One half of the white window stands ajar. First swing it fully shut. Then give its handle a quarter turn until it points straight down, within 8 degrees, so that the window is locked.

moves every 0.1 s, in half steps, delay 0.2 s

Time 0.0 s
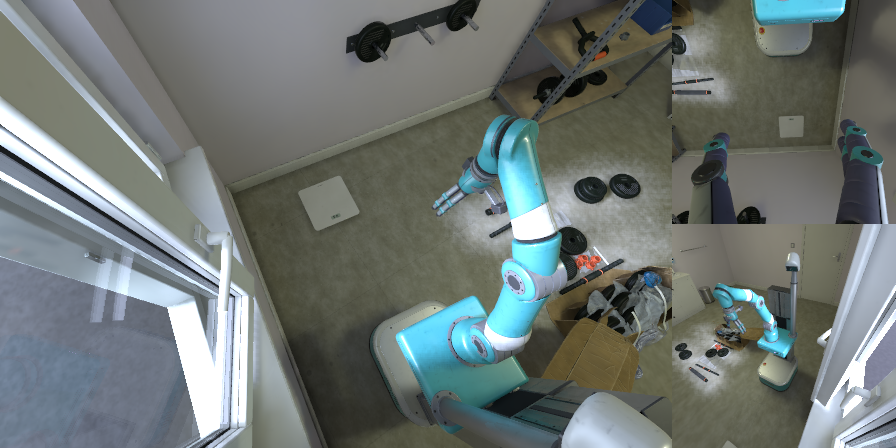C567 R575672337500600500409500458106t500437622i510562623m490562623e596654288

hold
R500496500
R500488500e500488500
R500474500e500472500
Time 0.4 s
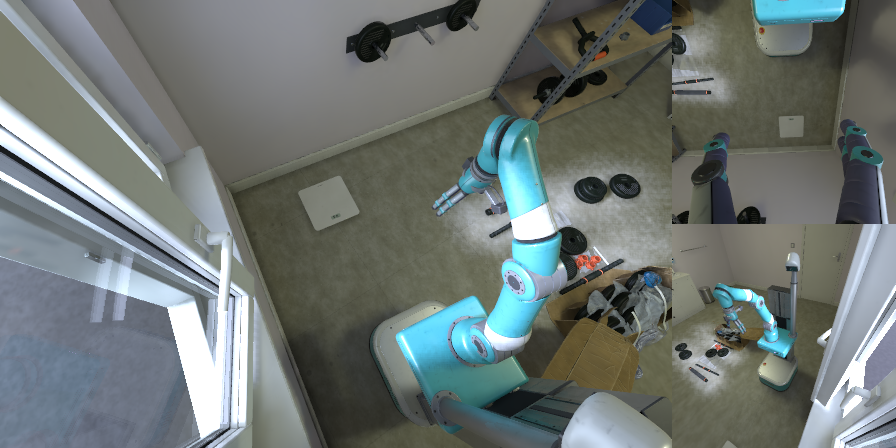C567 R575672337500600500409500458106t500437622i510562623m490562623e596654288

R500460500e499460502
R500450500e499456502
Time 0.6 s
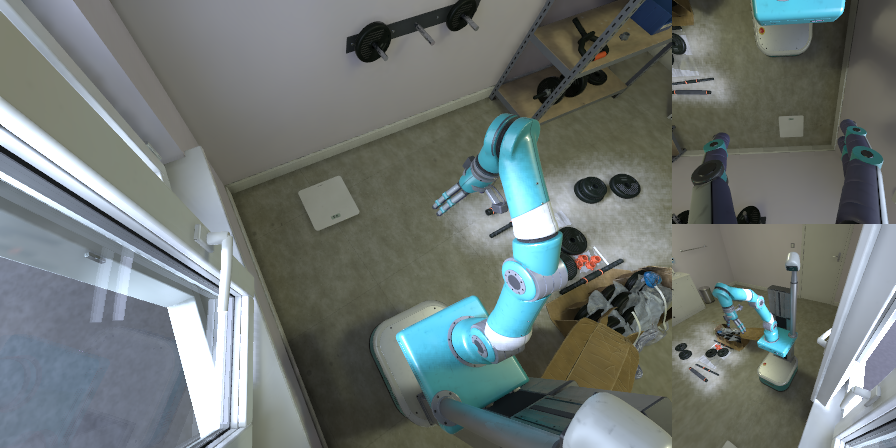C567 R575671337500600500409500458106t500437622i510562623m490562623e596653288

R499444502e506454501
R499444502e506452501
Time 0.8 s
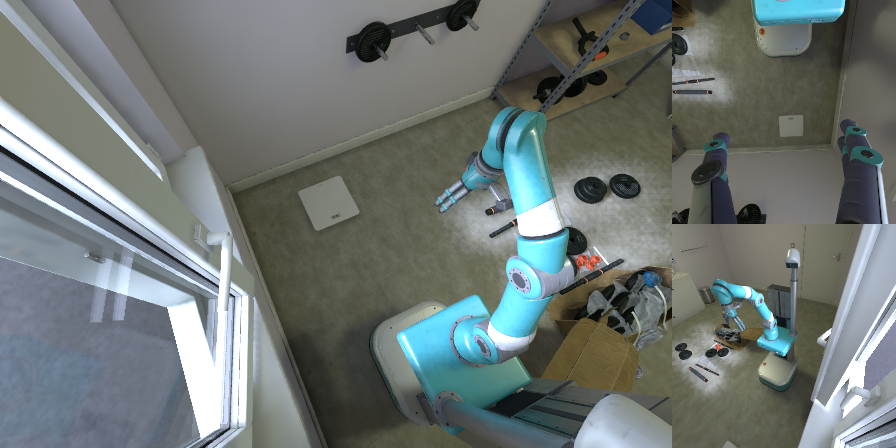C567 R575666337500600500409500458106t500437622i510562623m490562623e596649288

R499446502e506452501
R499450502e500454500
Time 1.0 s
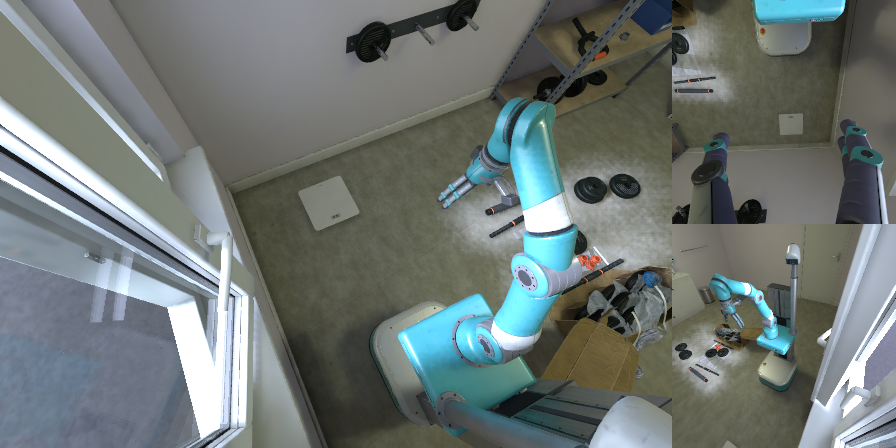C567 R575660337499600501409500458106t500437622i510562623m490562623e596644288

R500448500e506452501
R500450500e500454500
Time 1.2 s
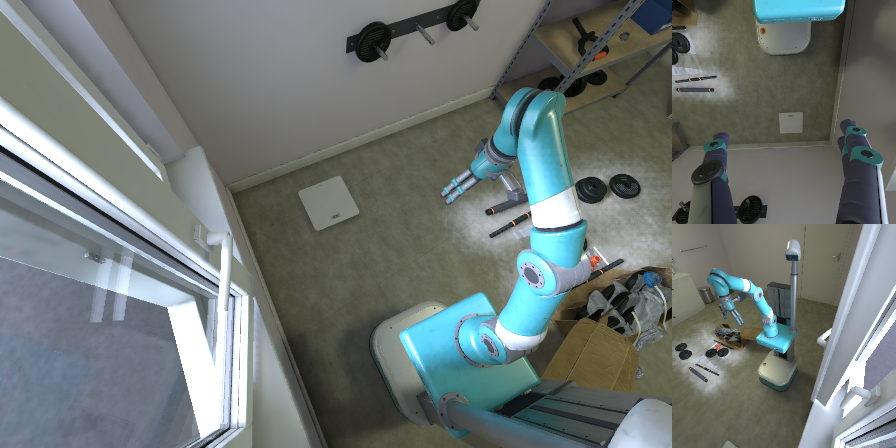C567 R575655337499600501409500458106t500437622i510562623m490562623e596639288

R500450500e506454501
R499450502e505454503
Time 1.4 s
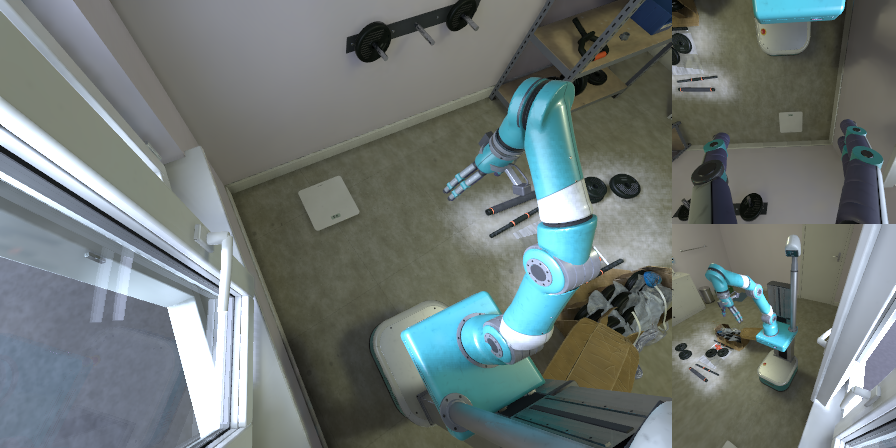C567 R575650337499600501409500458106t500437622i510562623m490562623e596634288

R499448502e505454503
R499450502e500454500
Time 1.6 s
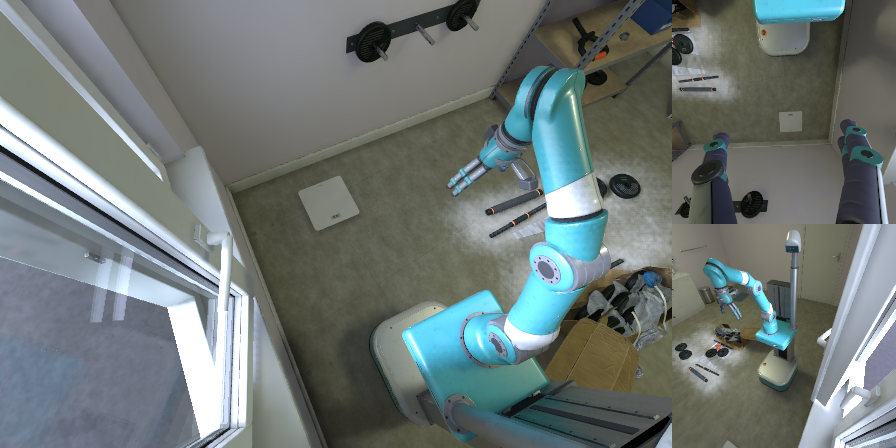C567 R575645337499600501409500458106t500437622i510562623m490562623e596629288

R499450502e500454500
R499456502e499454502
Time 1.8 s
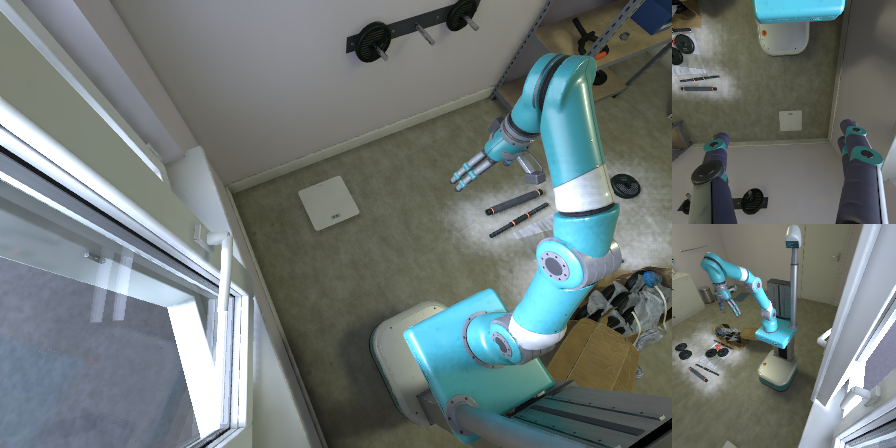C567 R575639337499600501409500458106t500437622i510562623m490562623e596622288

R502466501e500458500
R502480501e501474498
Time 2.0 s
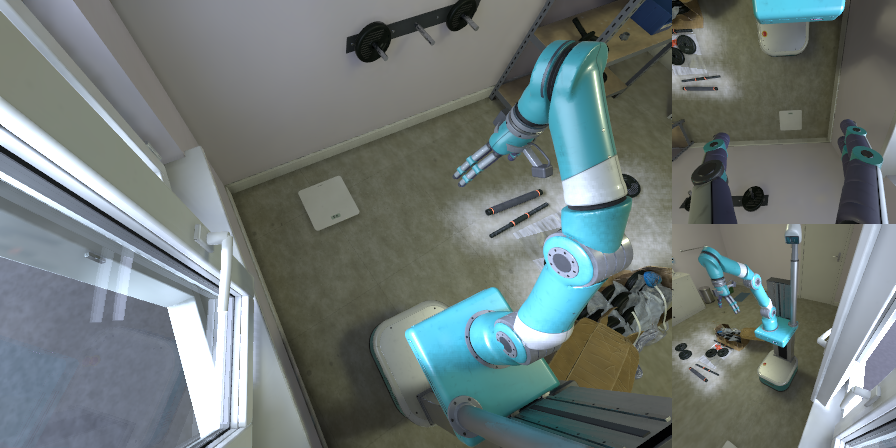C567 R574636337499600501409500458106t500437622i510562623m490562623e596619288

hold
hold
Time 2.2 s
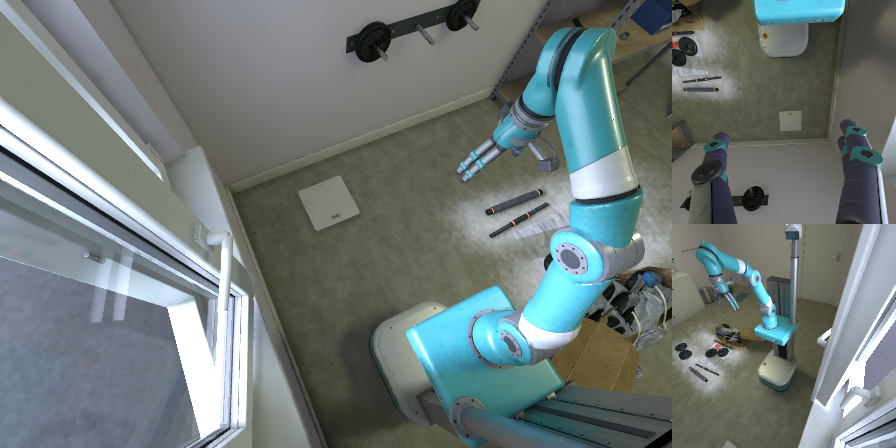C567 R575632337500600500409500458106t500437622i510562623m490562623e596615288

hold
hold
R489498494501494503500t500503500i500497500m500497500
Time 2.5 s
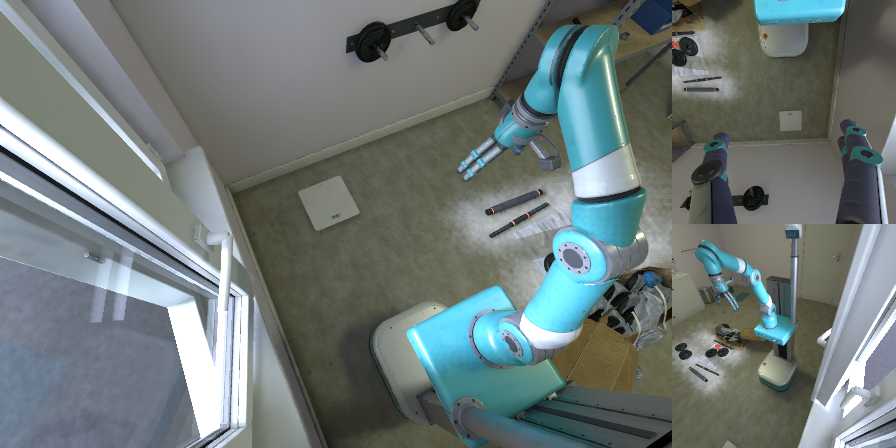C567 R575632337500600500409500458106t500437622i510562623m490562623e596613288

R480498487499488506500t500512500i500489500m500489500
R467498478499480511500i500489500m500489500
R454496471499474515500t500510499i500490499m500490499
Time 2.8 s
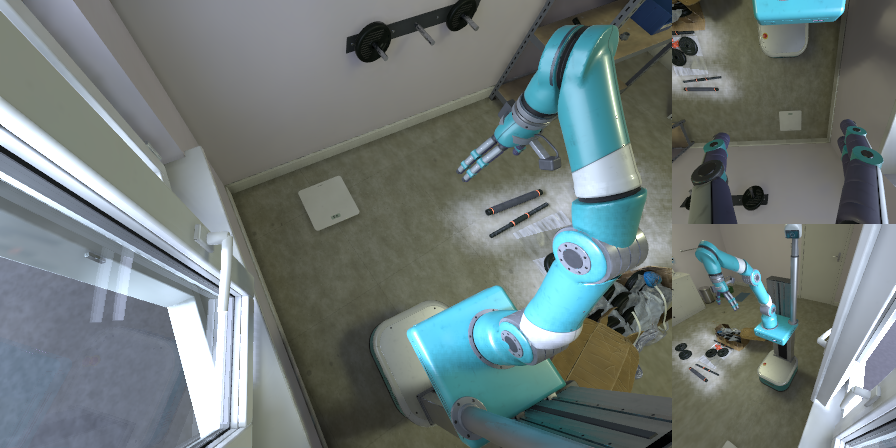C567 R574632337499600500410499456106t500437622i510562623m490562623e596613287

R438494463498468521500t500507499i500490499m500490499
R428494457499462524500t500506500i500489500m500489500
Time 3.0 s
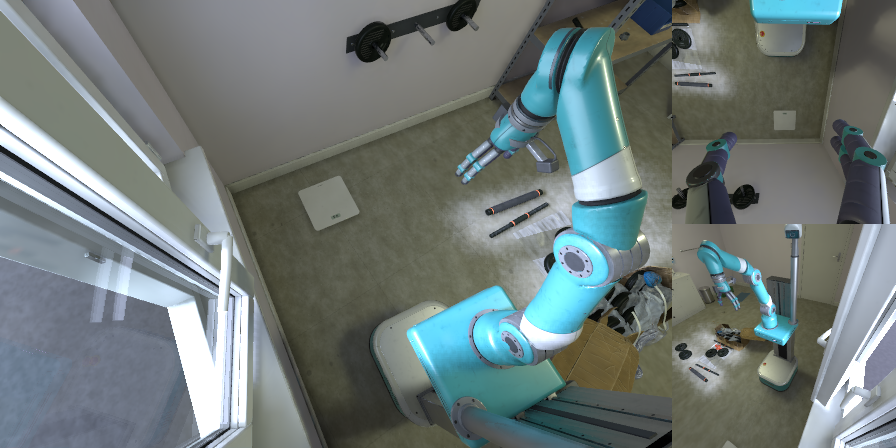C567 R571632335496600500413496451092t500446623i510553624m490553624e596613286

R423494452499460527500t500506500i500488500m500488500
R423494452500460530500t500506500i500488500m500488500
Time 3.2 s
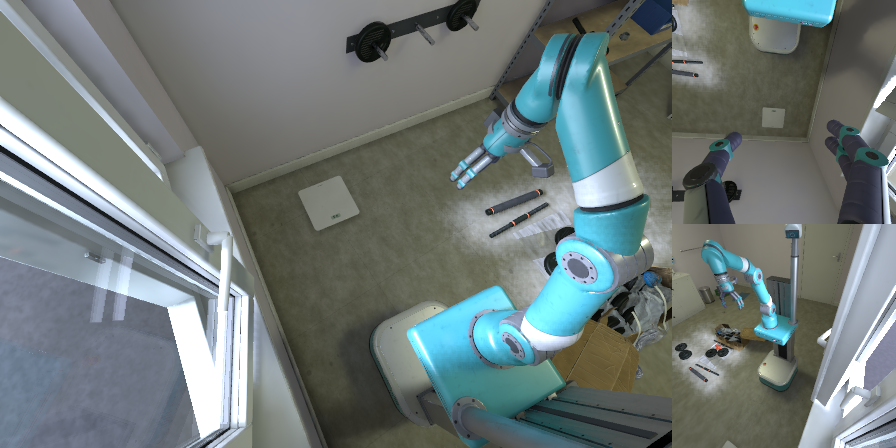C567 R565631331489599498419490441082t500451622i510547623m490547623e595612284

R422494452501462532500t500507500i500488500m500488500
R419494452501464532500t500508500i500488500m500488500
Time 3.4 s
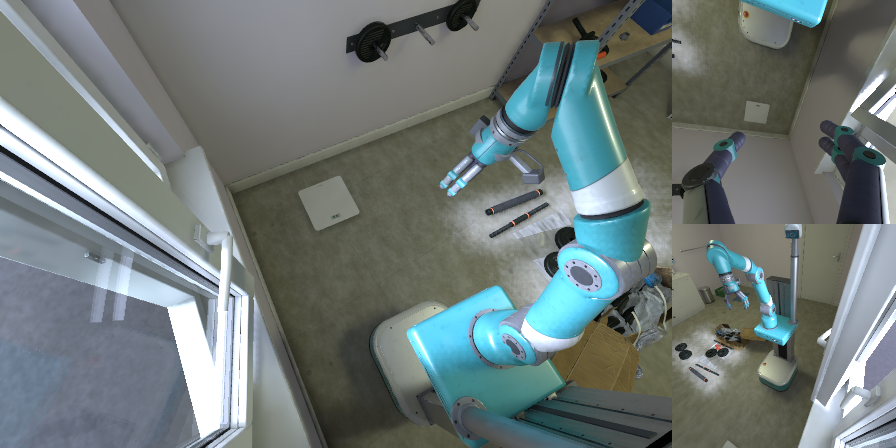C567 R556631327481598496430484431072t500454622i510541623m490541623e595612281

R418494450500464534500t500508500i500488500m500488500
R418496450502466535500t500509500i500488500m500488500
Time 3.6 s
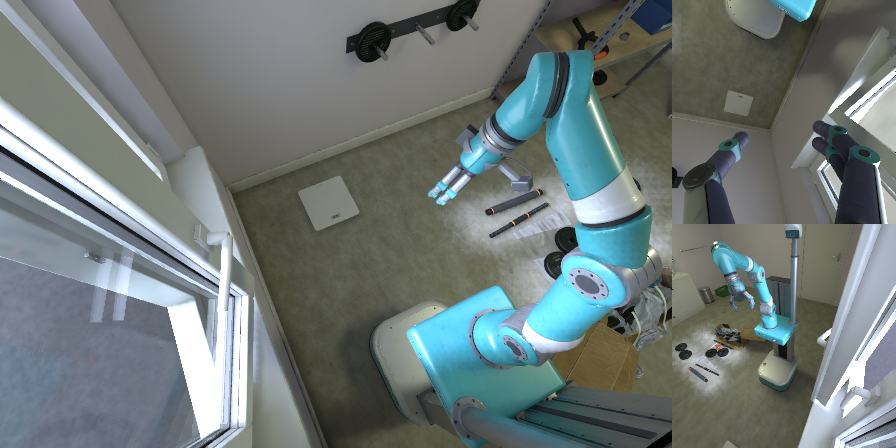C567 R548630322471596493442477422061t500458622i510534623m490534623e595611279

R418496450501468537500t500509500i500488500m500488500
R415496446501470537500t500512500i500488500m500488500
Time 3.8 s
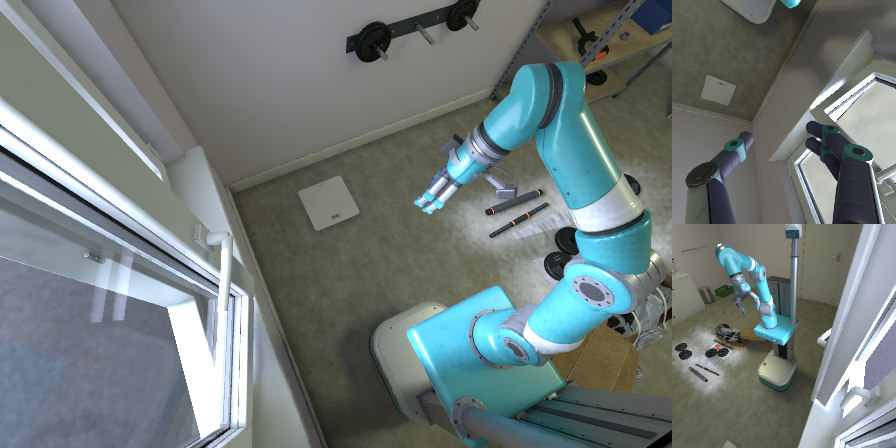C567 R539630316462592490455472415050t500463622i510527623m490527623e595611277

R414498445501472537500t500512500i500489500m500489500
R413498442500474538500t500512500i500494500m500494500
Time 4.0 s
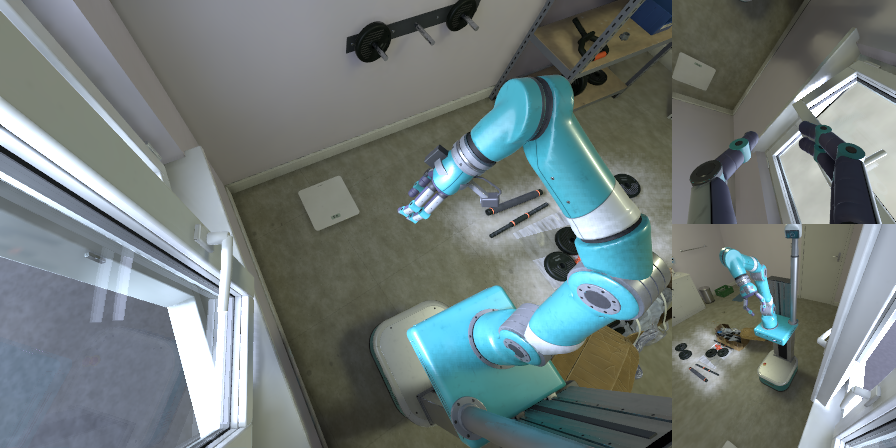C567 R531629311452587485469468410037t500468622i510520623m490520623e596610275

R414498441499476540500t500513500i500496500m500496500
R415498439500478538500t500504499i500497499m500497499
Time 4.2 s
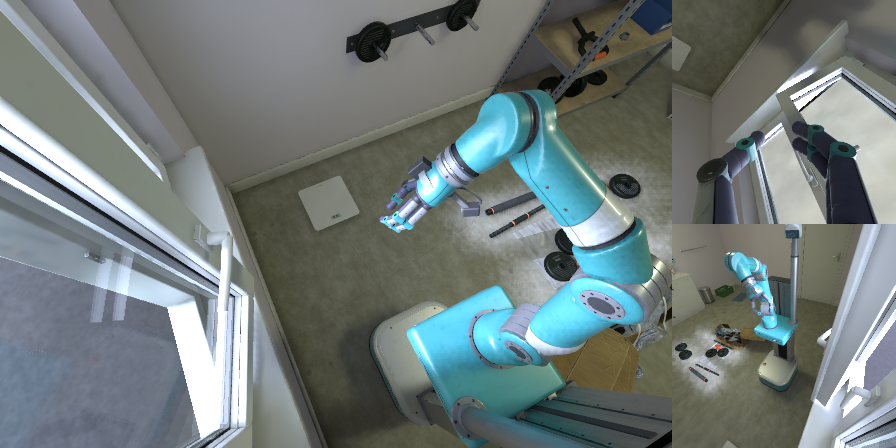C567 R519629304442579479486465407020t500477622i510512623m490512623e595610273

R415496439500482538500t500509496i500491496m500491496
R414496436500484538500t500504500i500499500m500499500
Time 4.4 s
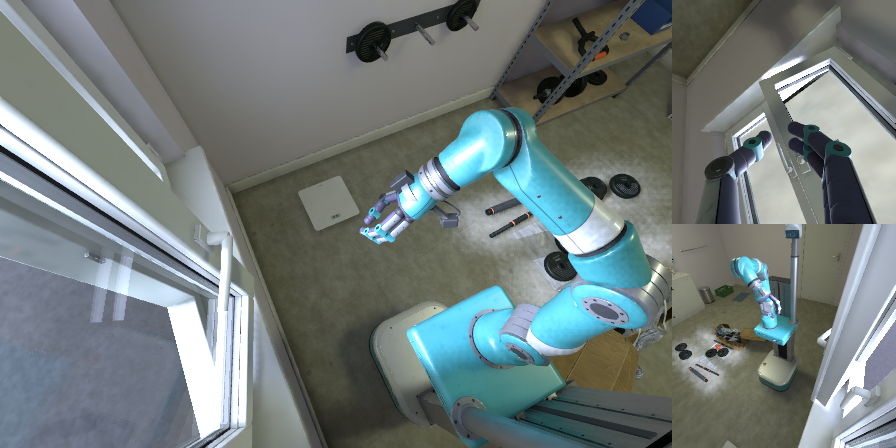C567 R512629299435572475496464407014t500483623i510510623m490510623e595610272

R415496434500486538500t500509497i500495498m500495498
R417496435501490537500t500514494i500490496m500490496
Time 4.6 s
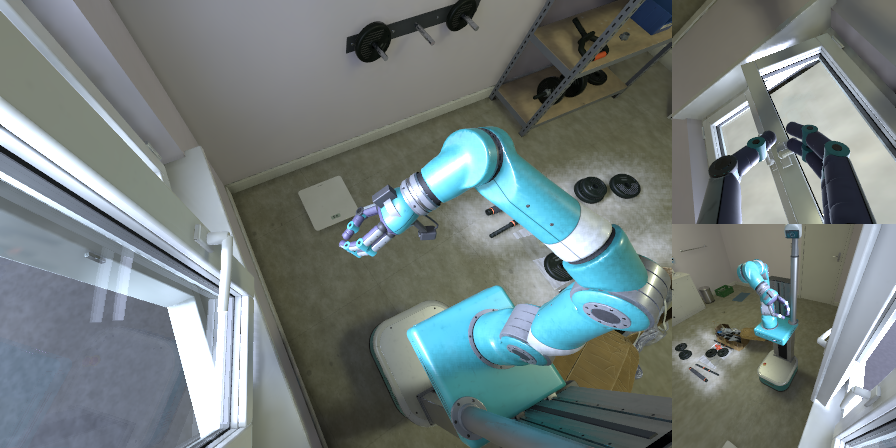C567 R503628293429563470507464407007t500486621i510507622m490507622e594610271

R424496442501494532500t500498501i500502501m500502501
R439498449500496525500t500495503i500506502m500506502
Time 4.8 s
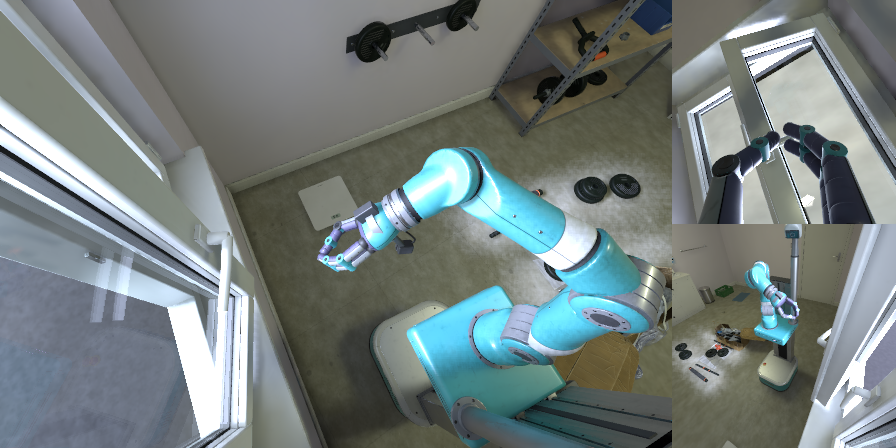C567 R495627286423554467516466407002t500490621i510506622m490506622e593610271

R454500462501498519500
R467502473500500513500i500504501m500504501
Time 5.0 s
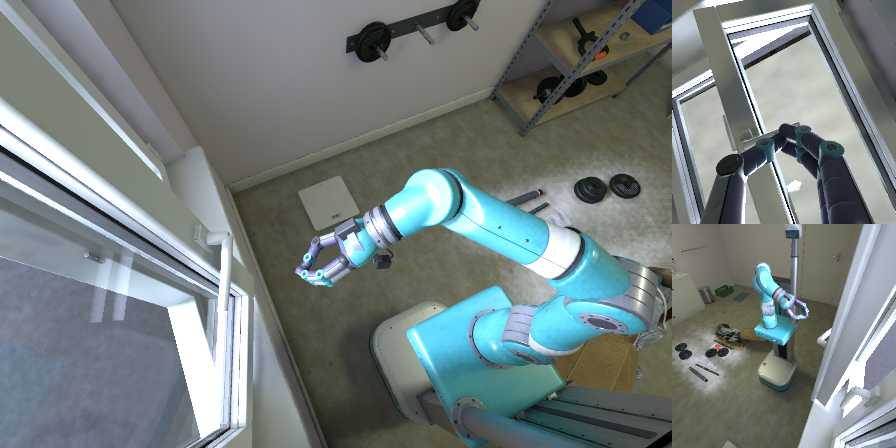C567 R486627280418545465522468408000t500495619i510502621m490502621e591610270

R482500486t500500501
R494500494501500503500
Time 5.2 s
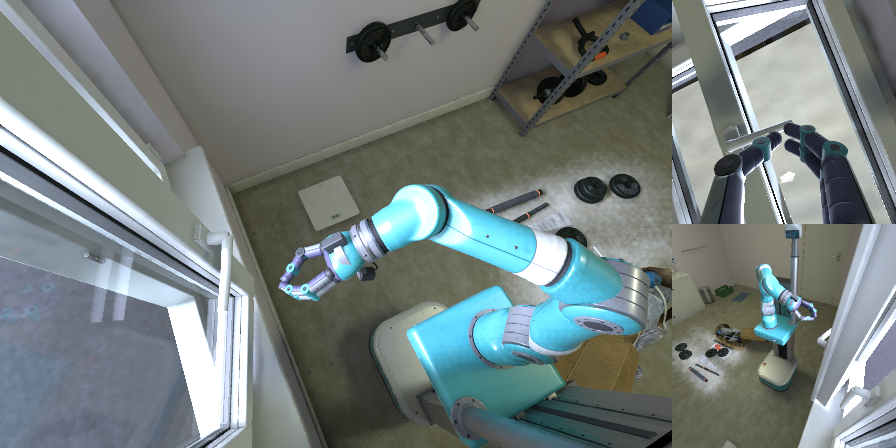C567 R481627276415539464525470408003t500490621i510507622m490507622e589611270

hold
hold
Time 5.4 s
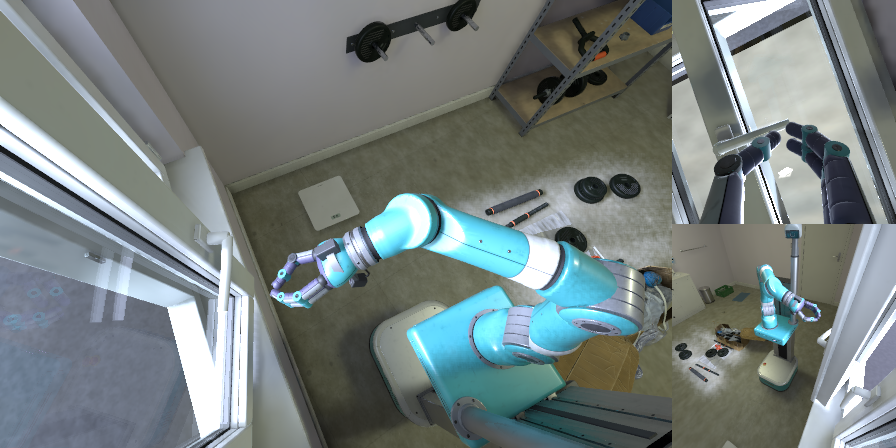C567 R479627274414537464526470408005t500490622i510509623m490509623e588611269

R486504501496502503500
R470508502494506503500
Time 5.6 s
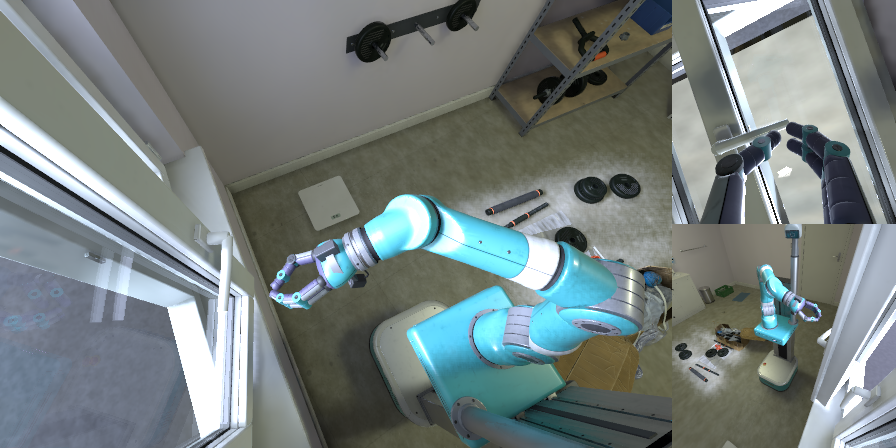C567 R479627274414536464526471408004t500490622i510509623m490509623e588611269

R458512503494508503500
R458512503493508505500
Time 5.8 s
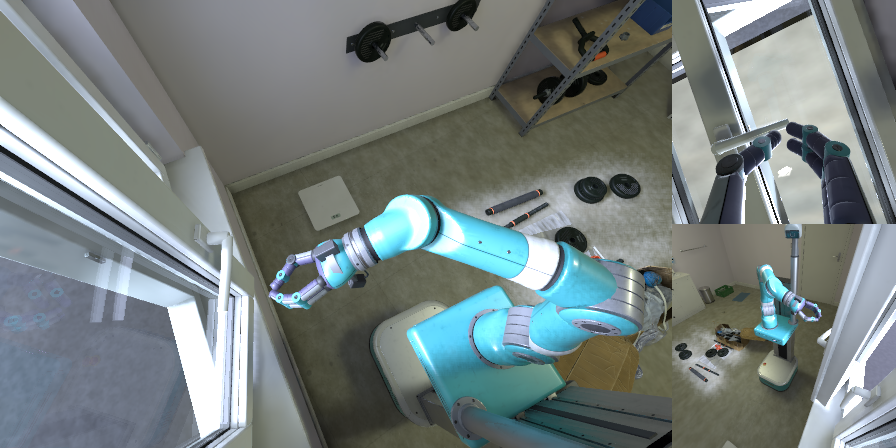C567 R478627274414536464526471408004t500490622i510509623m490509623e588611270

R460510503493506505500
R459508501491506504500
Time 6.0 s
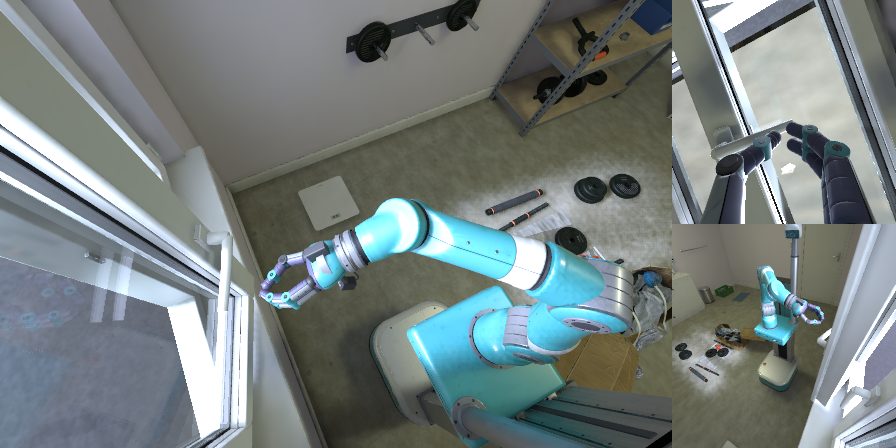C567 R474628274412534466524469408004t500490622i510509623m490509623e585612270

R457508500491508504500
R456506502493508505500
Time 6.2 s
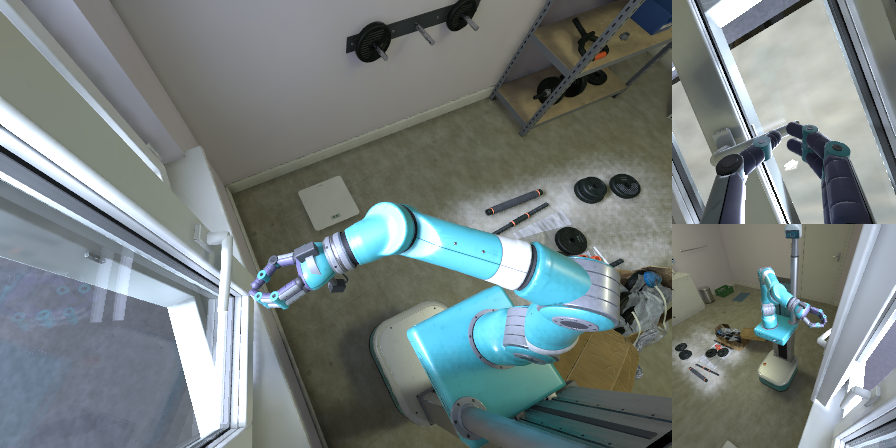C567 R469629274411531467522467408004t500490622i510509623m490509623e582613271

R450504505492508507500
R440504507489510508500
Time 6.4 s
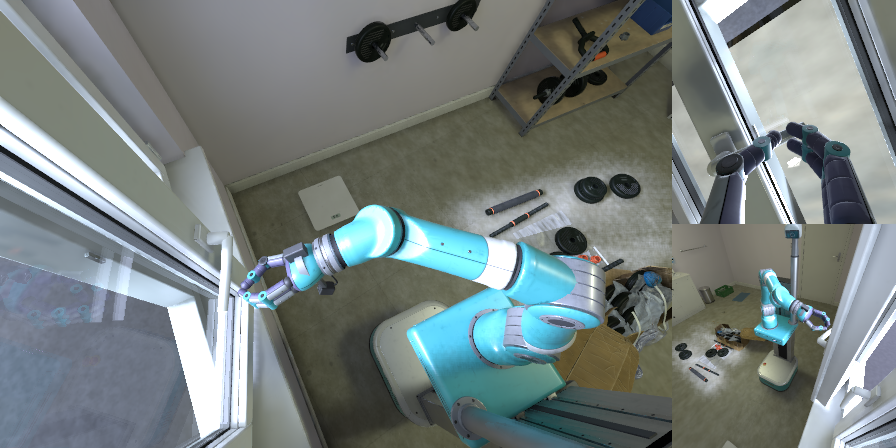C567 R465630274410529468520464409004t500490622i510509623m490509623e578614272

R426508506487512507500
R422508502487512507500m500499501
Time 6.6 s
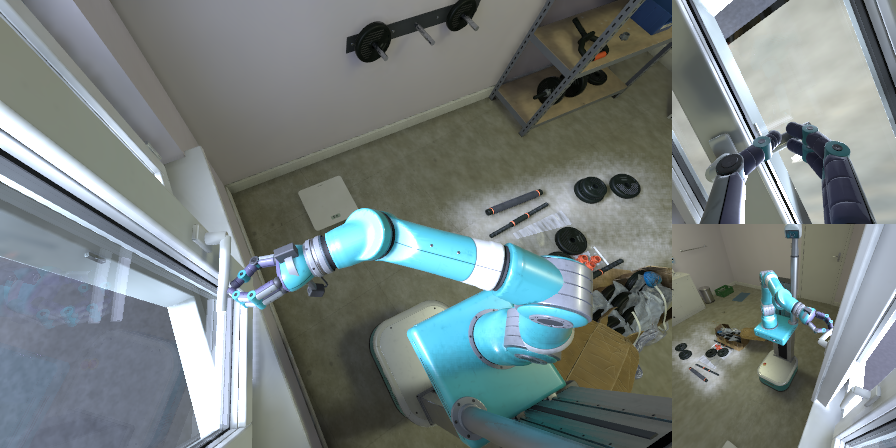C567 R461630275408526470519462409004t500490622i510509623m490509622e575616272

R430502499488512505500
R441498496490510506500
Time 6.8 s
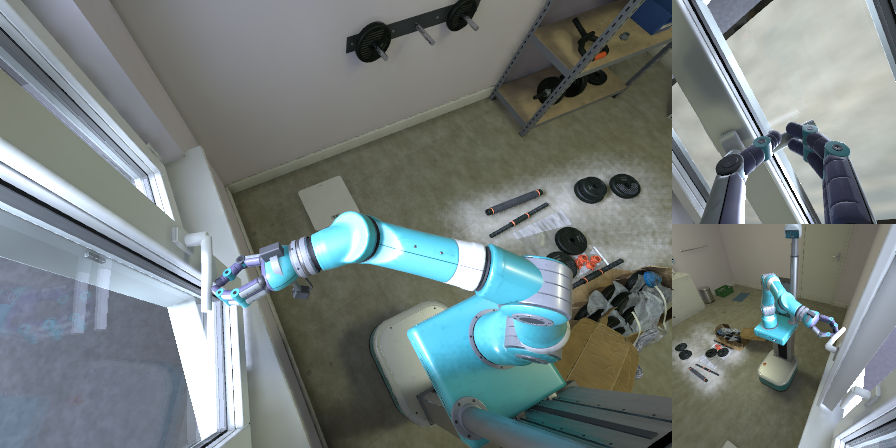C567 R454630276407523473516458411005t500490622i510509623m490510623e570619273

R453498495493508505500
R464498495493506505500
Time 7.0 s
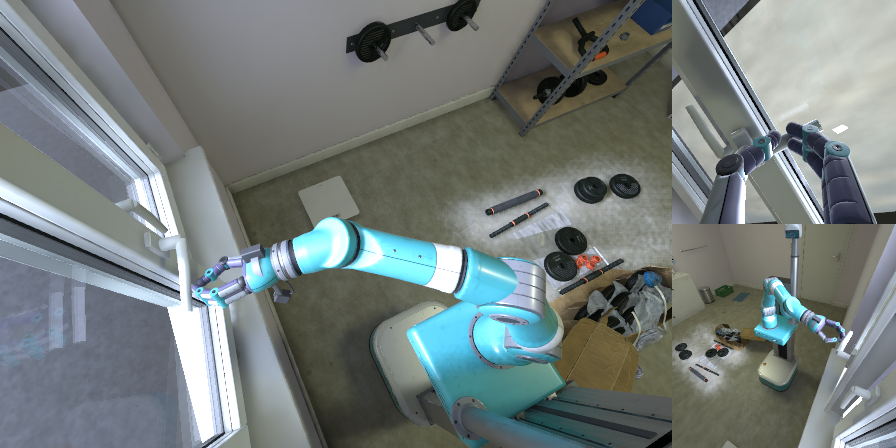C567 R446631276405520475513455412005t500490622i510509623m490509623e564623273

R477498497
R483498498497502501500m500501500
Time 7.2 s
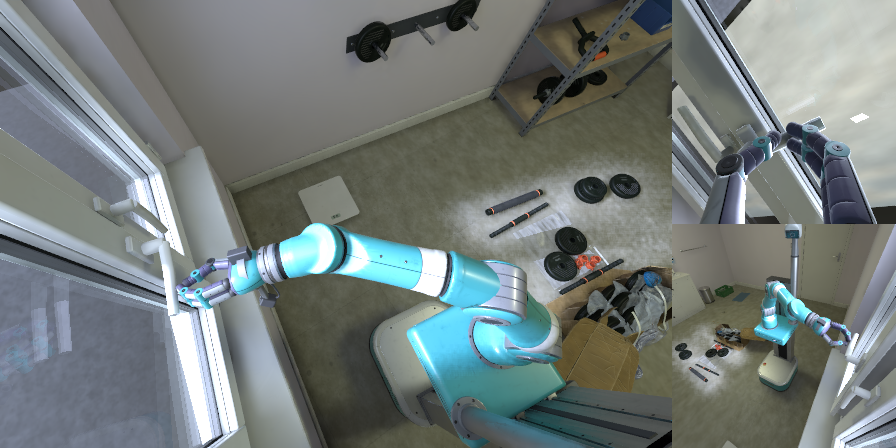C567 R441631275404518477512453413004t500490622i510509623m490509623e559626273

R488498498499502502500
R488500498499502502500
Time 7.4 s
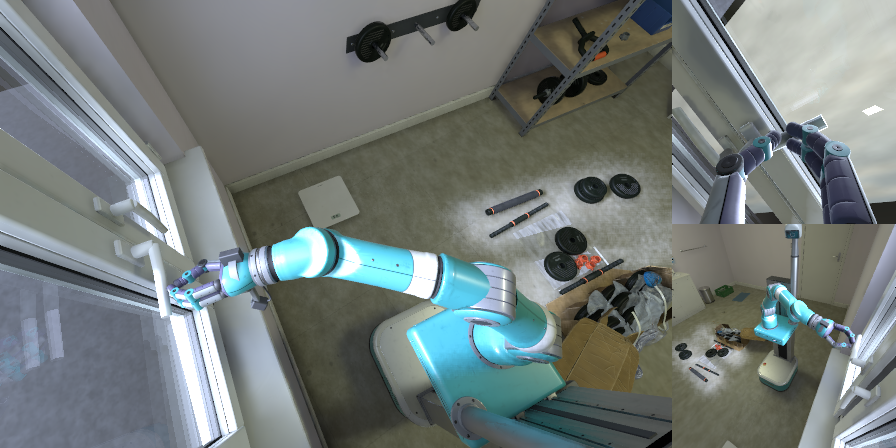C567 R438630275404516478511451413004t500490622i510509623m490508623e557628273

R488500498499502502500
R490500497m500502501
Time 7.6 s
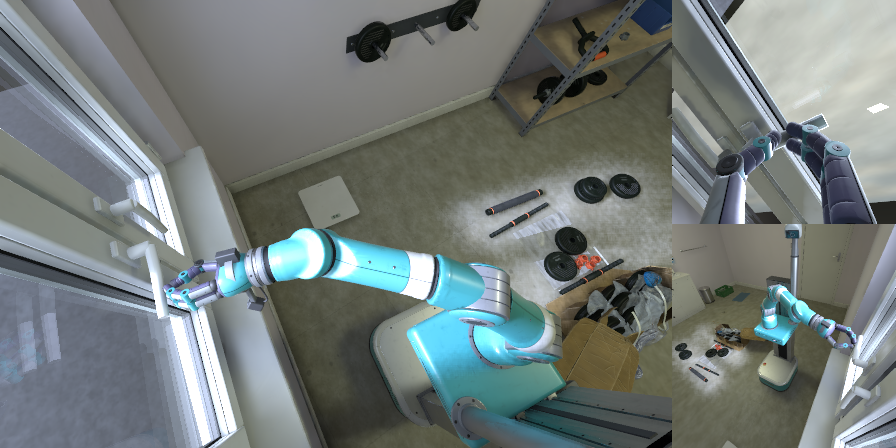C567 R437630275403516479511451414004t500490622i510509623m490508623e556629273

R490500497
R491500495m500503501
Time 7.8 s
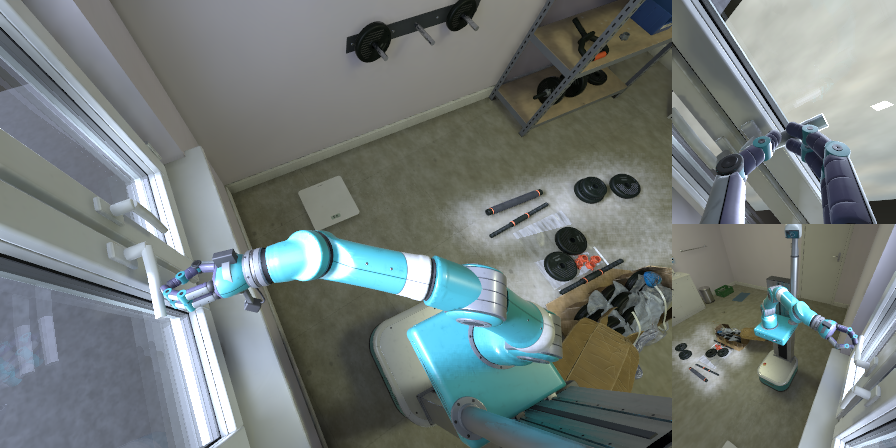C567 R436630274403515480511450414004t500490622i510509623m490508623e555630273

hold
hold
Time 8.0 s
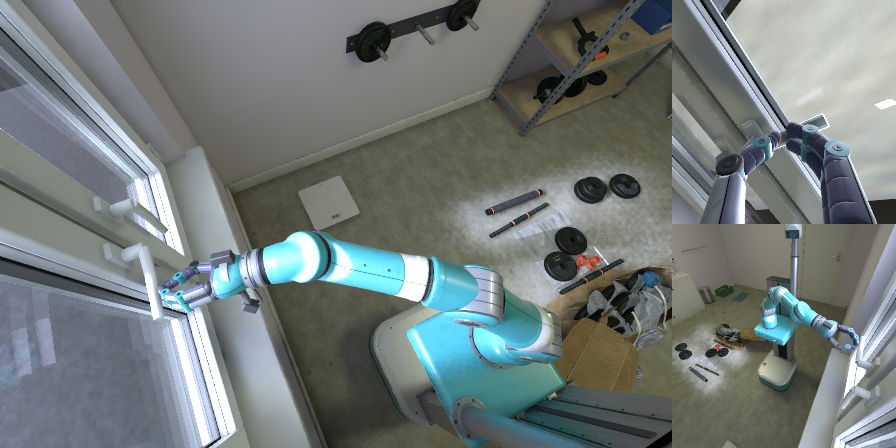C567 R435630274403515480510450414004t500490622i510509623m490507622e553631273

hold
R508486493m500506503
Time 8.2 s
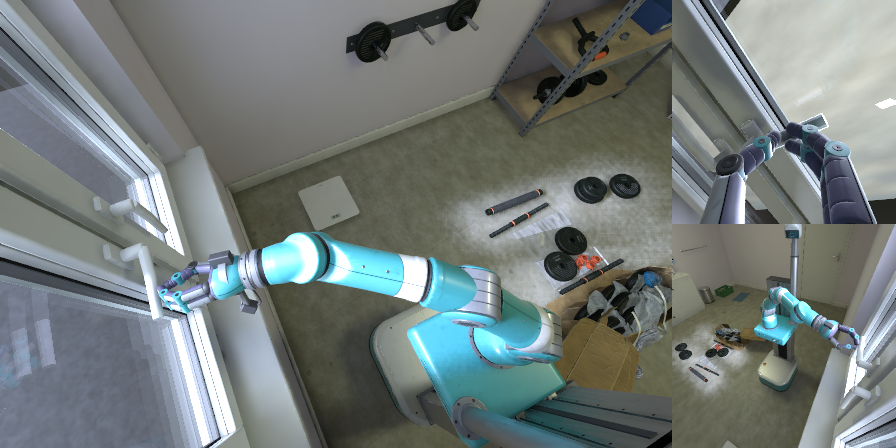C567 R435630274403515480511451414003t500490622i510509623m490506622e553632273

R516468486499500502500
R508460472
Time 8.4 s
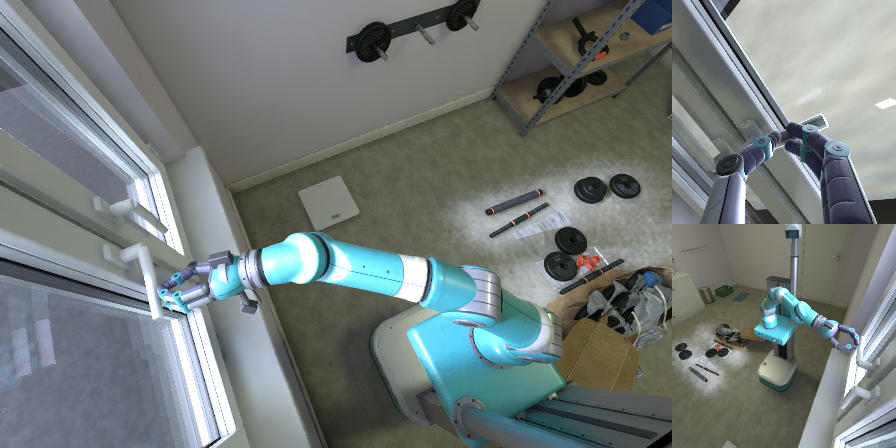C567 R435630274403515480510450414003t500490622i510509623m490507622e553632273

R491462461500500504500m500499500
R475476457m500498499
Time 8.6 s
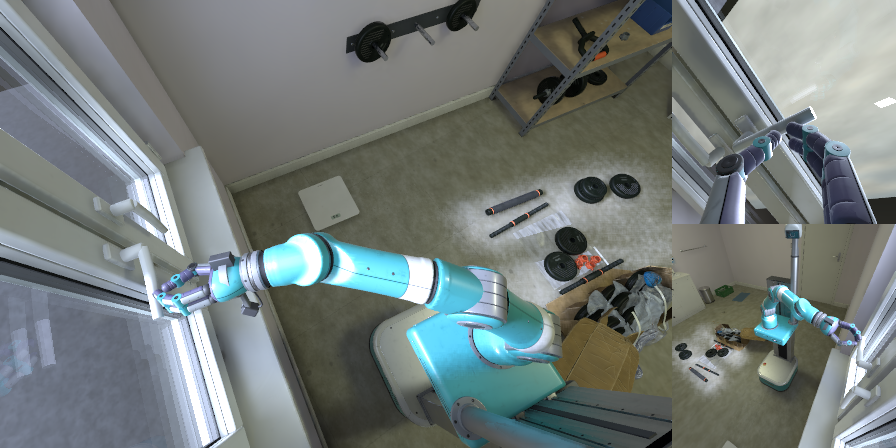C567 R437626272403514480511450414006t500490622i510509623m490511624e555630272

R472490458
R482512470498500499500
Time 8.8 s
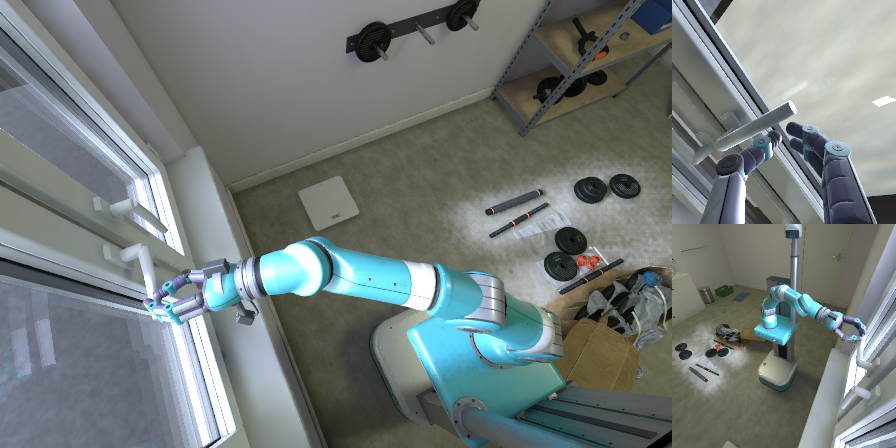C567 R435622268403513480512450414006t500490622i510509623m490511624e554631270

R491532484496498498500
R496550495497498494500
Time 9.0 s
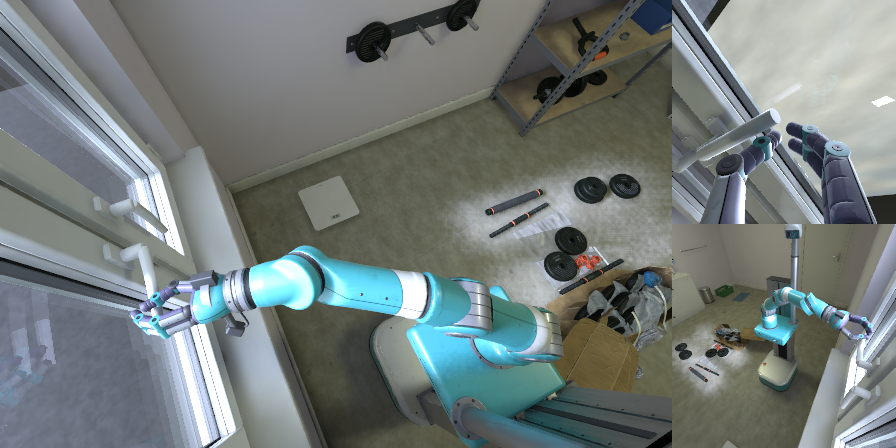C567 R432623263403513480511450414005t500490622i510509623m490510623e550635268

R490570502497498489500t500497501
R483578507496500486500t500493502
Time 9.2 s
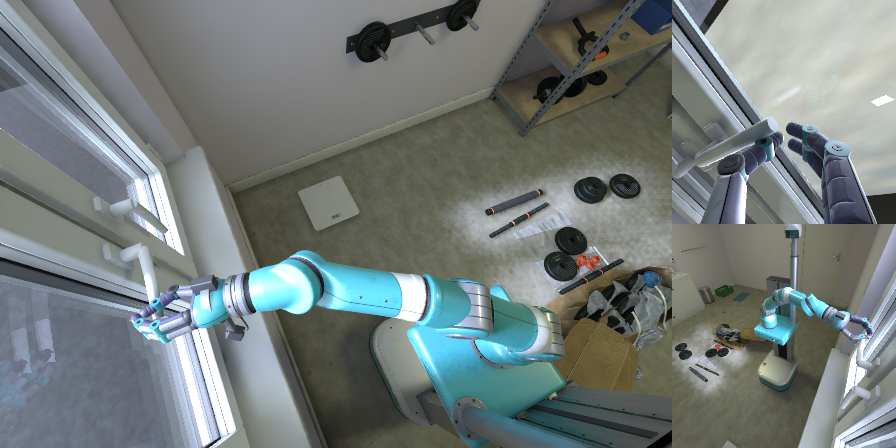C567 R433624263403512479512450414001t500494621i510509623m490510623e550634268

R482578513495500488500t500491503
R477578522496500491500t500488505
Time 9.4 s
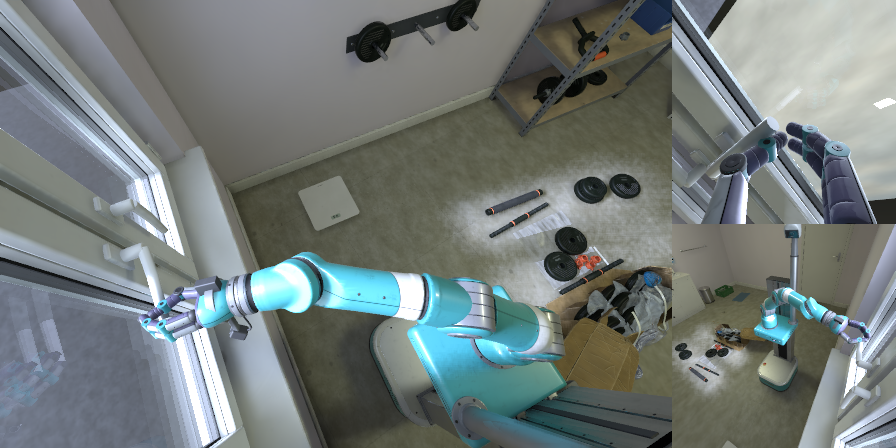C567 R432629264403515479510449415000t500497619i510509623m490510623e551634268

R472574531494502494500t500486506
R468570539494504499500t500483507
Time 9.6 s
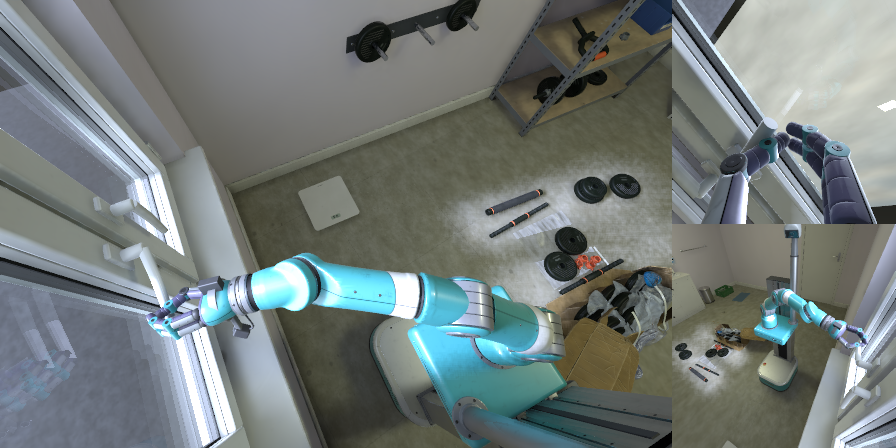C567 R432635265404518479509448415000t500499618i510509623m490510623e550634269

R464566547492506502500t500480507
R458560553493506505500t500477508
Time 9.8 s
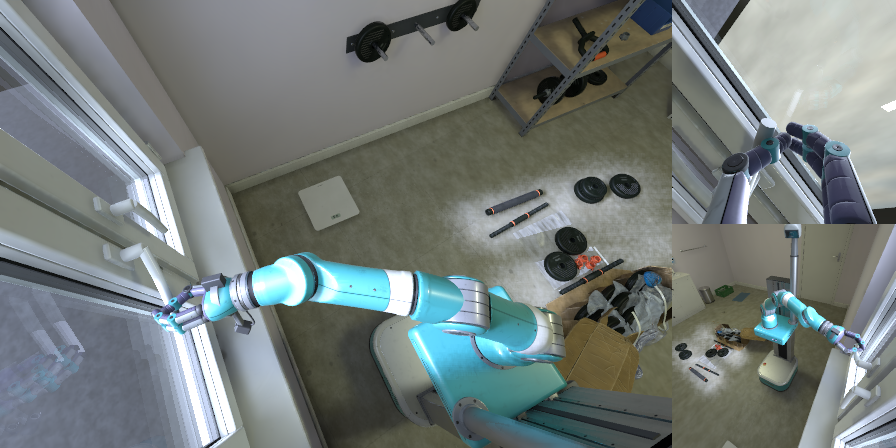C567 R431640267404518479508446416000t500501618i510509623m490510623e549636270

R456552561492506507500t500475508
R456540562494506508500t500472508
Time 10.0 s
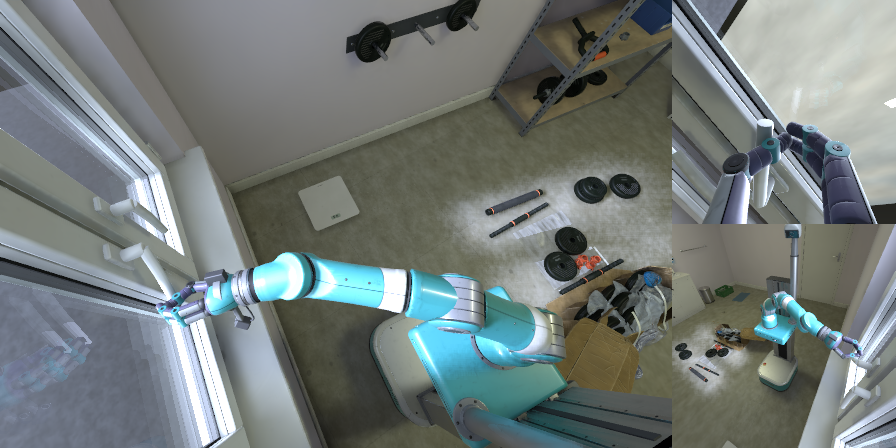C567 R429645272403516481507444417000t500501618i510509623m490510623e547639272

R456532561494506508500t500471508
R465520549497502505500t500471508
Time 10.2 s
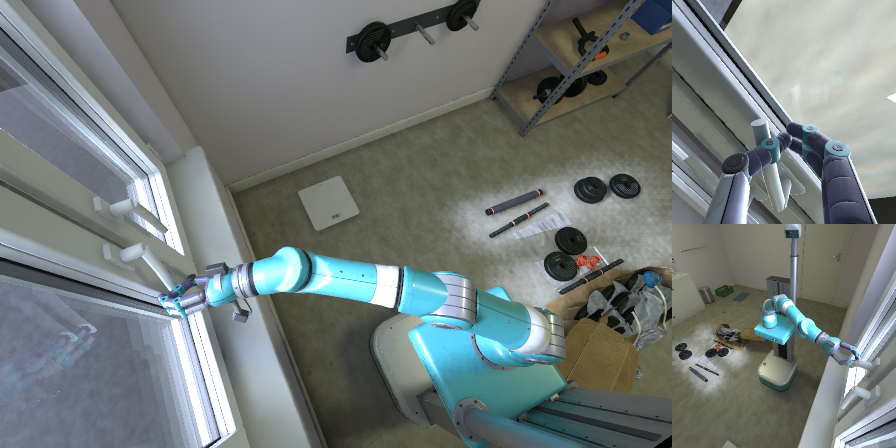C567 R427647275402513483507442419000t500499618i510509623m490510623e546641273

R470516539t500473507
Rt500474506
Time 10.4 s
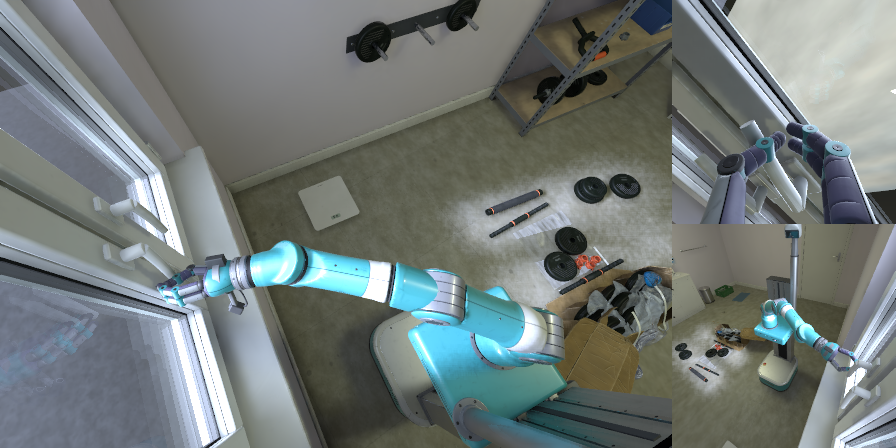C567 R424649280402511484506441420002t500493620i510509623m490510623e544645275

R483512518
hold
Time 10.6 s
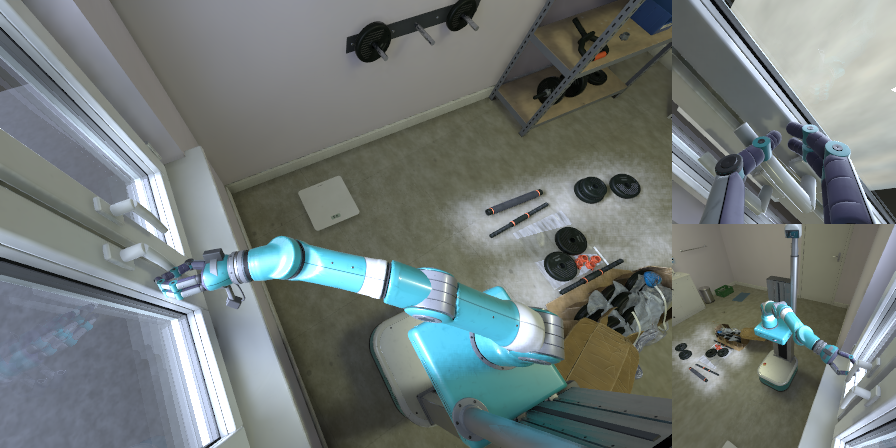C567 R423649282402511484506441419006t500489622i510509623m490510623e542649277

hold
R487514511t500479503
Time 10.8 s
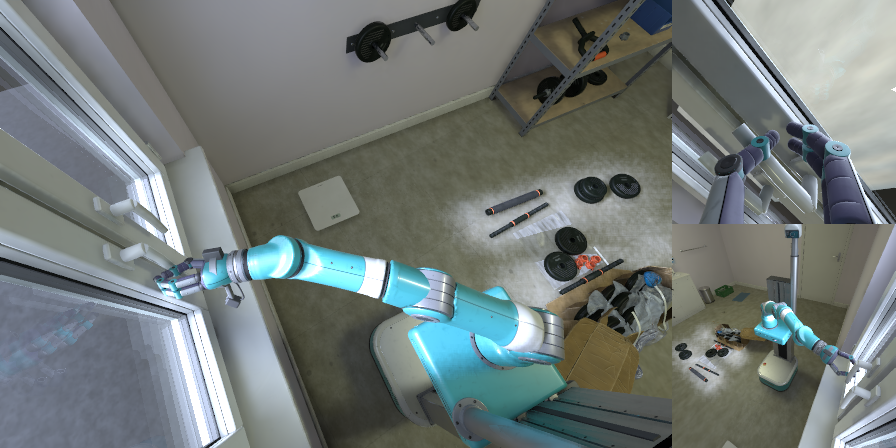C567 R423649282402511484506441420008t500488623i510509623m490510623e541650277

R489514508t500480503
R496514495
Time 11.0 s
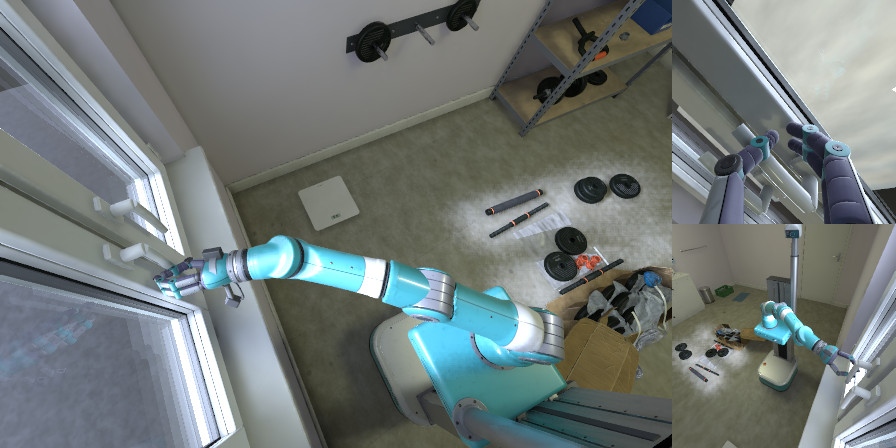C567 R423649282402511484506441420008t500487623i510509623m490510623e541650277

R505514487t500483503
R521508491499500497500t500487502
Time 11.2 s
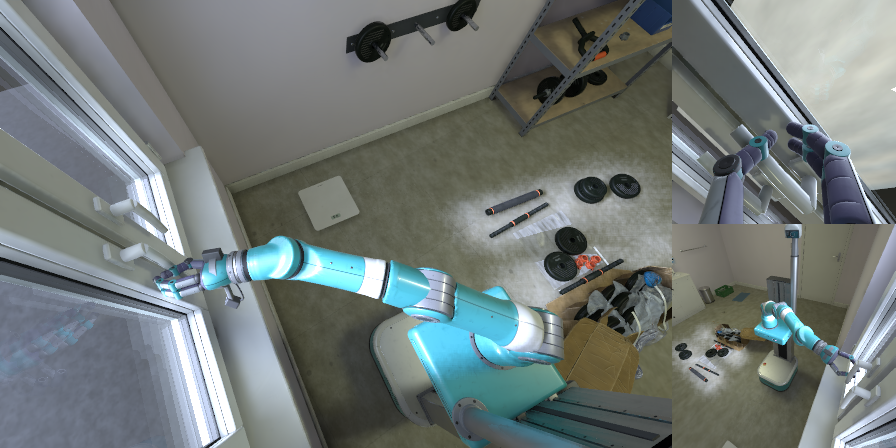C567 R423649282402510485506441419010t500485624i510509623m490510623e541649277

R539500503499500493500t500495501
R560494516500500487500t500501500
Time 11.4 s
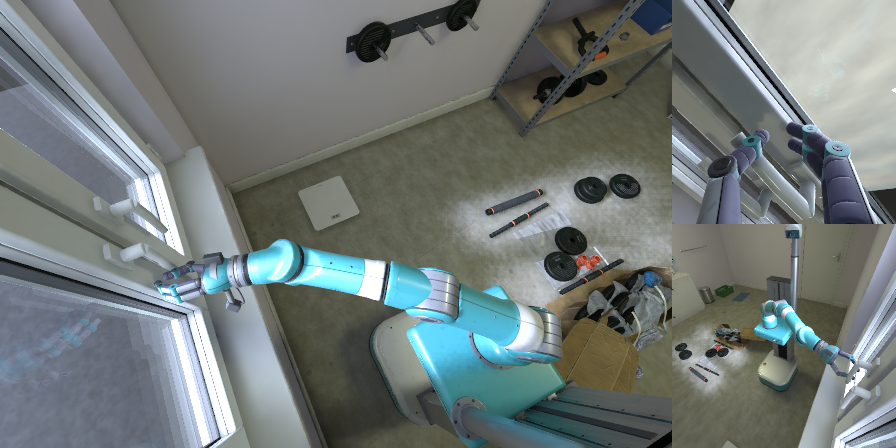C567 R424651280402511485506441420022t500473626i510509623m490510623e544644275

R575494522500500482500t500502498i500507501m500506500
R584494524498502478500t500500496i500515500m500514500
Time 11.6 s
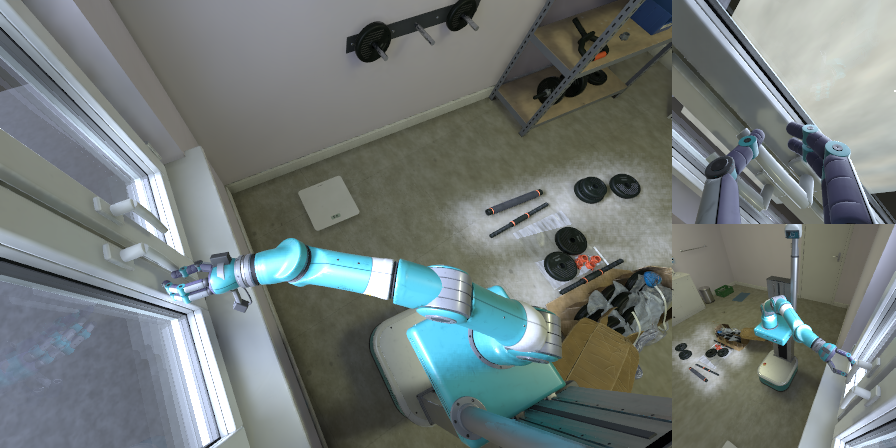C567 R430650282402515485503441420023t500472626i510509623m490510623e549637276

R586494525499502477500t500493496i500522500m500521500
R576496522500502479500t500493498i500517500
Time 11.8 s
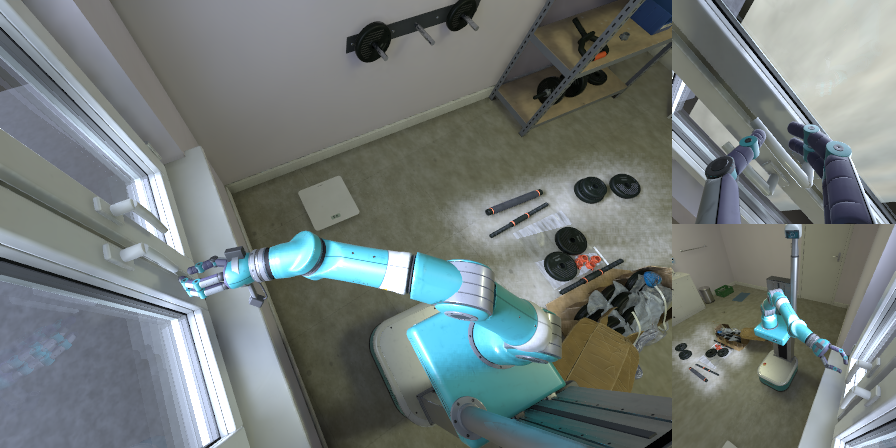C567 R436650283403520485500440420024t500474625i510512623m490512623e552633276

R558498519500500484500
R538500513499500488500
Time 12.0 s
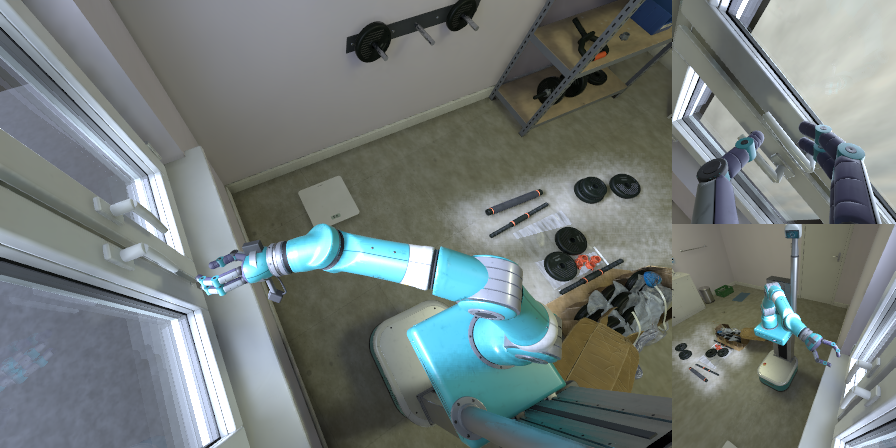C567 R444649285405527486495440420040t500470623i510525623m490525624e559626275

R523500512
hold
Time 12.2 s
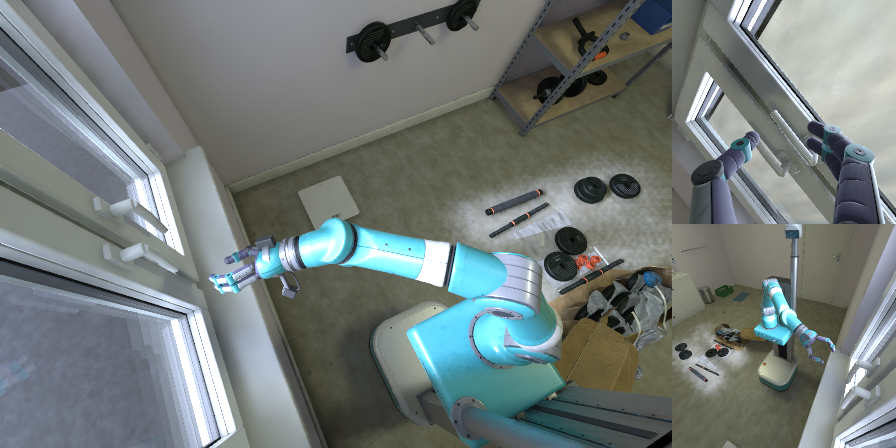C567 R450649287406532486492440420049t500468622i510531623m490531623e564623275

hold
hold
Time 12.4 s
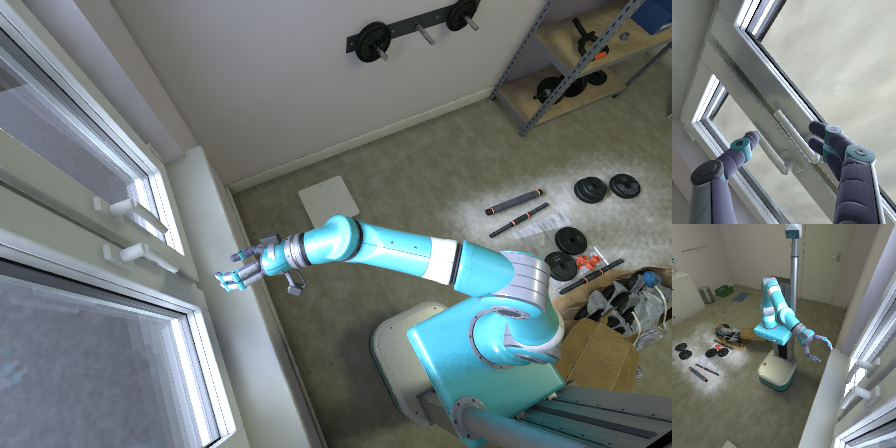C567 R452649288407533486491440420050t500467622i510531623m490531623e566621275

R500500500
hold
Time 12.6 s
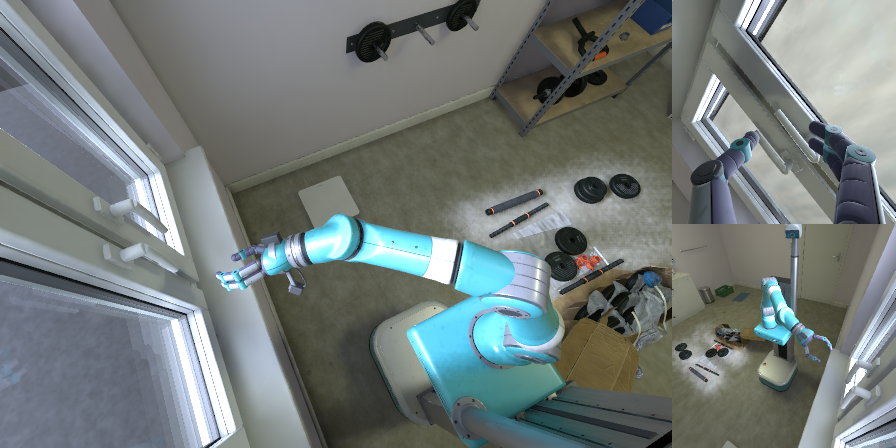C567 R452649288407533486491440420050t500467622i510531623m490532623e566621276

hold
hold
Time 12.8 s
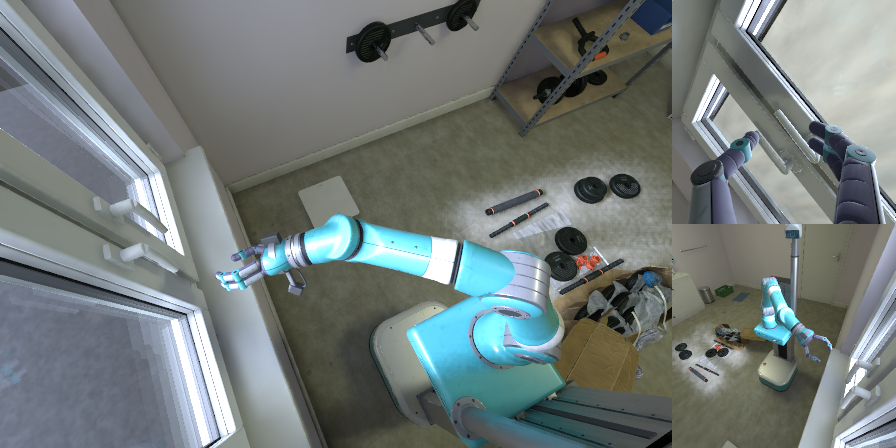C567 R452649288407533486491440420050t500467622i510531623m490532623e566621276

hold
hold
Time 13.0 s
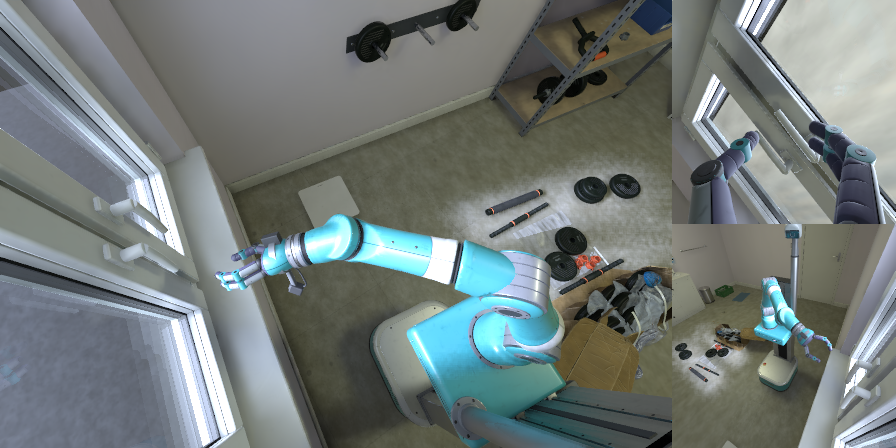C567 R452649288407533486491440420050t500467622i510531623m490532623e566621276

hold
hold
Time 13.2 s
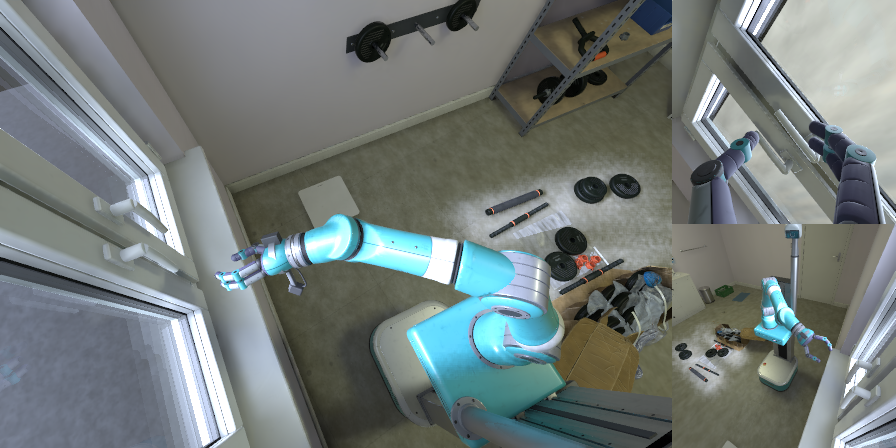C567 R452649288407533486491440420050t500467622i510531623m490532623e566621276

done
